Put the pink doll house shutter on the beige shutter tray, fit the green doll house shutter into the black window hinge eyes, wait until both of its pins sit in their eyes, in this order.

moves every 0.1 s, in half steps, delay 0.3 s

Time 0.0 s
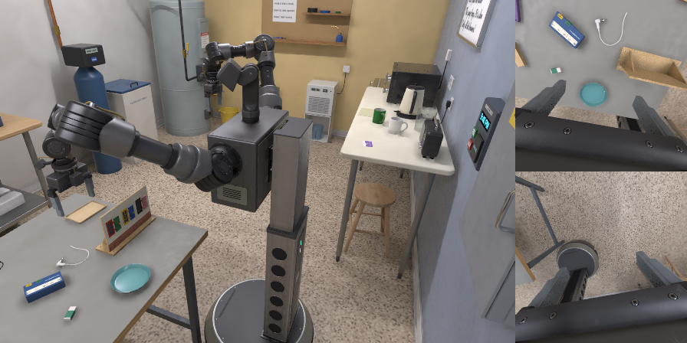C528 R445628663500600500537500593110e507553661 L354650470500600500537500593110e400566429

hold
B500500496
B500500486
B500500472
R503500503 L501498504 B500500458
B500500447
R505502504 B500500439
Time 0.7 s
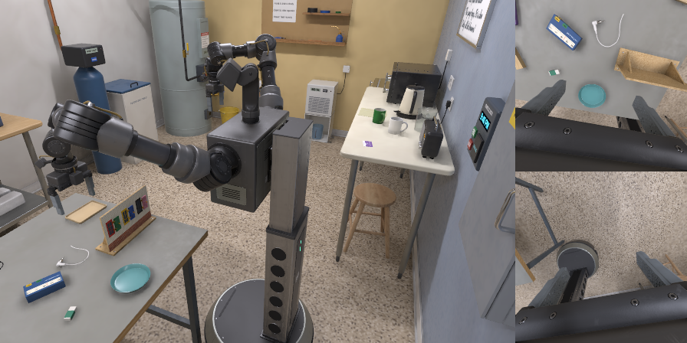C528 R450628665500600500541500591110e513553660 L352650476500600500541500591110e396566433

L501500503 B500500431
B500500427
B500500426
B500500428
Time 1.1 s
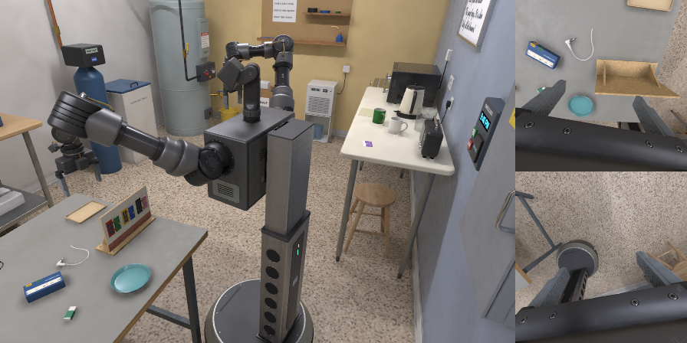C528 R477628673500600500557500582110e538554657 L345650505500600500557500582110e381566455

B500500432
B500500439
B500500449
L499500497 B500500460
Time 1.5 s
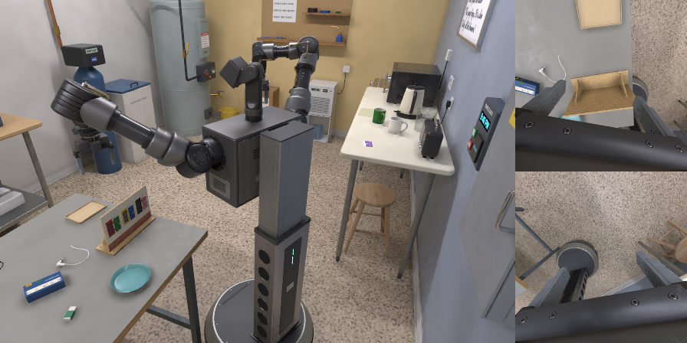C528 R510628676500600500574500568110e566554647 L345650541500600500574500568110e368566485

R496498499 B500500472
L497500497 B500500487
L498500495
R496500499 B500500499
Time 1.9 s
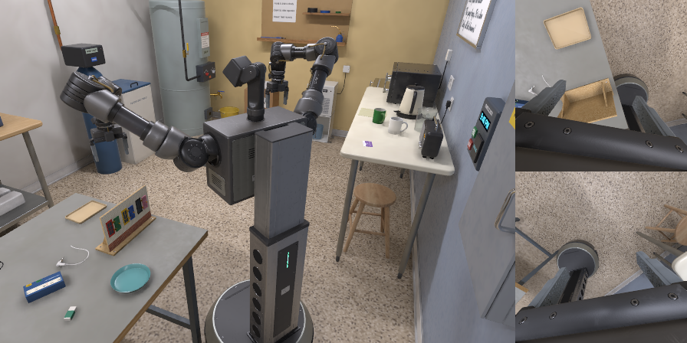C528 R529628674500600500582500558110e581554638 L348650561500600500582500558110e364566502

B500500498
B500500496
B500500494
B500500492
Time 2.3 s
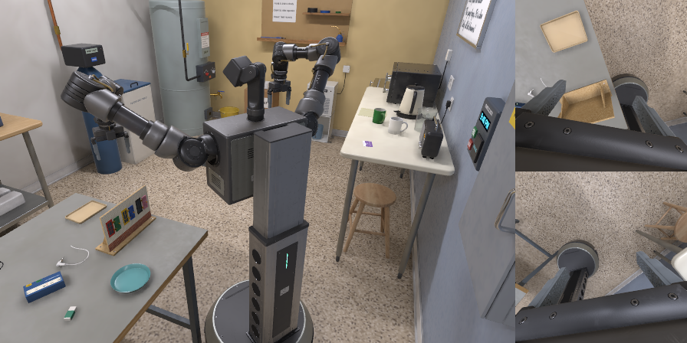C528 R530628674500600500582500557110e581553638 L348650562500600500582500557110e364566503

L500500500 B500500490
B500500489
B500500489
B500500488
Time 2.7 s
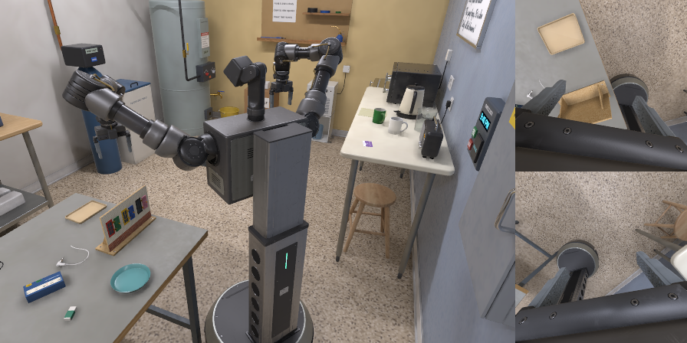C528 R533628673500600500583500555110e584553636 L349650566500600500583500555110e364566506

B500500486
B500500485
B500500485
B500500484
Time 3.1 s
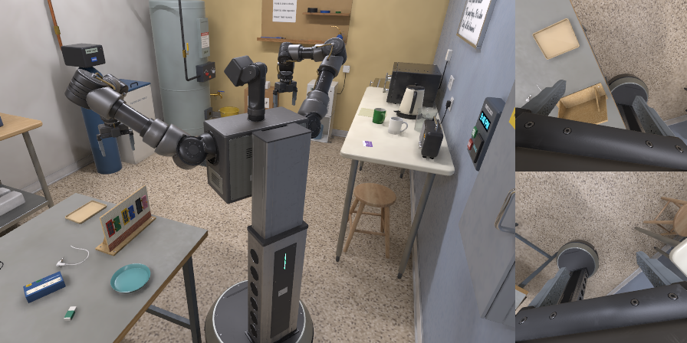C528 R539628672500600500586500552110e588553633 L351650572500600500585500552110e363566512

B500500483
B500500483
B500500483
B500500483
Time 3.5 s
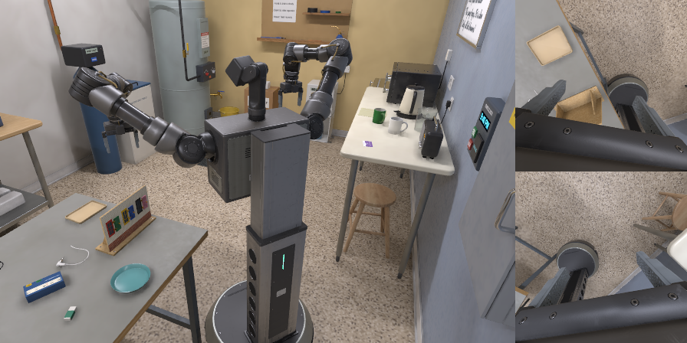C528 R546628670500600500588500548110e593553629 L353650579500600500588500548110e362566519

B500500483
B500500483
B500500482
B500500483
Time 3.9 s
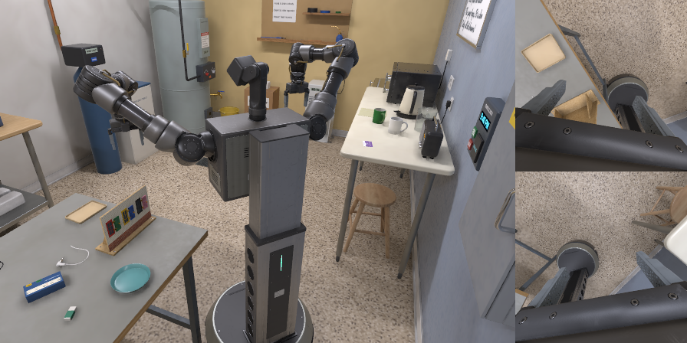C528 R554628668500600500590500543110e598553624 L356650587500600500590500543110e362566527

B500500484
B500500485
B500500485
B500500486
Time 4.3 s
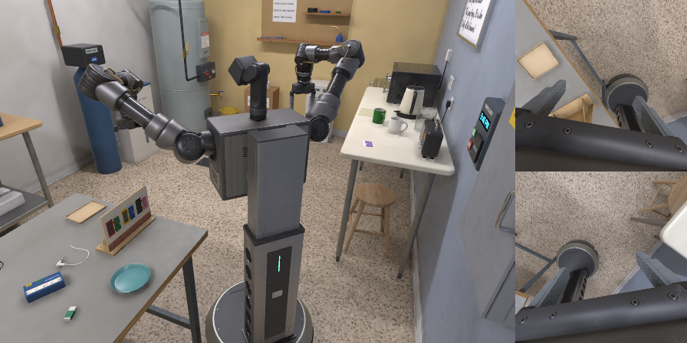C528 R561628666500600500592500538110e603553619 L360650595500600500592500538110e363566534

B500500487
B500500488
B500500489
B500500491
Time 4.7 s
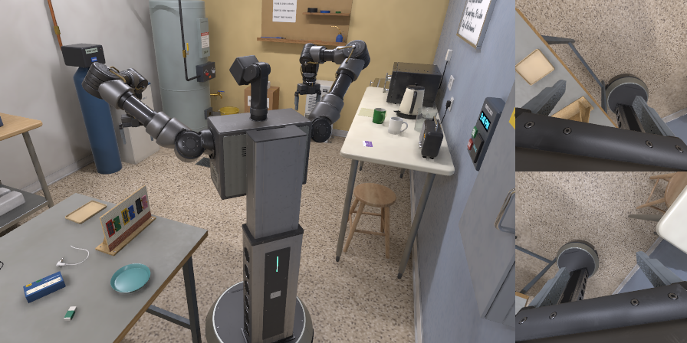C528 R567628663500600500594500534110e607553615 L363650601500600500594500534110e363566540

B500500492
B500500493
B500500494
B500500496
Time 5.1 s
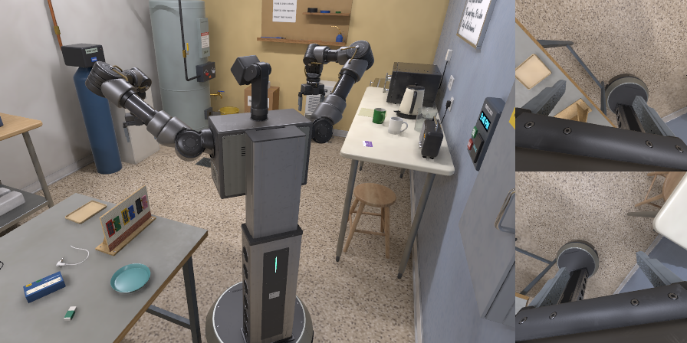C528 R571628661500600500595500531110e610553612 L365650605500600500595500531110e364566544

hold
hold
hold
hold
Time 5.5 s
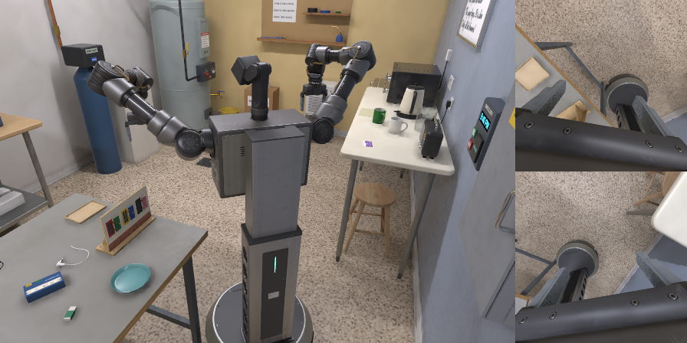C528 R573628660500600500595500530110e611553610 L366650607500600500595500530110e364566546

hold
hold
hold
hold
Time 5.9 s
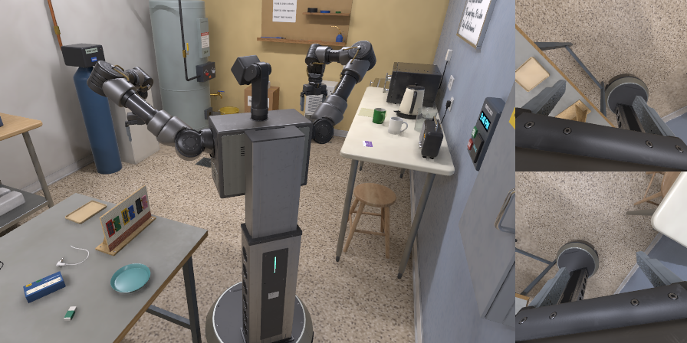C528 R573628660500600500595500530110e611553610 L366650607500600500595500530110e364566546

hold
hold
hold
hold
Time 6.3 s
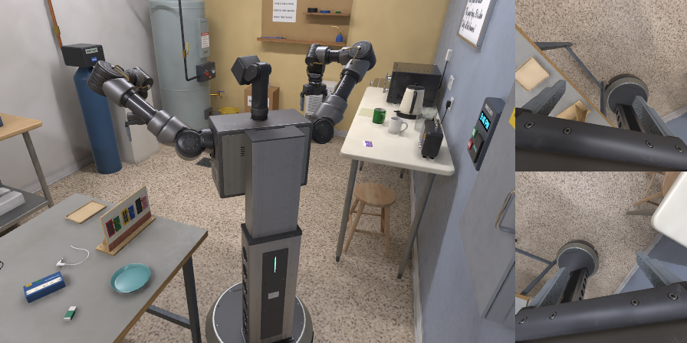C528 R573628660500600500595500530110e611553610 L366650607500600500595500530110e364566546

hold
hold
hold
hold
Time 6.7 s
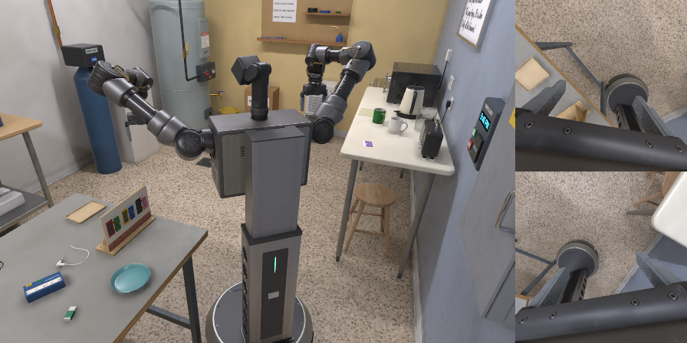C528 R573628660500600500595500530110e611553610 L366650607500600500595500530110e364566546

hold
hold
B499500499
B495500492
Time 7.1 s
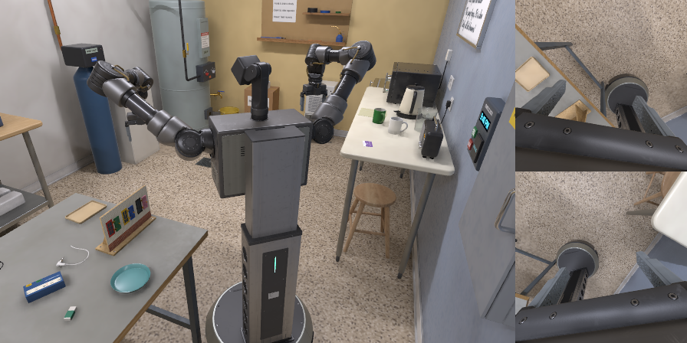C528 R573628660500600500595500530110e611553610 L366650607500600500595500530110e364566546

B488500480
B479501467
R506498494 L506496496 B470501455
R508498490 L508494496 B464502446
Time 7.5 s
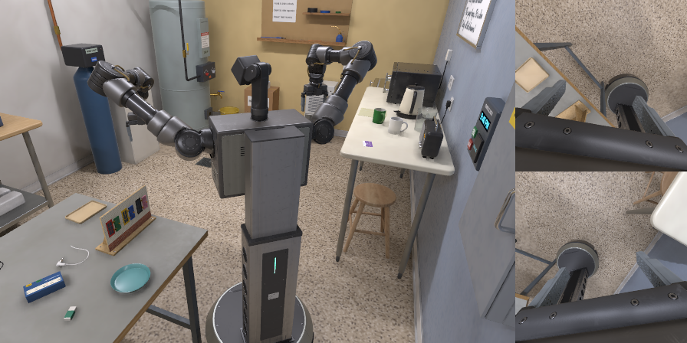C528 R576629657500600500596500528110e614553605 L369651609500600500596500528110e365566548

R505498493 B459502437
R501498496 B455503431
B452503428
R499498497 B451503425
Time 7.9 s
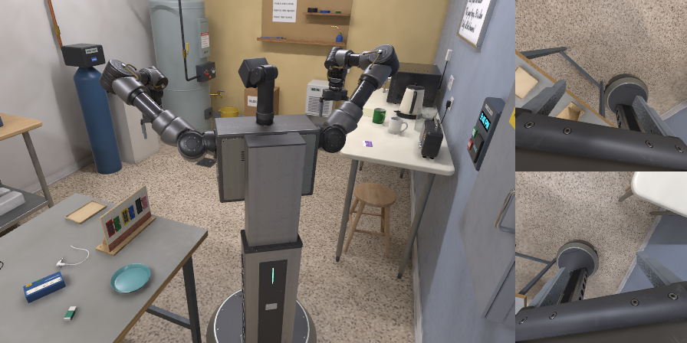C528 R601629628500600500599500512110e629554572 L388650615500600500599500512110e374566556

B452503427
L500500500 B453503429
B457503435
B463502444
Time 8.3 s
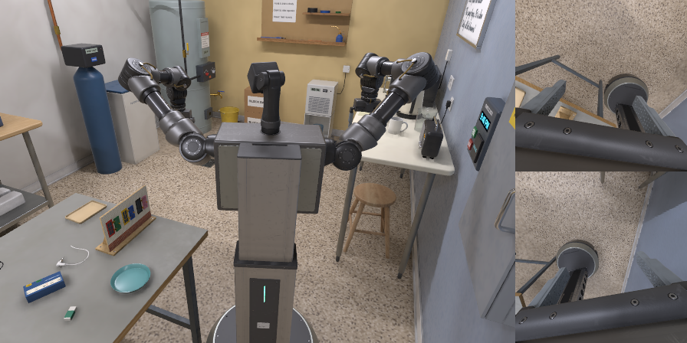C528 R626628583500600500599500489110e640554522 L415650618500600500599500489110e388566564

L497502503 B469502454
B476501465
R498500506 L497502503 B484501477
L497504503 B493501489
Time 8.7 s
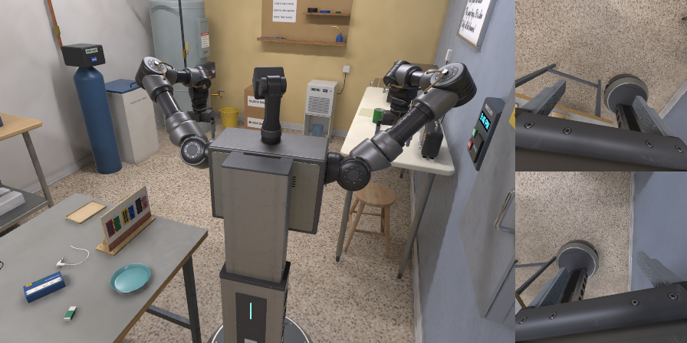C528 R638628544500600500596500472110e641554482 L437650616500600500596500472110e401566568

R499502508 L497504503
hold
hold
R499498497
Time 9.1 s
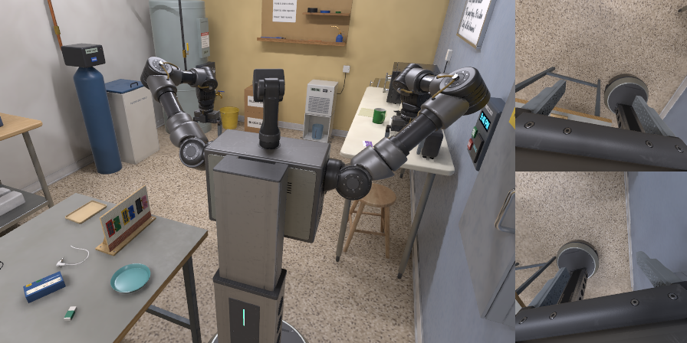C528 R639628535500600500595500468110e640554472 L442650615500600500595500468110e403566568

hold
hold
L499500502
hold
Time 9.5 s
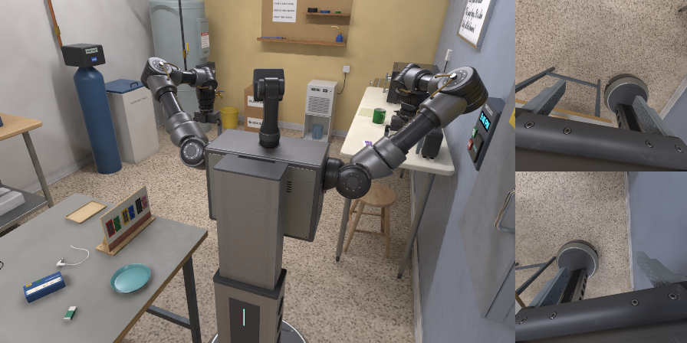C528 R639628535500600500595500468110e640553473 L442650615500600500595500468110e403566568

hold
hold
B501500501
B503500503
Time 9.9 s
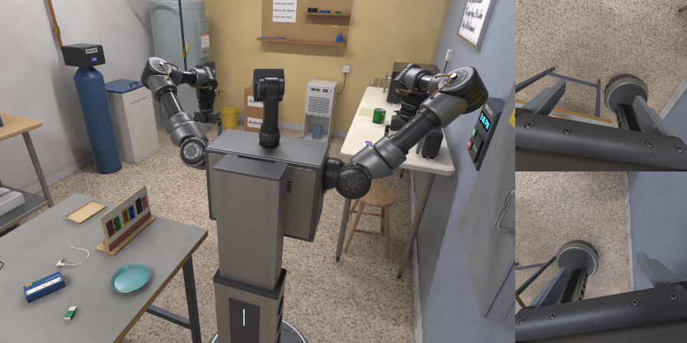C528 R639628536500600500595500468110e640553472 L442650616500600500595500468110e403566568

B507500507
B512500511
B517500513
B522500517
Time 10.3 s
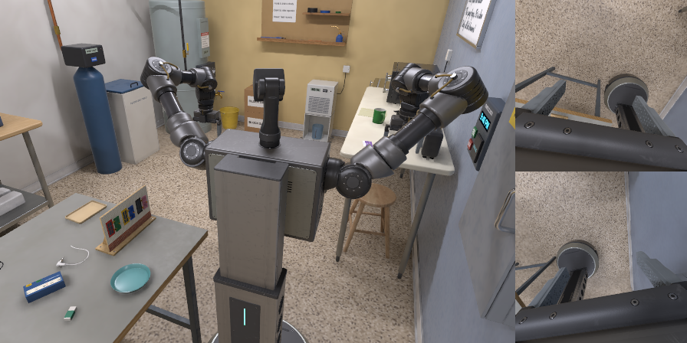C528 R639628538500600500595500469110e641553476 L440650616500600500595500469110e403566568

B527500521
L499502502 B530500524
R499500504 B534501529
B539501534
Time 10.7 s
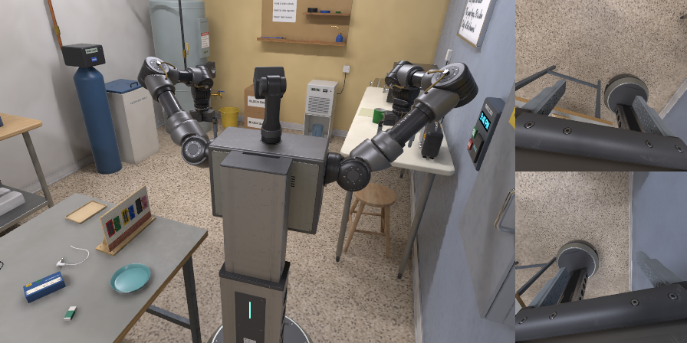C528 R637628555500600500597500474110e643553493 L434650621500600500597500475110e399566571

L497500501 B543501537
B546501540
B550502546
B553502549
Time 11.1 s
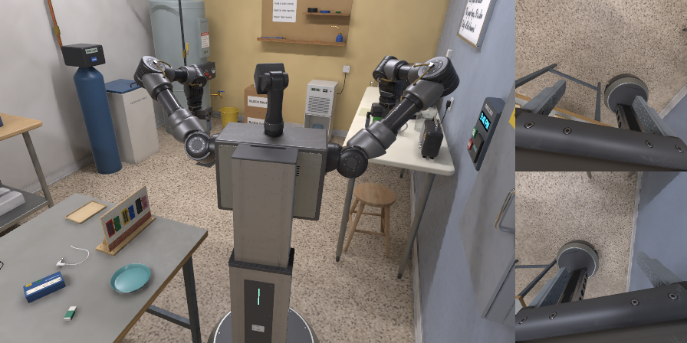C528 R632628584500600500599500484110e644553522 L423650629500600500599500484110e394566575

B555502550
L496502499 B559503553
B562503557
R497500503 B564503557
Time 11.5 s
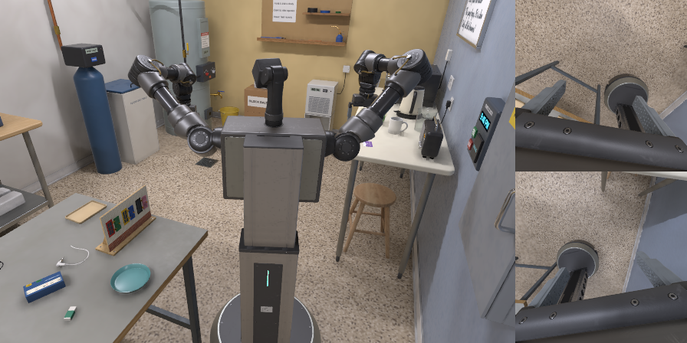C528 R620628624500600500600500499110e640553564 L407650638500600500600500499110e385566581

B567504559
B569504563
B570504563
B572505564
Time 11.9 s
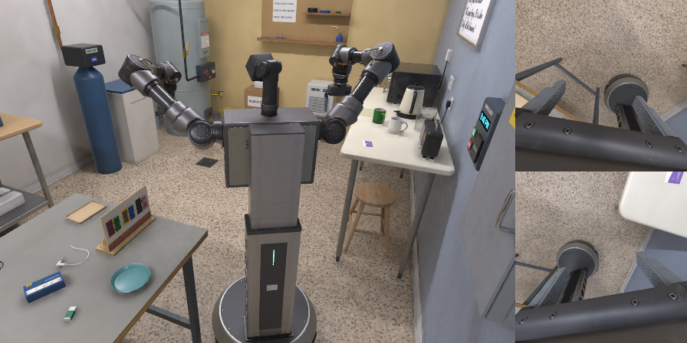C528 R597628669500600500599500517110e627553615 L385650644500600500599500517110e374566584

B572505565
B572505564
B573505564
B575505566
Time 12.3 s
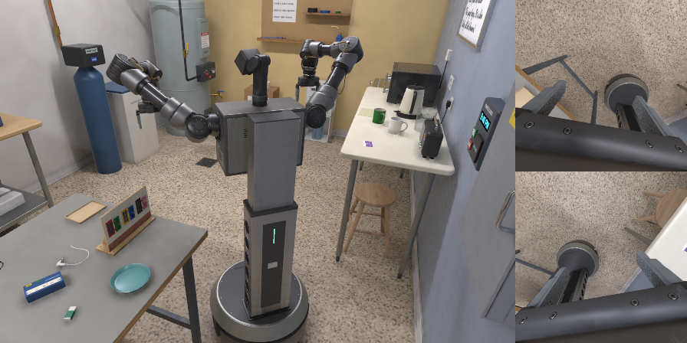C528 R561629715500600500593500536110e603553667 L359650648500600500593500536110e360566586

B574505565
B573505565
B574505565
B571504562
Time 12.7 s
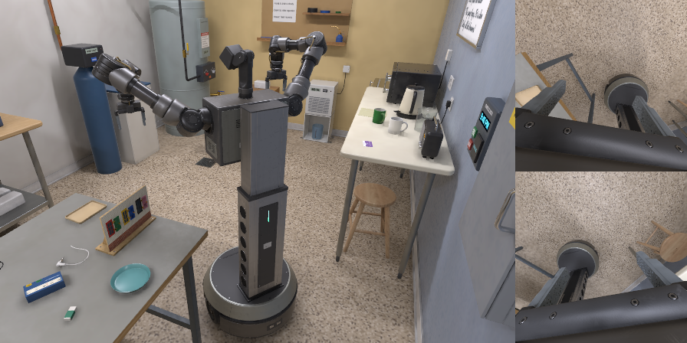C528 R517629753500600500584500554110e567553714 L333650646500600500584500554110e346566586

B571504561
B569504561
B567504560
B565504557
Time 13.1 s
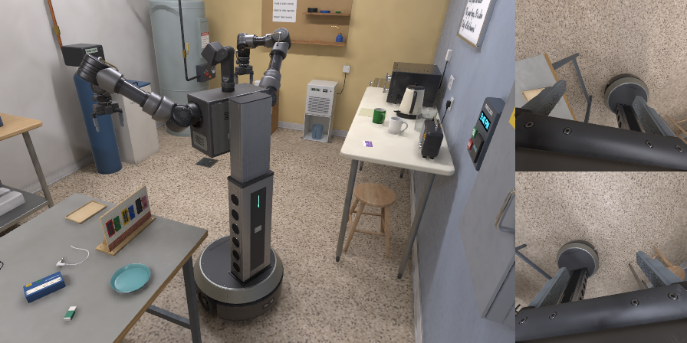C528 R467628780500600500571500570110e524553753 L307650639500600500571500570110e333566583

B563504555
B560503552
B558503549
B556503548
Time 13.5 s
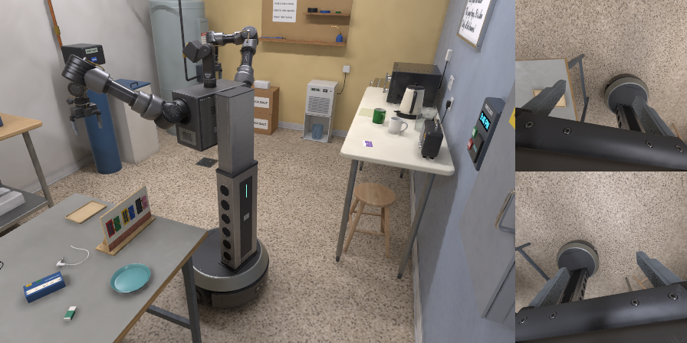C528 R417629796500600500557500582110e477553780 L286650627500600500557500582110e322566577

B552503545
R501500498 B548502540
L503498499 B544502536
B541502535
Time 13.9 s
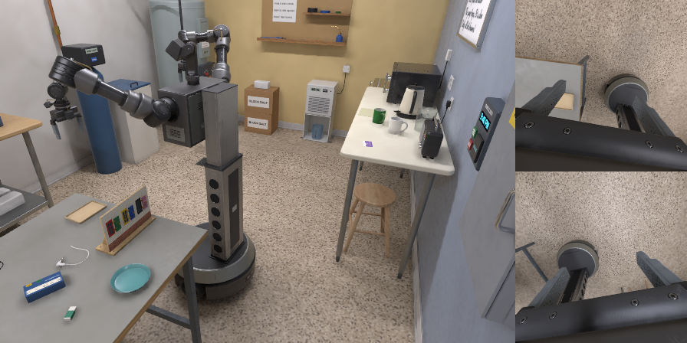C528 R372629802500600500544500590110e435553796 L270650615500600500543500590110e313566571

B537501531
B534501526
B529501522
R504498499 B525501519
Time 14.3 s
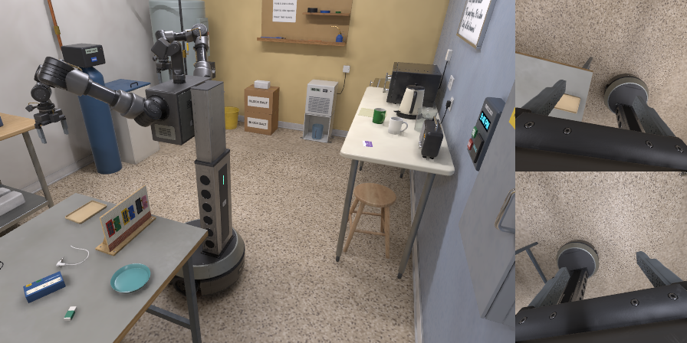C528 R340628802500600500533500594110e403553803 L260650605500600500533500595110e307566566

L502498501 B519500514
R506498500 B515500511
B511500509
B506500507
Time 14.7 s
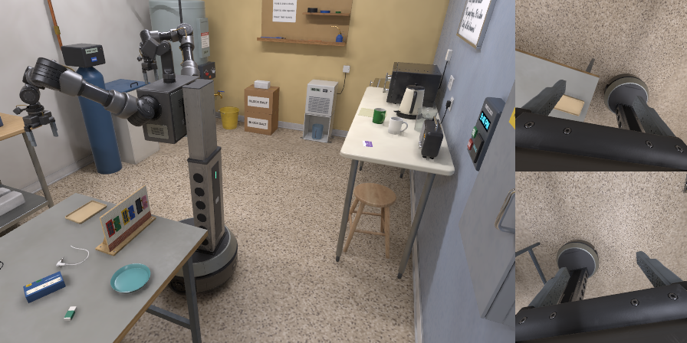C528 R321629801500600500527500596110e386553805 L253650599500600500527500596110e304566563

hold
hold
hold
hold
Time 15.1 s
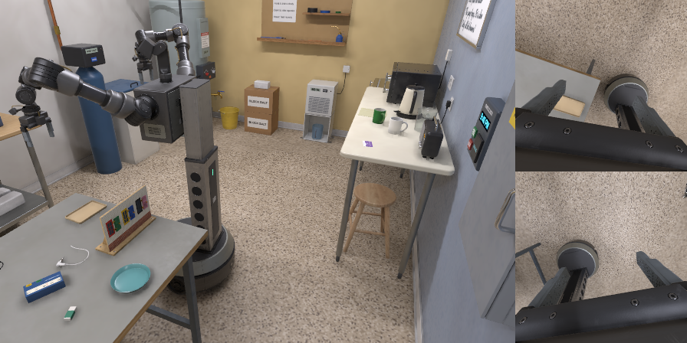C528 R315629801500600500525500597110e379553806 L251650597500600500525500597110e302566563

hold
hold
hold
hold
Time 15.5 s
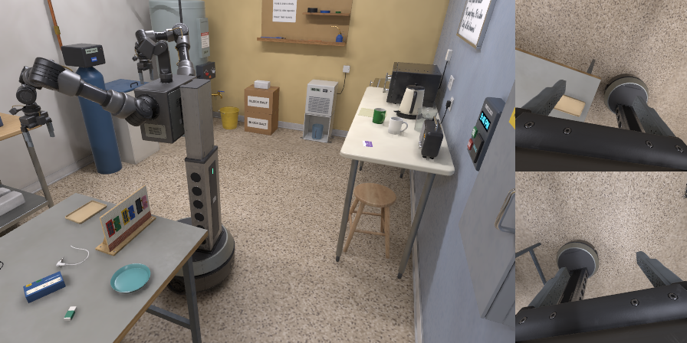C528 R316628800500600500525500597110e378553806 L252650597500600500525500597110e302566562

hold
hold
hold
B500500503
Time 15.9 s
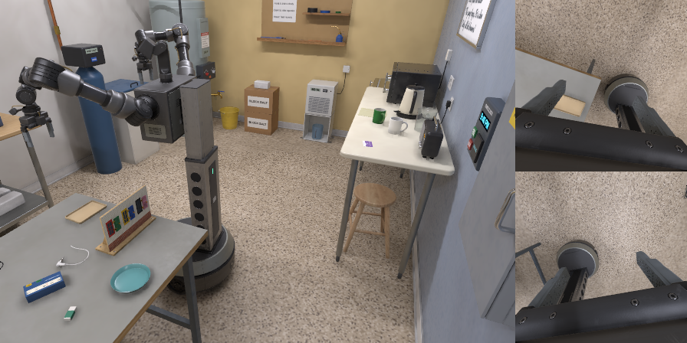C528 R315628800500600500525500597110e378553806 L252650597500600500525500597110e302566562

B500500509
B500500519
B500500528
L501500496 B500500536
R497498497 B500500543
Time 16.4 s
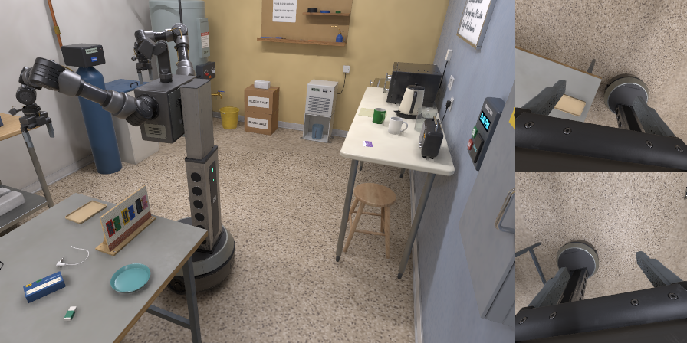C528 R313628799500600500523500597110e374553806 L253650594500600500523500597110e305566560

L501500498 B500500551
L501500498 B500500557
R501500498 B500500563
B500500569
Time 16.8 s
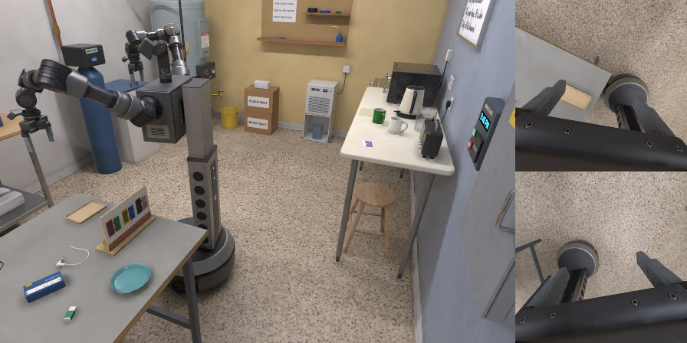C528 R299628788500600500511500599110e357553802 L263650578500600500511500599110e321566549

B500500573
R501500498 L503500499 B499500576
L503500499 B499500577
B500500581
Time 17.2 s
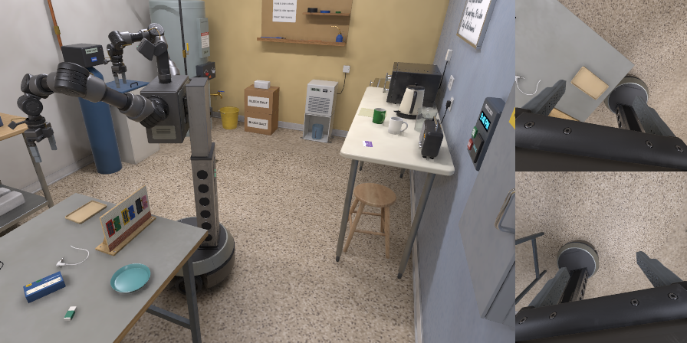C528 R277628767500600500491500600110e331553791 L285650554500600500491500600110e348566536

B500500582
B500500582
B500500579
B499500577
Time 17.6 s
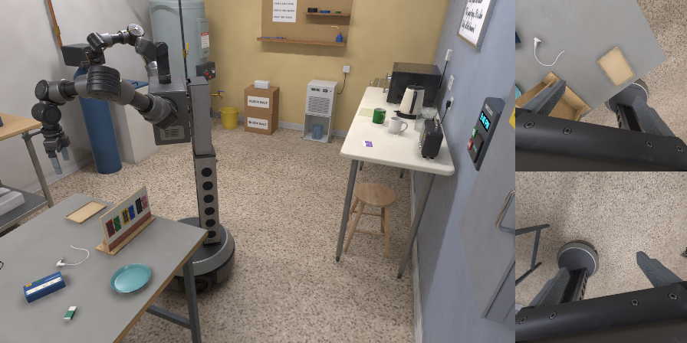C528 R258628736500600500468500595110e304553772 L317650531500600500468500595110e382566529

B499500574
B500500570
B500500566
B500500560
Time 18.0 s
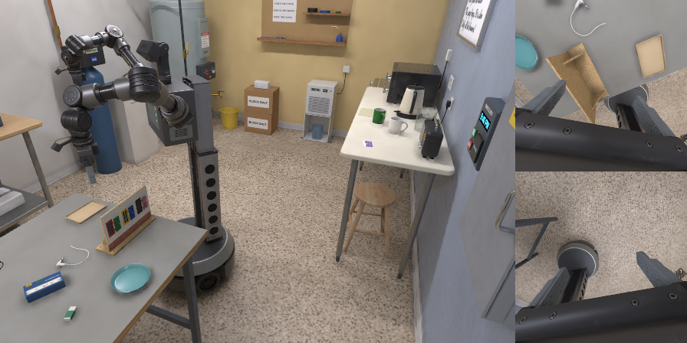C528 R247629701500600500446500584110e283553748 L353650516500600500446500584110e416566530

B500500555
B500500547
L499498502 B499500538
R499500504 L497498501 B499500530
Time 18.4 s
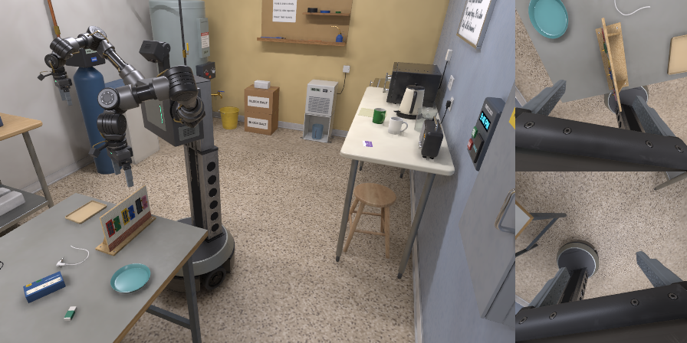C528 R244628672500600500431500572110e271553726 L384650511500600500430500572110e443566537

B500500523
L497500501 B500500514
R499500502 L496500501
hold
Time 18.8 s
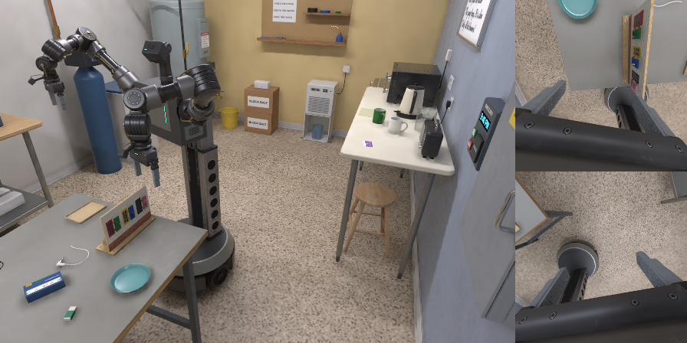C528 R245628655500600500423500564110e266553714 L402650511500600500423500564110e455566542

hold
R499500502 L500500500
hold
hold
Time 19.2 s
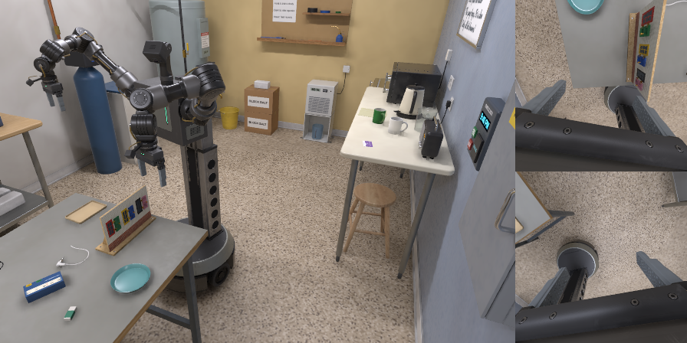C528 R246628653500600500422500563110e266553713 L404650511500600500422500562110e456566543

hold
hold
hold
Le492484510
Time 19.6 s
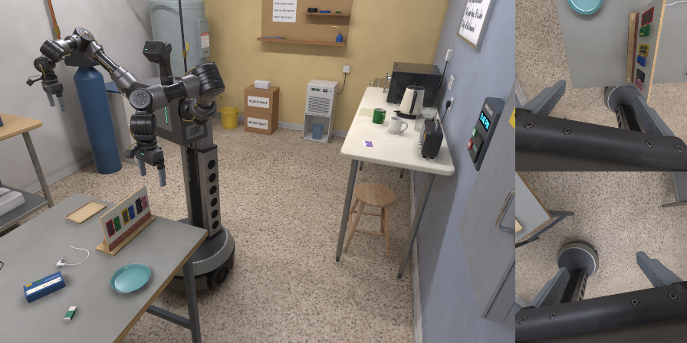C528 R245628653500600500422500563110e266553713 L404650511500600500422500563110e456566543

Le484466520
Le481460525
Le478462526
Le474464527
L498500506501498503462e483470524
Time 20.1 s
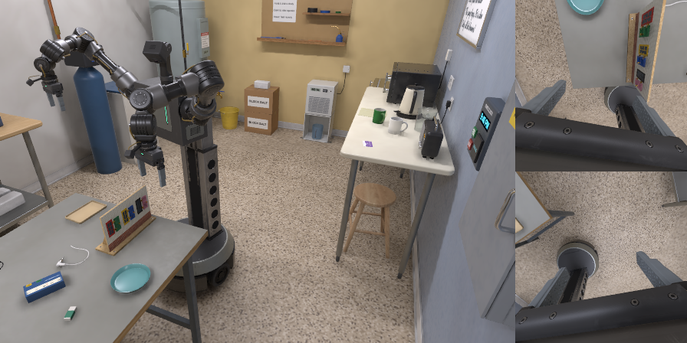C528 R246628653500600500422500563110e266553713 L404650511500600500422500563110e454562545

L494500517505492510500e512490513
L492502529509488516500e544510501
L491506537511486523500e567526496
L492514542514484526500
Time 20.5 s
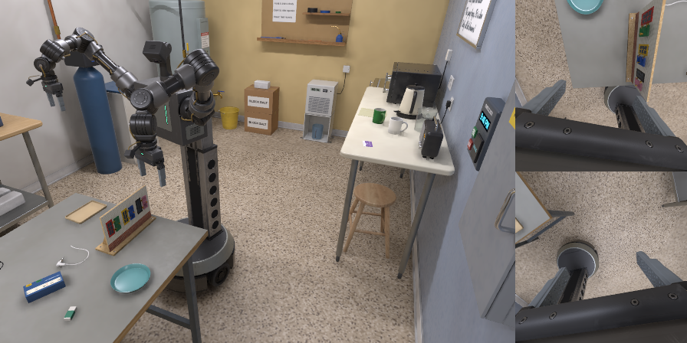C528 R245628653500600500422500563110e266553713 L404650512499600501421499562109e451555551

L492526542515482529500
L494534536516482531500
L497538527516484533500
L502542518516486533500
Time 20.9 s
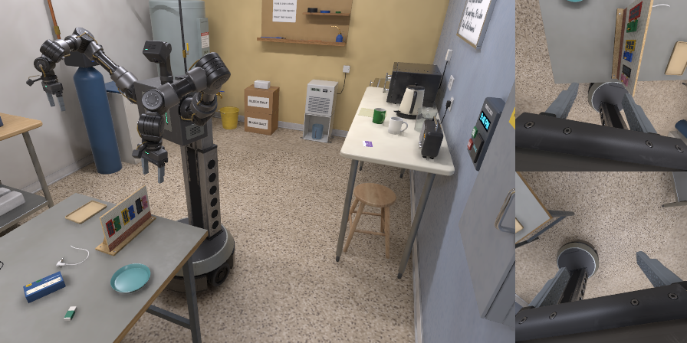C528 R246628653500600500422500563110e266553713 L402652520481598508417480551072e467562549

L504546512516488533500
L503544510516488533500
L504544508515490535500
L505544504515492535500
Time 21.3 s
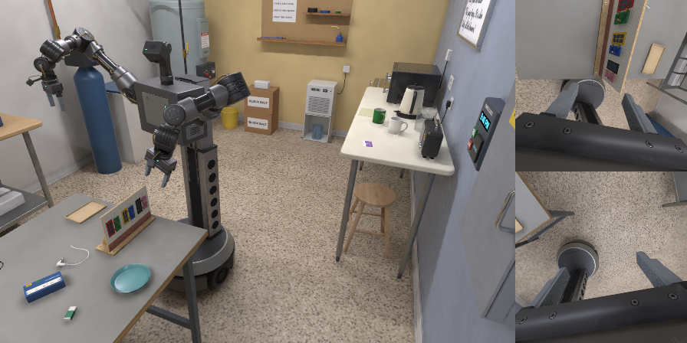C528 R245628653500600500422500563110e266553713 L401661525457589516419454538072e485581547

L508544503515492535500
L506544500515494535500
L504546501515496535500
L504546501515496535500
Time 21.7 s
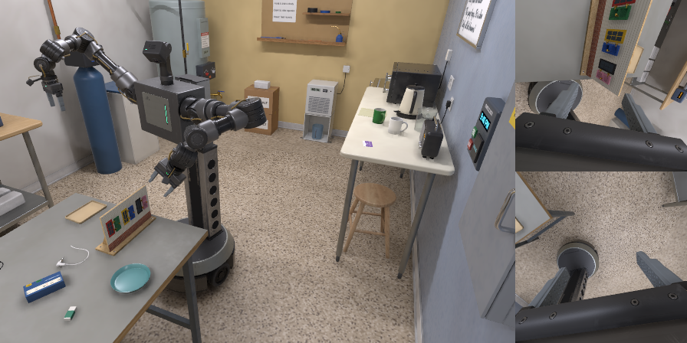C528 R245628653500600500422500563110e266553713 L402670526435573522432431526072e499606550

L501546503513498536500
L499546502513500536500
L494546504513502534500
L485542507513504534500
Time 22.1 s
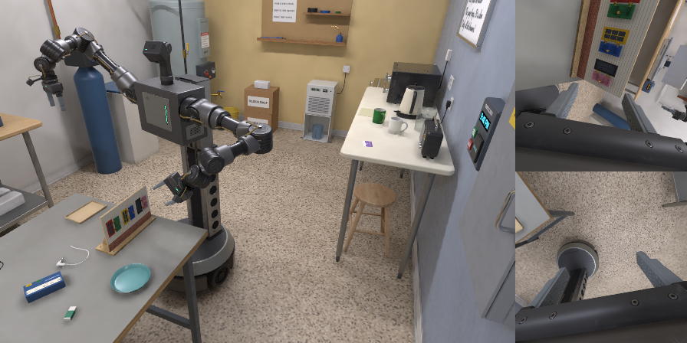C528 R245628653500600500422500563110e266553713 L403680526417550526452413515072e505635556

L475532510511504534500
L469524515511504529500
L469512516510506525500
L469504516507506522500
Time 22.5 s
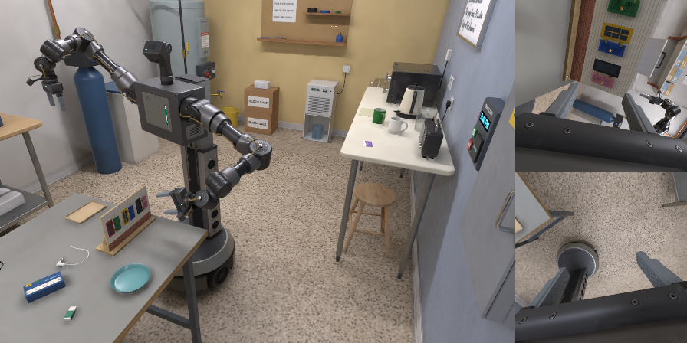C528 R245628653500600500422500563110e266553713 L401690528408524532477403507072e501652559

L473500512504504518500
L480498508504504514500
hold
hold
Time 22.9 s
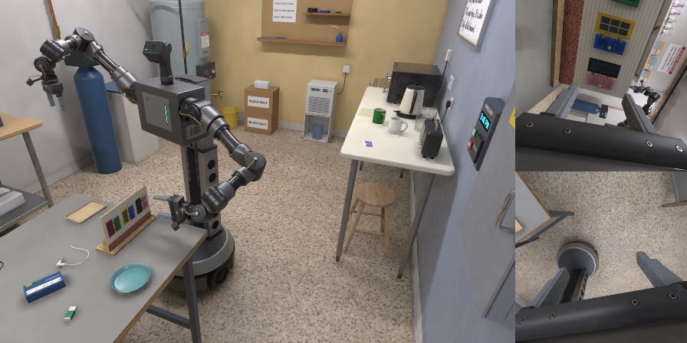C528 R245628653500600500422500563110e266553713 L395692531407505536496400501072e495663559

hold
hold
L488502509
L475506517
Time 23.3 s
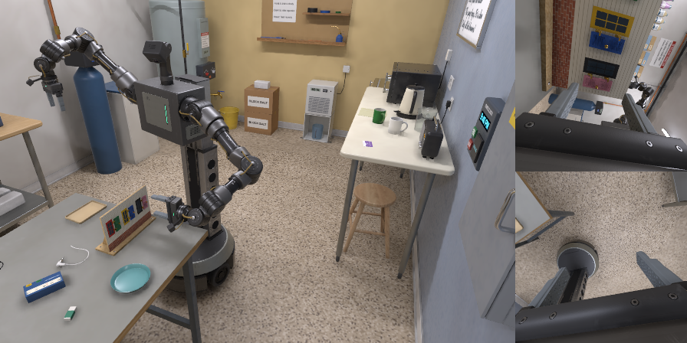C528 R245628653500600500422500563110e266553713 L393692532407500538500400500072e493664559

L465506521
L463506521
L465504520
L469502516
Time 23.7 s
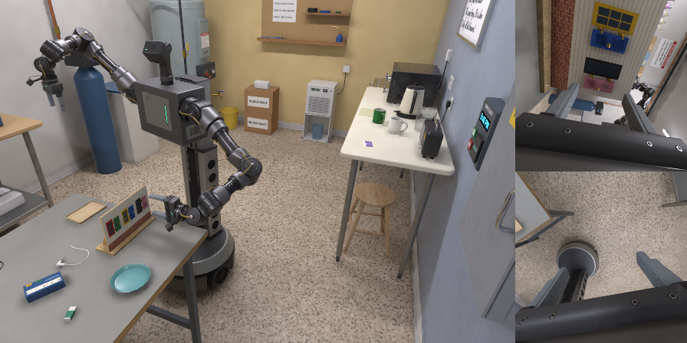C528 R245628653500600500422500563110e266553713 L388693535407500538500400500072e492667560

L478500509
L485500505
L492500504
hold
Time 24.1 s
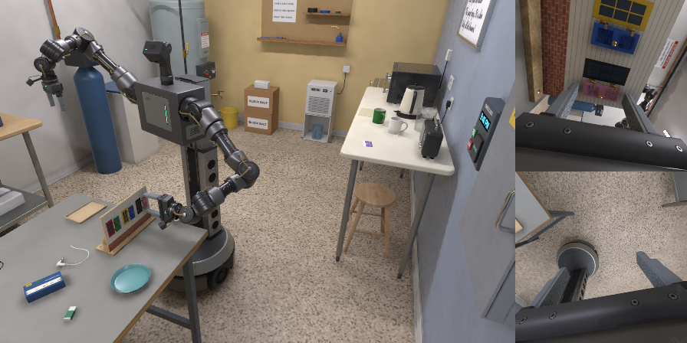C528 R245628653500600500422500563110e266553713 L382693538407500538500400500072e489671560

hold
L500500500500500500495
hold
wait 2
L502500501500500500495
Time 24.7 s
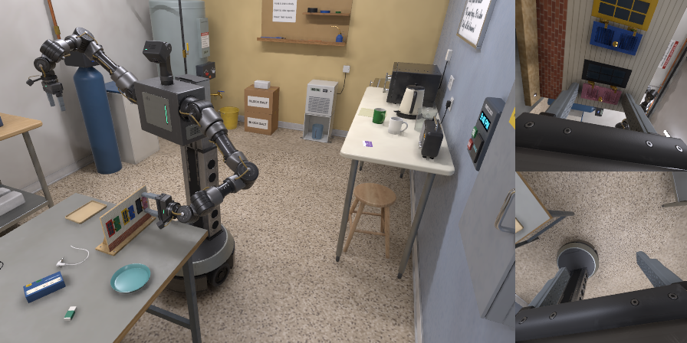C528 R245628653500600500422500563110e266553713 L381693538407500538500400500072e488672560

hold
L500500500500500500495
hold
L500500500500500500495
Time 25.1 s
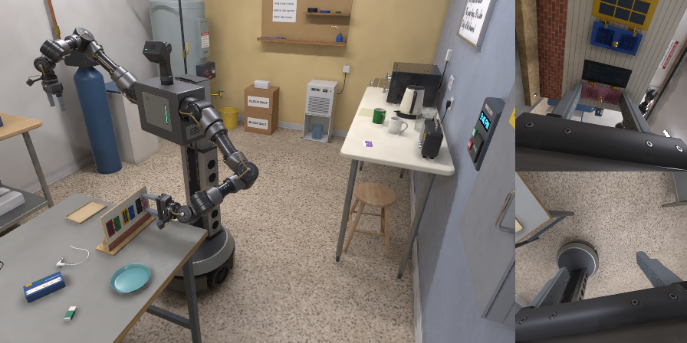C528 R245628653500600500422500563110e266553713 L381693538407500538500400500062e488671560

hold
hold
hold
L500496500
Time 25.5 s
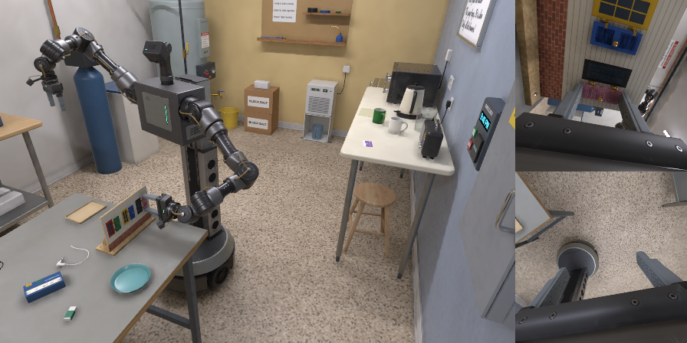C528 R245628653500600500422500563110e266553713 L381693538407500538500400500059e488672560

L500494500
L500492500500500500505
L500492500
L500490500
L502490501
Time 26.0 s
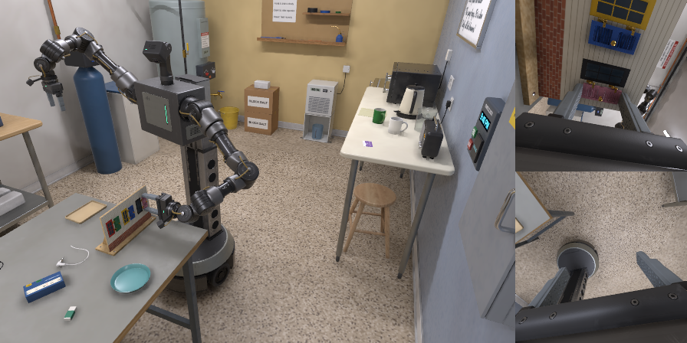C528 R245628653500600500422500563110e266553713 L381692538407500538500400500059e489671560

L515484495498500499500
L527476488497502497500
L540462484492506493500
L541448485484510490500
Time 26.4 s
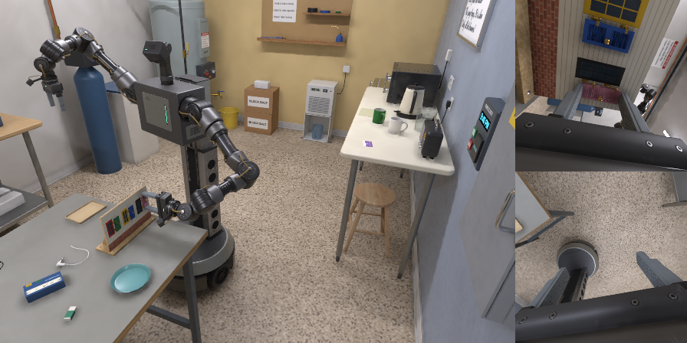C528 R245628653500600500422500563110e266553713 L382690538407500538500400500059e490670560

L529428489477514486500
L511412493474518482500
L485410501474520482500
L463416508474518482500
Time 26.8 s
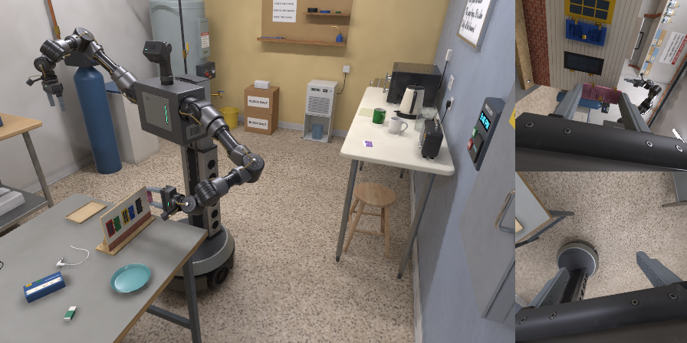C528 R246628653500600500422500563110e266553713 L390679535410512543493401511059e495656556

L444428514474518482500
L431440516474518482500
L419452520474518482500
L409462523473518482500e384464431
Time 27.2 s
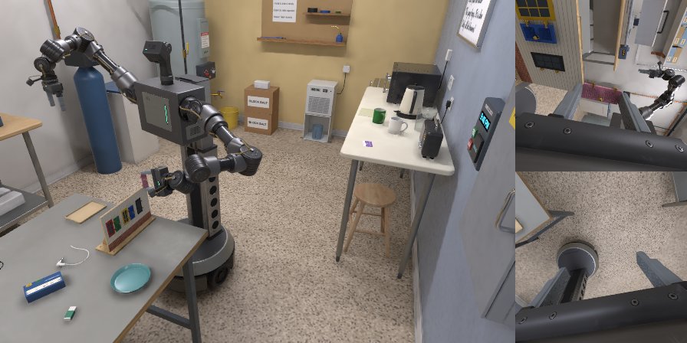C528 R245628653500600500422500563110e266553713 L383661536420532550482407531059e488646544

L404476525471518481500e386442438
L402488525473518482500e386430449
L400500524473518482500e381428460
L403512523473518482500e380426472
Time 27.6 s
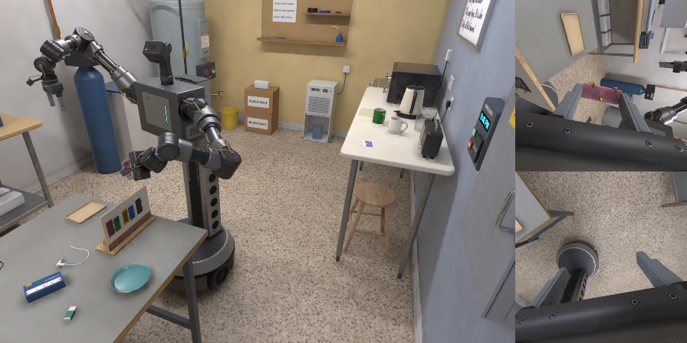C528 R245628653500600500422500563110e266553713 L364654541433552552476418551059e464639530

L404526525471518481500e379420483
L407534524471518481500e379418493
L409546523472518484500e382426505
L415556519472516484500e374448519
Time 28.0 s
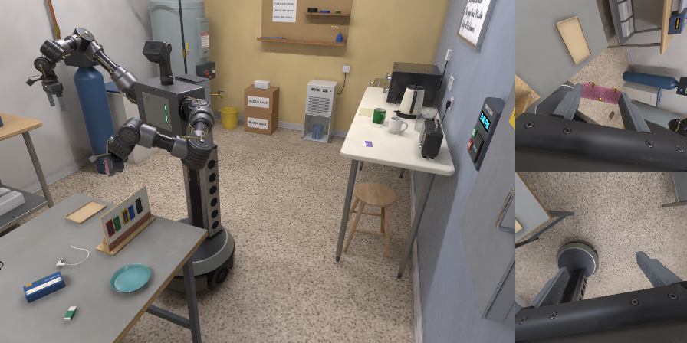C528 R245628653500600500422500563110e266553713 L343656546449571548474434570059e438623523

L422564517472516484500e374468527
L426574518473518482500e368482538
L433582516473518482500e378484544
L442588515473518482500e381494553
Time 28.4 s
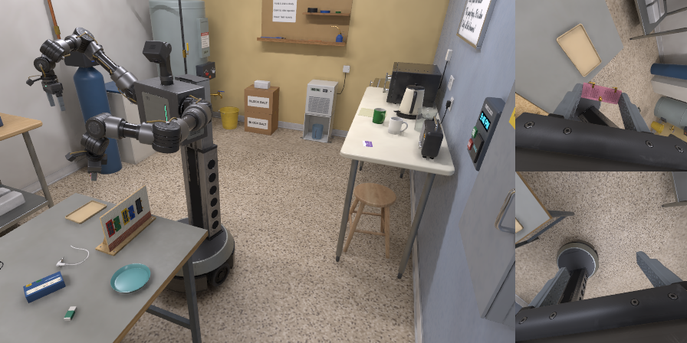C528 R245628653500600500422500563110e266553713 L325668550465586538477453585059e411611526

L450594510472518484500e391510557
L459596509474518484500
L470594506476516485500
L479590505477514486500
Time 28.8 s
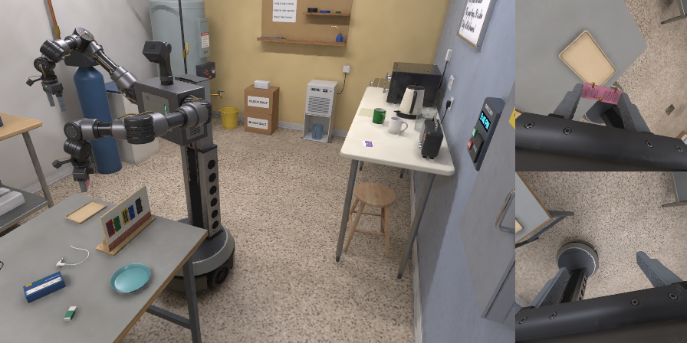C528 R245628654500600500422500563110e266553713 L312686552482596523484474595059e385609537

L486580504481512487500
L492566504485512488500
L497556503488510492500
L499544502489506494500
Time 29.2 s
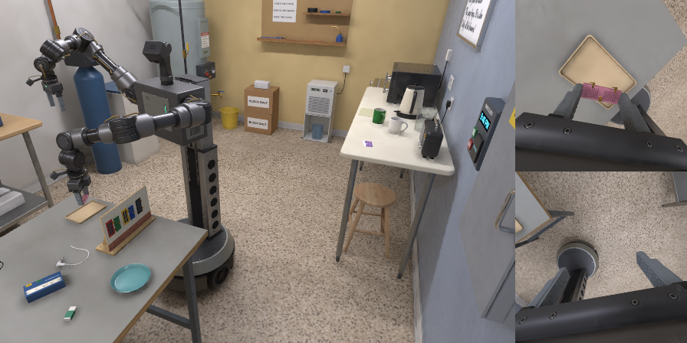C528 R245628653500600500422500563110e266553713 L307704553495600507493492599059e369616549

L500526500
L500510500498502499500
L502502501
hold
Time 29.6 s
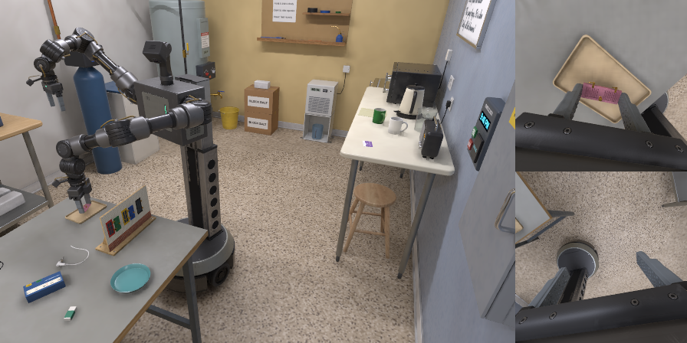C528 R245628653500600500422500563110e266553713 L307714553500600500498500600059e363622555

hold
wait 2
L500504500
L500508500
L499510502
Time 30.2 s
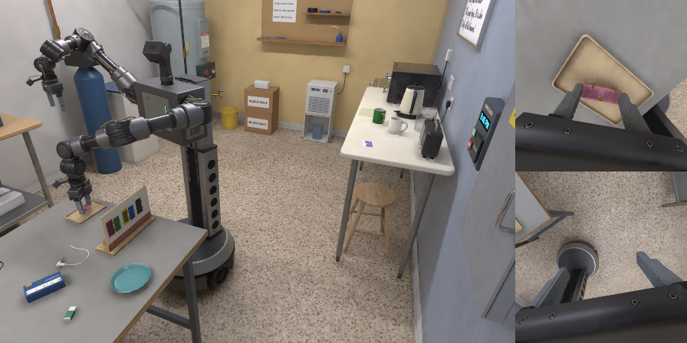C528 R245628653500600500422500563110e266553713 L307714553500600500498500600059e363622555

L499510502
L500508500
L502508501
L502508501
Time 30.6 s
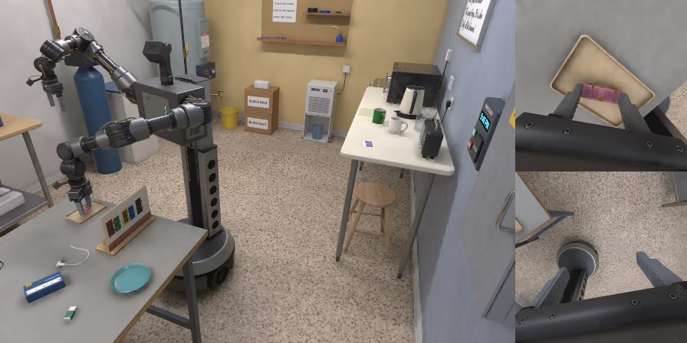C528 R245628653500600500422500563110e266553713 L307716553500600500498500600059e363623555

L500508500
L500508500
L500510500
L500510500
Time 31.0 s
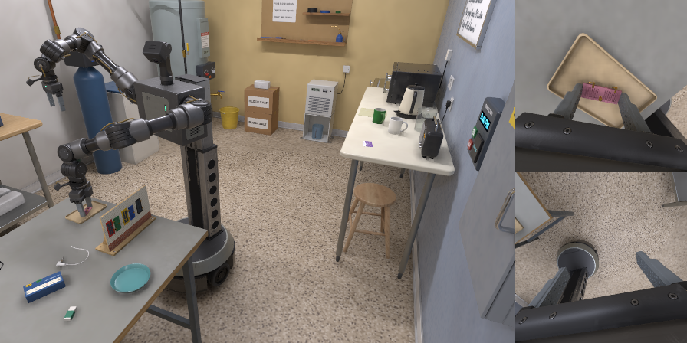C528 R245628653500600500422500563110e266553713 L307718553500600500498500600059e363624556

L500500500
hold
hold
hold
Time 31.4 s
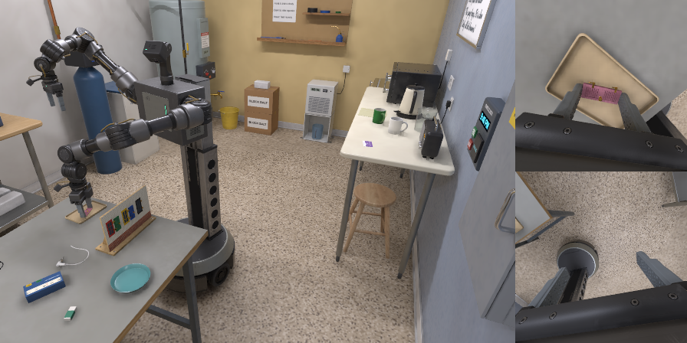C528 R246628654500600500422500563110e266553713 L307719553500600500498500600059e363625556

hold
hold
L500500500500500500513
hold
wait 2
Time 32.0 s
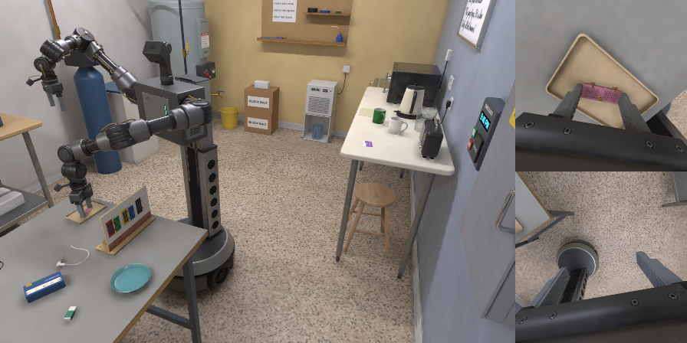C528 R245628653500600500422500563110e266553713 L307718553500600500498500600059e363625556

hold
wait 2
L503482499
L503462499
L503442497505496504500
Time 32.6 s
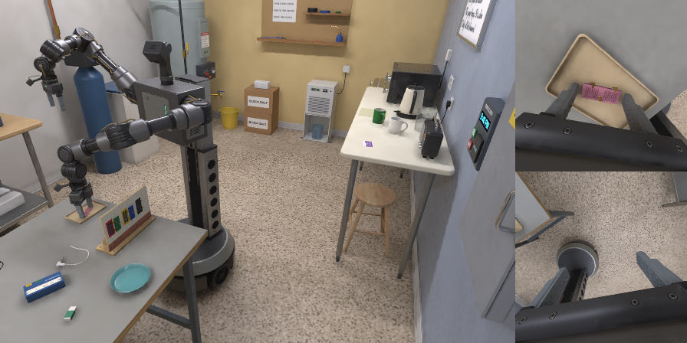C528 R245628653500600500422500563110e266553713 L307719553500600500498500600072e363625556

L507430498512492508500
L513412492521486514500
L521402488526484516500
L528398482527482518500
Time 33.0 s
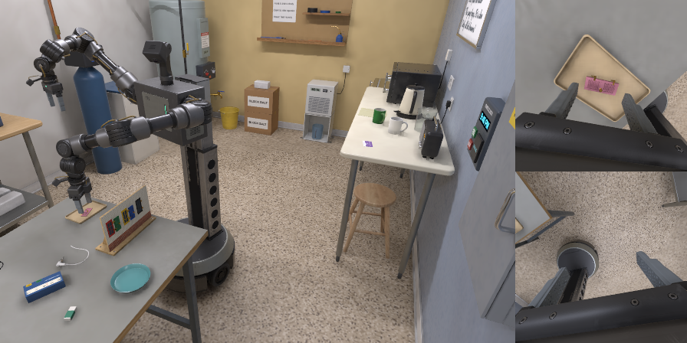C528 R245628654500600500422500563110e266553713 L307707553497600504495496600072e367618551

L531398479527482518500e593462440
L537396473529482519500e598466446
L542400470529482519500e602474451
L551408465529482519500
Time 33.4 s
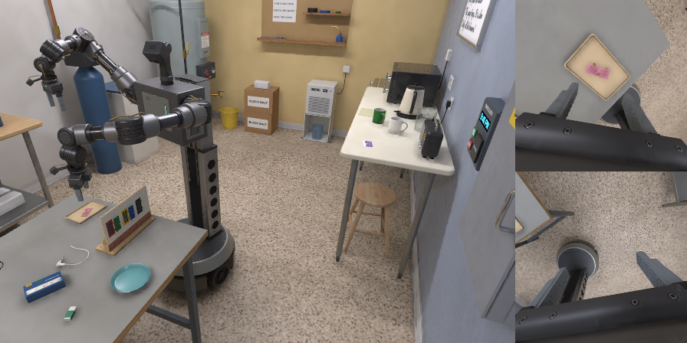C528 R245628653500600500422500563110e266554713 L313686549482596521485477596072e385610537

L556414461529482519500
L560420456529482519500
L566428451527482518500
L571442449528482516500
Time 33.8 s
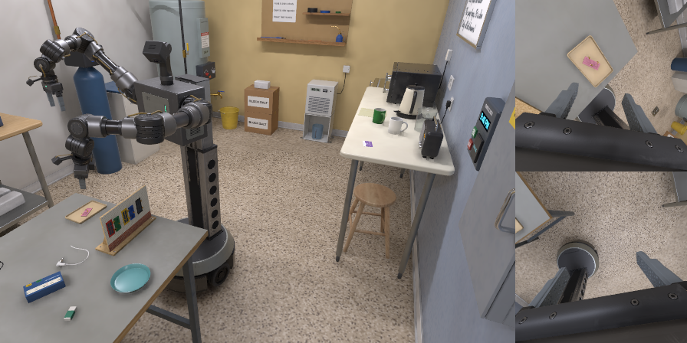C528 R245628653500600500422500563110e266554713 L323666542465586536477455586072e408606528

L575452444529482519500
L579468439529482519500
L585480435527482518500
L582498438527482518500
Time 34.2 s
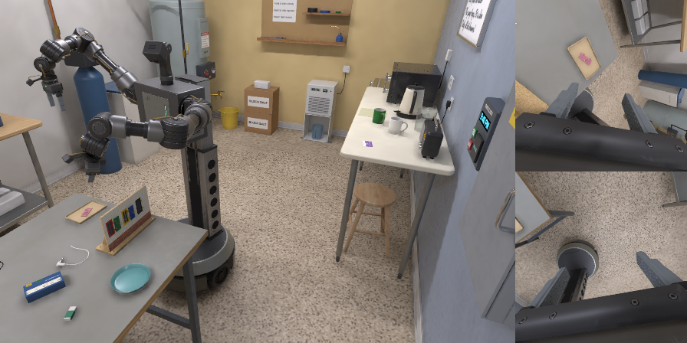C528 R245628654500600500422500563110e266554713 L338653531449572547474435572072e431610524

L580514437527482518500e581536510
L577532438527482518500e573540511
L573544443527482518500
L568558446527482520500
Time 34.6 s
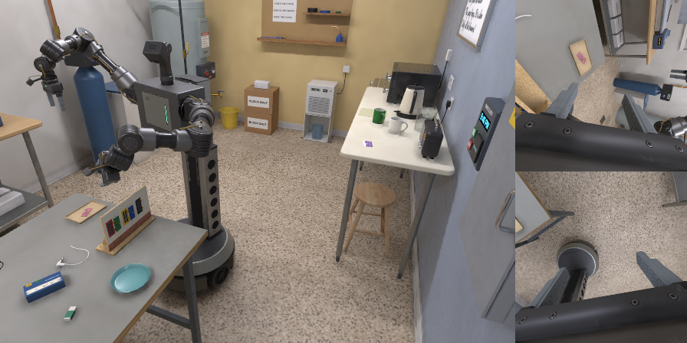C528 R246628653500600500422500563110e266554713 L356651517433554552476419553072e451617525

L560570449527482520500
L550578456527482518500
L543586462527482518500
L532584469526482518500
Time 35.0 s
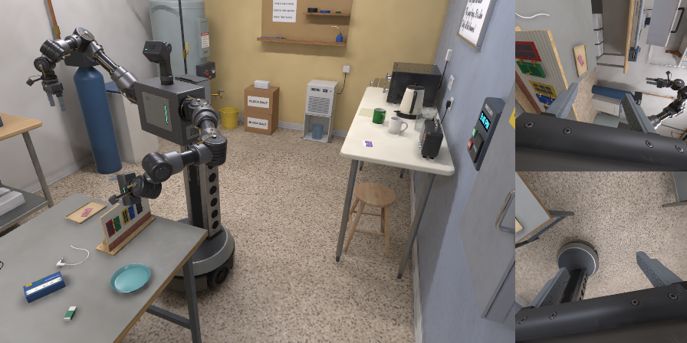C528 R246628653500600500422500563110e266553713 L370663505420533551483407533072e461628527

L524584475524484517500
L513574481521486514500
L504566489518488510500
L493552495514490509500
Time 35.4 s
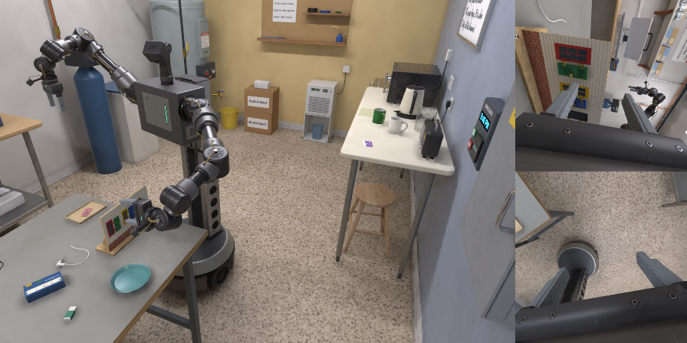C528 R246628653500600500422500563110e266553713 L378681498411512544493401512072e460643530

L489536500510492508500
L491518501507494505500
L496506501
hold
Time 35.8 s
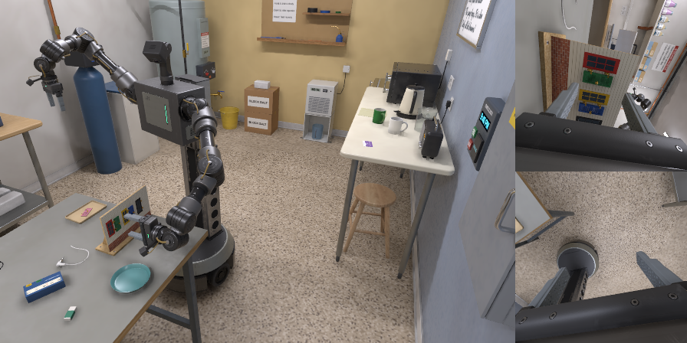C528 R245628653500600500422500563110e266553713 L378692497408501538499400501072e455653532

hold
L483500507
L466500513
L456500516
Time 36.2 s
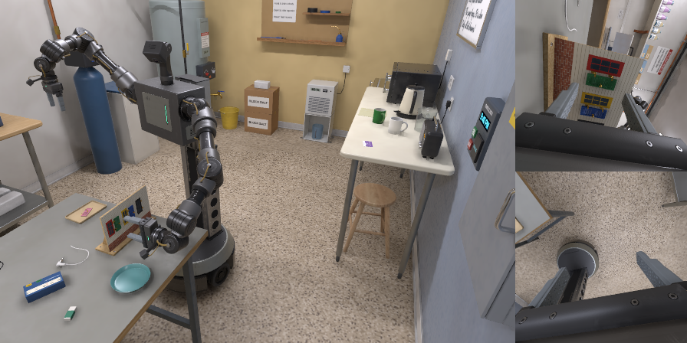C528 R245628653500600500422500563110e266553713 L377693497407500537500400500072e454655532

L458498517
L467500514
L478500509
hold
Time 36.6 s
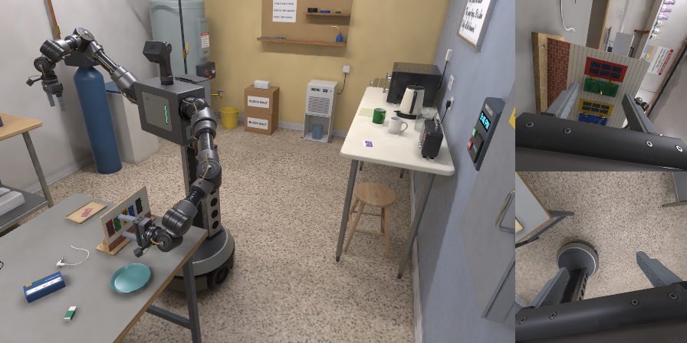C528 R245628653500600500422500563110e266553713 L369693500407500537500400500072e453658533

hold
hold
L500500500500500500495
hold
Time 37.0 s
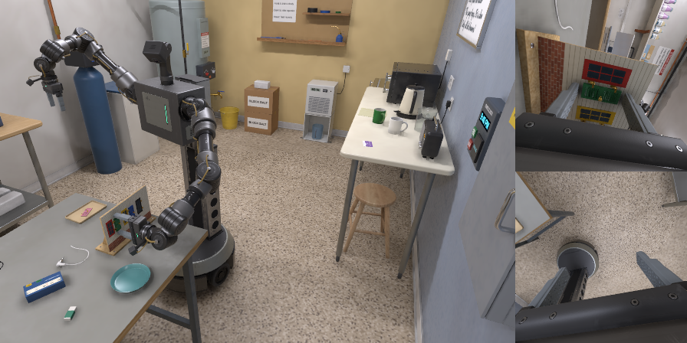C528 R245628653500600500422500563110e266553713 L366693501407500537500400500072e452659534

hold
L500498500500500500495
hold
L500500500500500500495
hold
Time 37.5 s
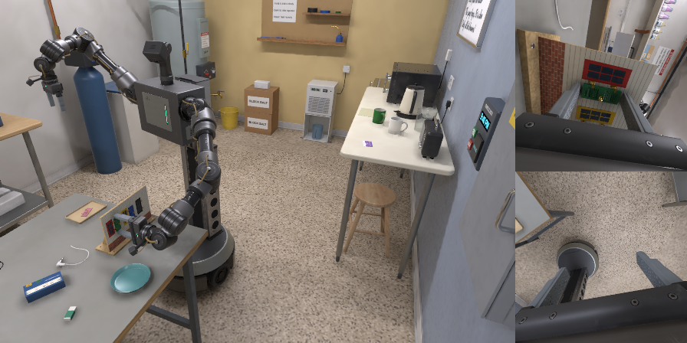C528 R245628653500600500422500563110e266553713 L366693501407500537500400500062e452659534

L500500500500500500495
hold
L500500500500500500495
hold
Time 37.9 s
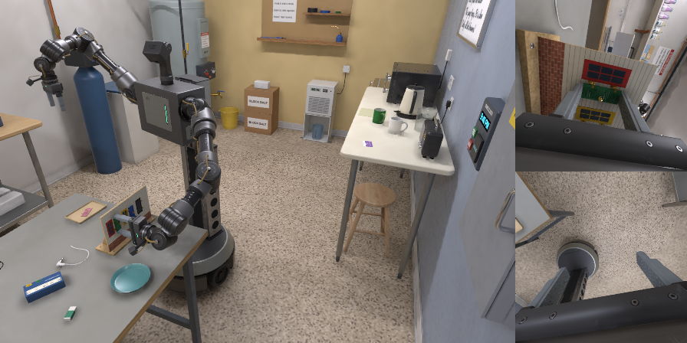C528 R245628653500600500422500563110e266553713 L366693501407500537500400500059e452659534

hold
L500496500
L500494500
L500492500
L500490500
L500490500
L502492501
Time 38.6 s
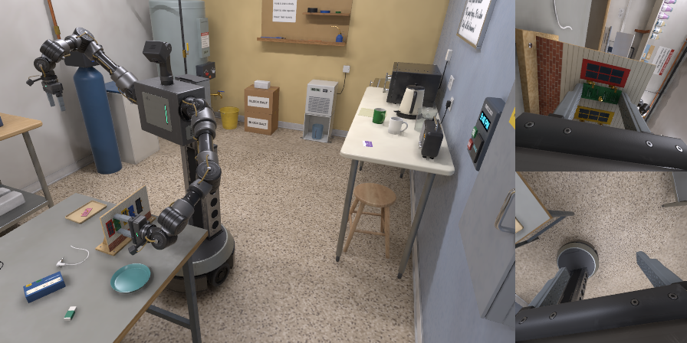C528 R245628653500600500422500563110e266553713 L366693501407500537500400500059e452659534

L513492500
L527494503
L536496517
L540498536e567516528
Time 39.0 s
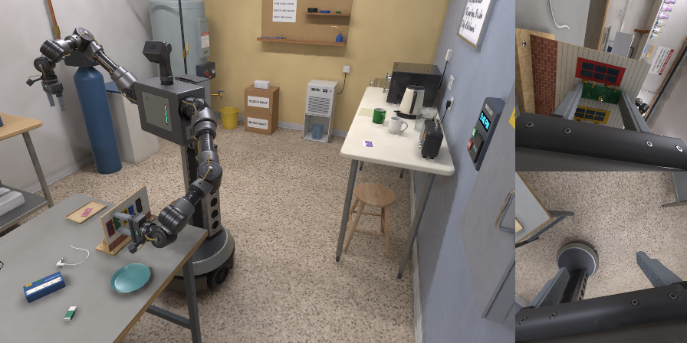C528 R245628653500600500422500563110e266553713 L366691501407500537500400500059e453658534

L543498553
L542498566
L539498575
L533498580
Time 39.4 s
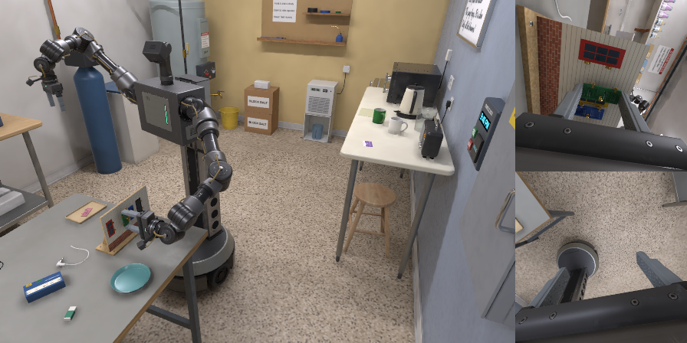C528 R245628653500600500422500563110e266553713 L375690508407500537500400500059e467661539

L528500576
L522500569
L513502560
L505502553
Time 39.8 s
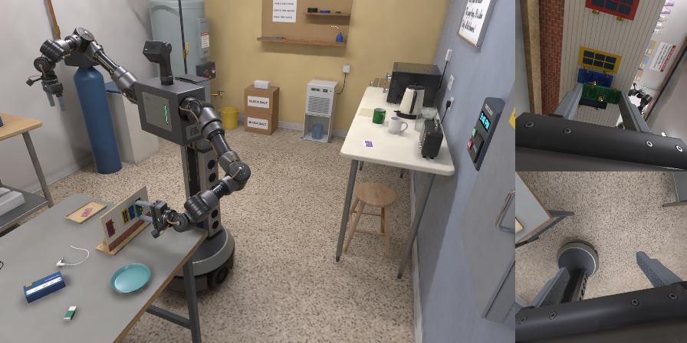C528 R245628653500600500422500563110e266553713 L382690524407501537499400500059e483667552

L495502543
L491502533e510506514
L486504521
L488502509
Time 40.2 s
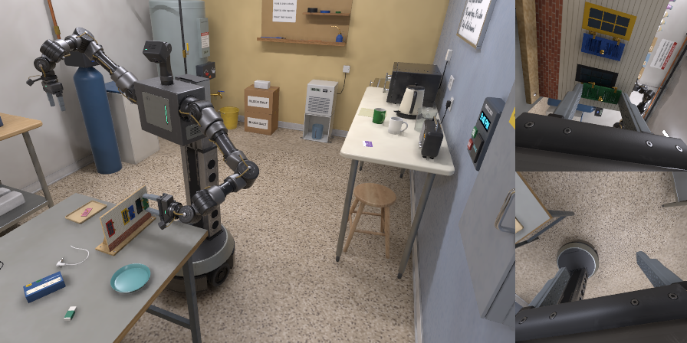C528 R245628653500600500422500563110e266553713 L383690535407500537500400500059e489670560

L492502504
L497500501
hold
hold
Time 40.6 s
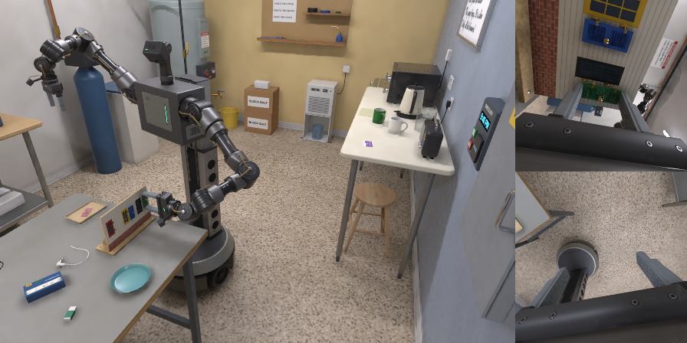C528 R245628653500600500422500563110e266553713 L381691538407500537500400500059e489671561

hold
L500502500
hold
L497502501
L497502501
L500502500
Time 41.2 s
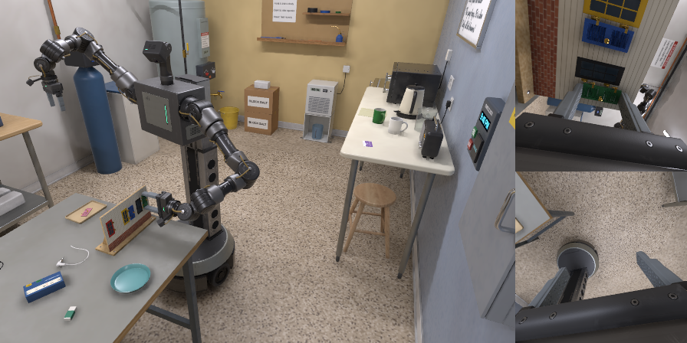C528 R245628653500600500422500563110e266553713 L381691538407500537500400500059e489671561

L500504500
L500504500
L500504500
L500504500
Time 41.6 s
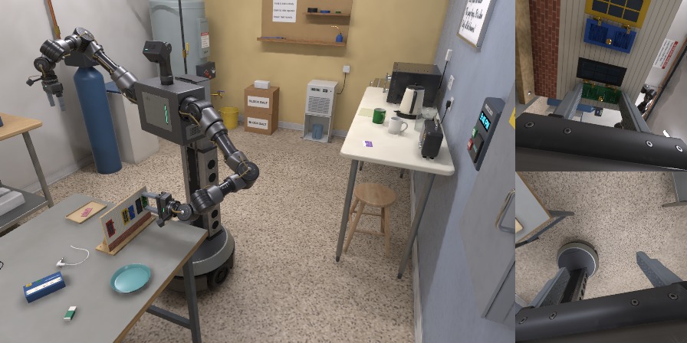C528 R245628653500600500422500563110e266553713 L381691538407500537500400500059e489672561

L500506500
L500506500
L500506500
hold
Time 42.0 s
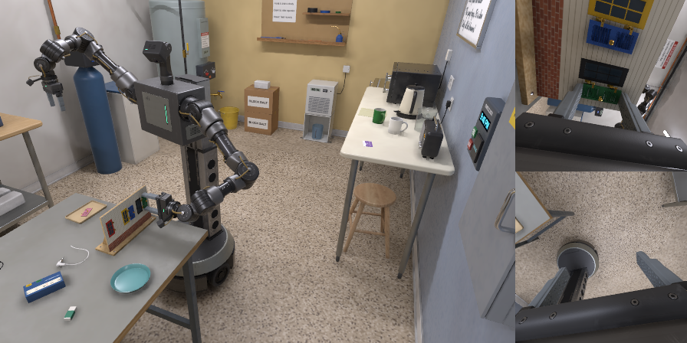C528 R245628653500600500422500563110e266553713 L381692538407500537500400500059e488672561

hold
hold
L502500501500500500515
hold
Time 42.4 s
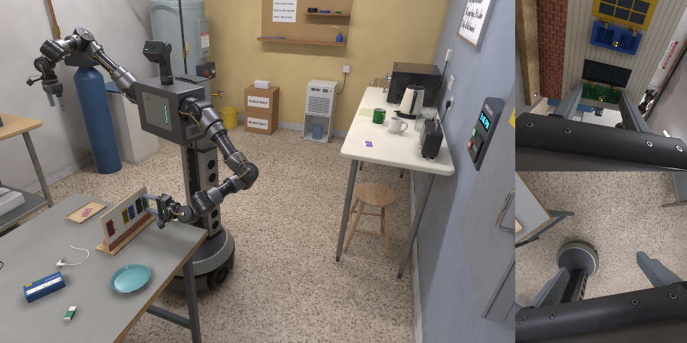C528 R245628653500600500422500563110e266553713 L381693538407500537500400500059e488672561

hold
hold
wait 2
L503500499
L513498494
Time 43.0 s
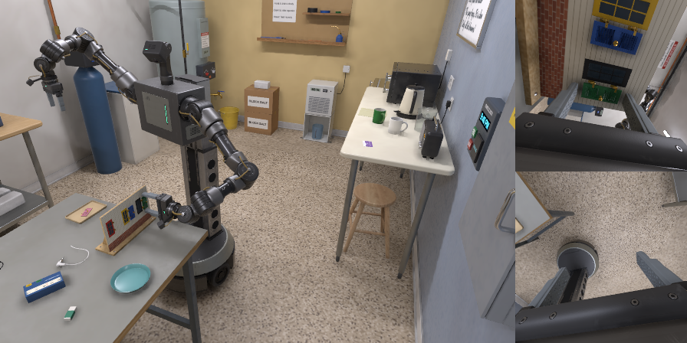C528 R245628653500600500422500563110e266553713 L381693538407500537500400500074e488672561

L527498490
L537496486
L547490481
L555484477
L554480479
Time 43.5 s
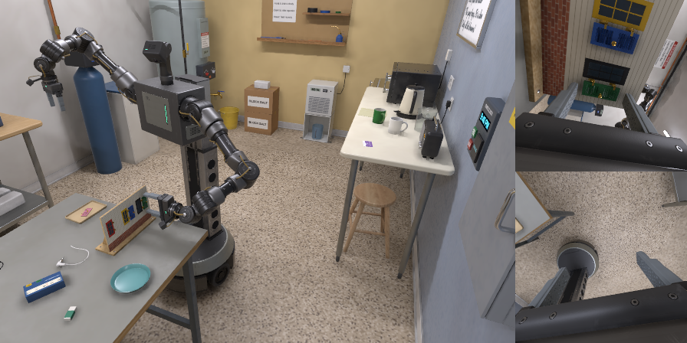C528 R245628653500600500422500563110e266553713 L385693537407500537500400500074e491669561

L547478483
L538476484
L530478487
L520484492
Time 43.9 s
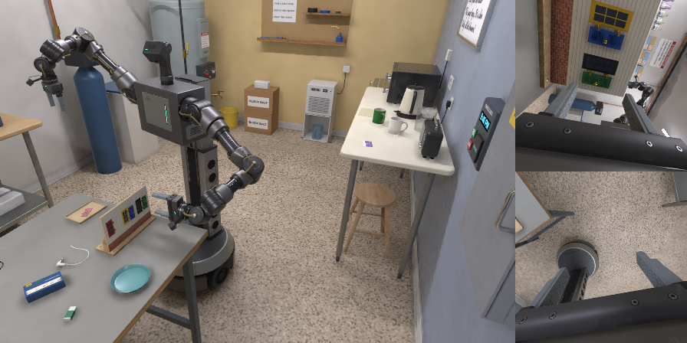C528 R245628653500600500422500563110e266553713 L396690532407500537500400500074e496662561

L510494497
hold
hold
hold
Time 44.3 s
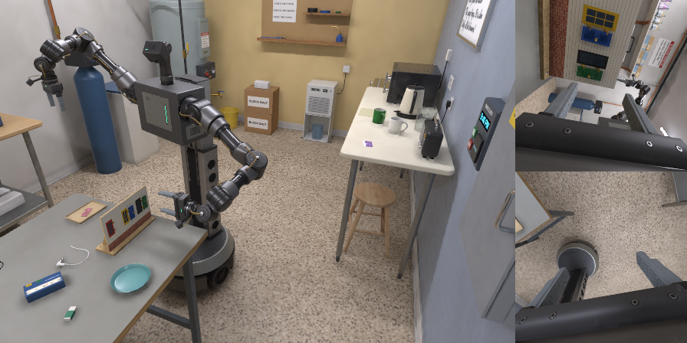C528 R245628653500600500422500563110e266553713 L402686530407500537500400500074e499659561

hold
hold
hold
hold
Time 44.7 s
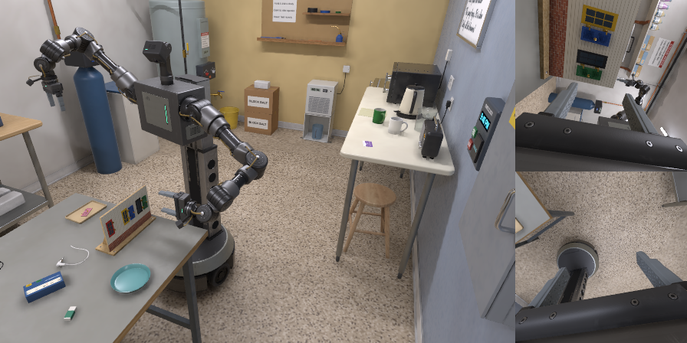C528 R245628653500600500422500563110e266553713 L402686530407500537500400500074e499659560

hold
hold
hold
hold
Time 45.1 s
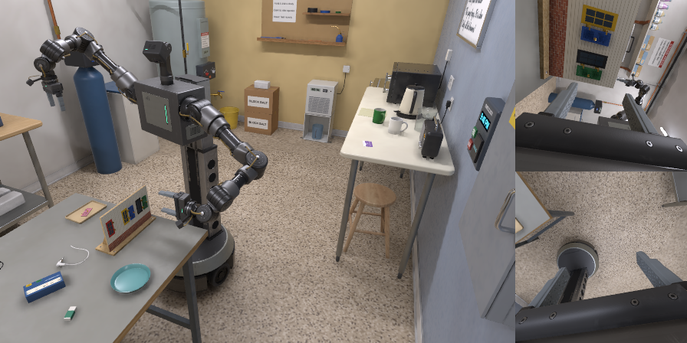C528 R245628653500600500422500563110e266553713 L402686530407500537500400500074e499659560

hold
hold
hold
hold
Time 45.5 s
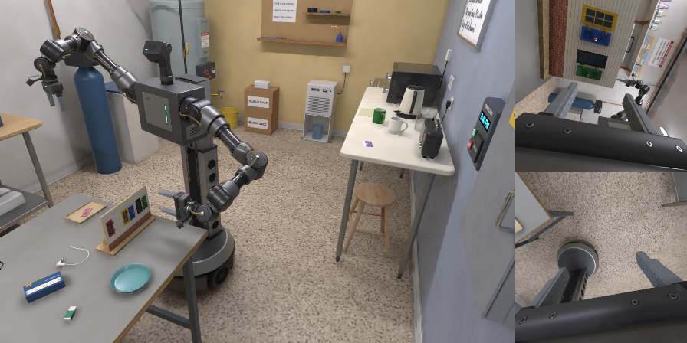C528 R245628653500600500422500563110e266553713 L402686530407500537500400500074e498659560

hold
hold
hold
hold
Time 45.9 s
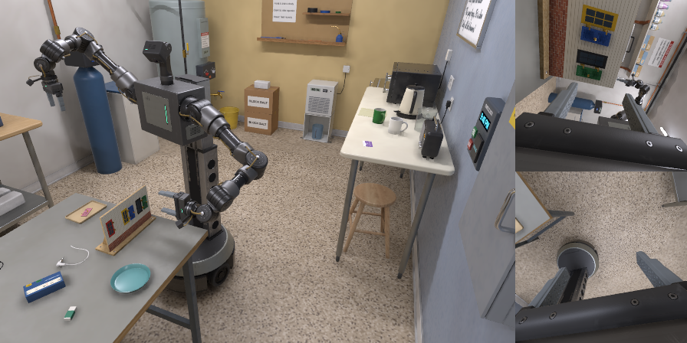C528 R245628653500600500422500563110e266553713 L402686530407500537500400500074e498659560

hold
hold
hold
hold
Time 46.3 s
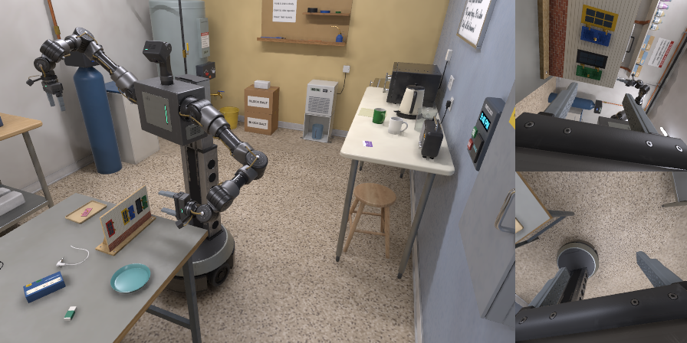C528 R245628653500600500422500563110e266553713 L402686530407500537500400500074e498659560

hold
hold
hold
hold
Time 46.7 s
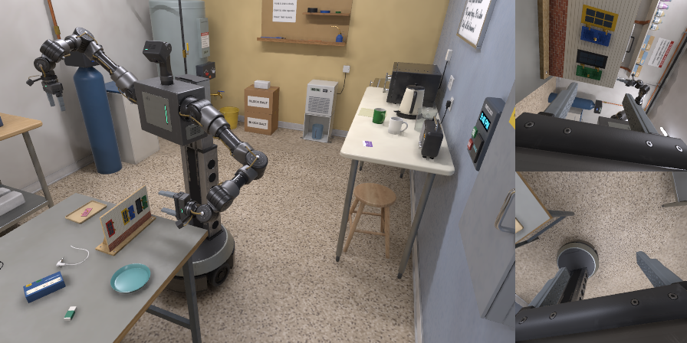C528 R245628653500600500422500563110e266553713 L402686530407500537500400500074e498659560

done
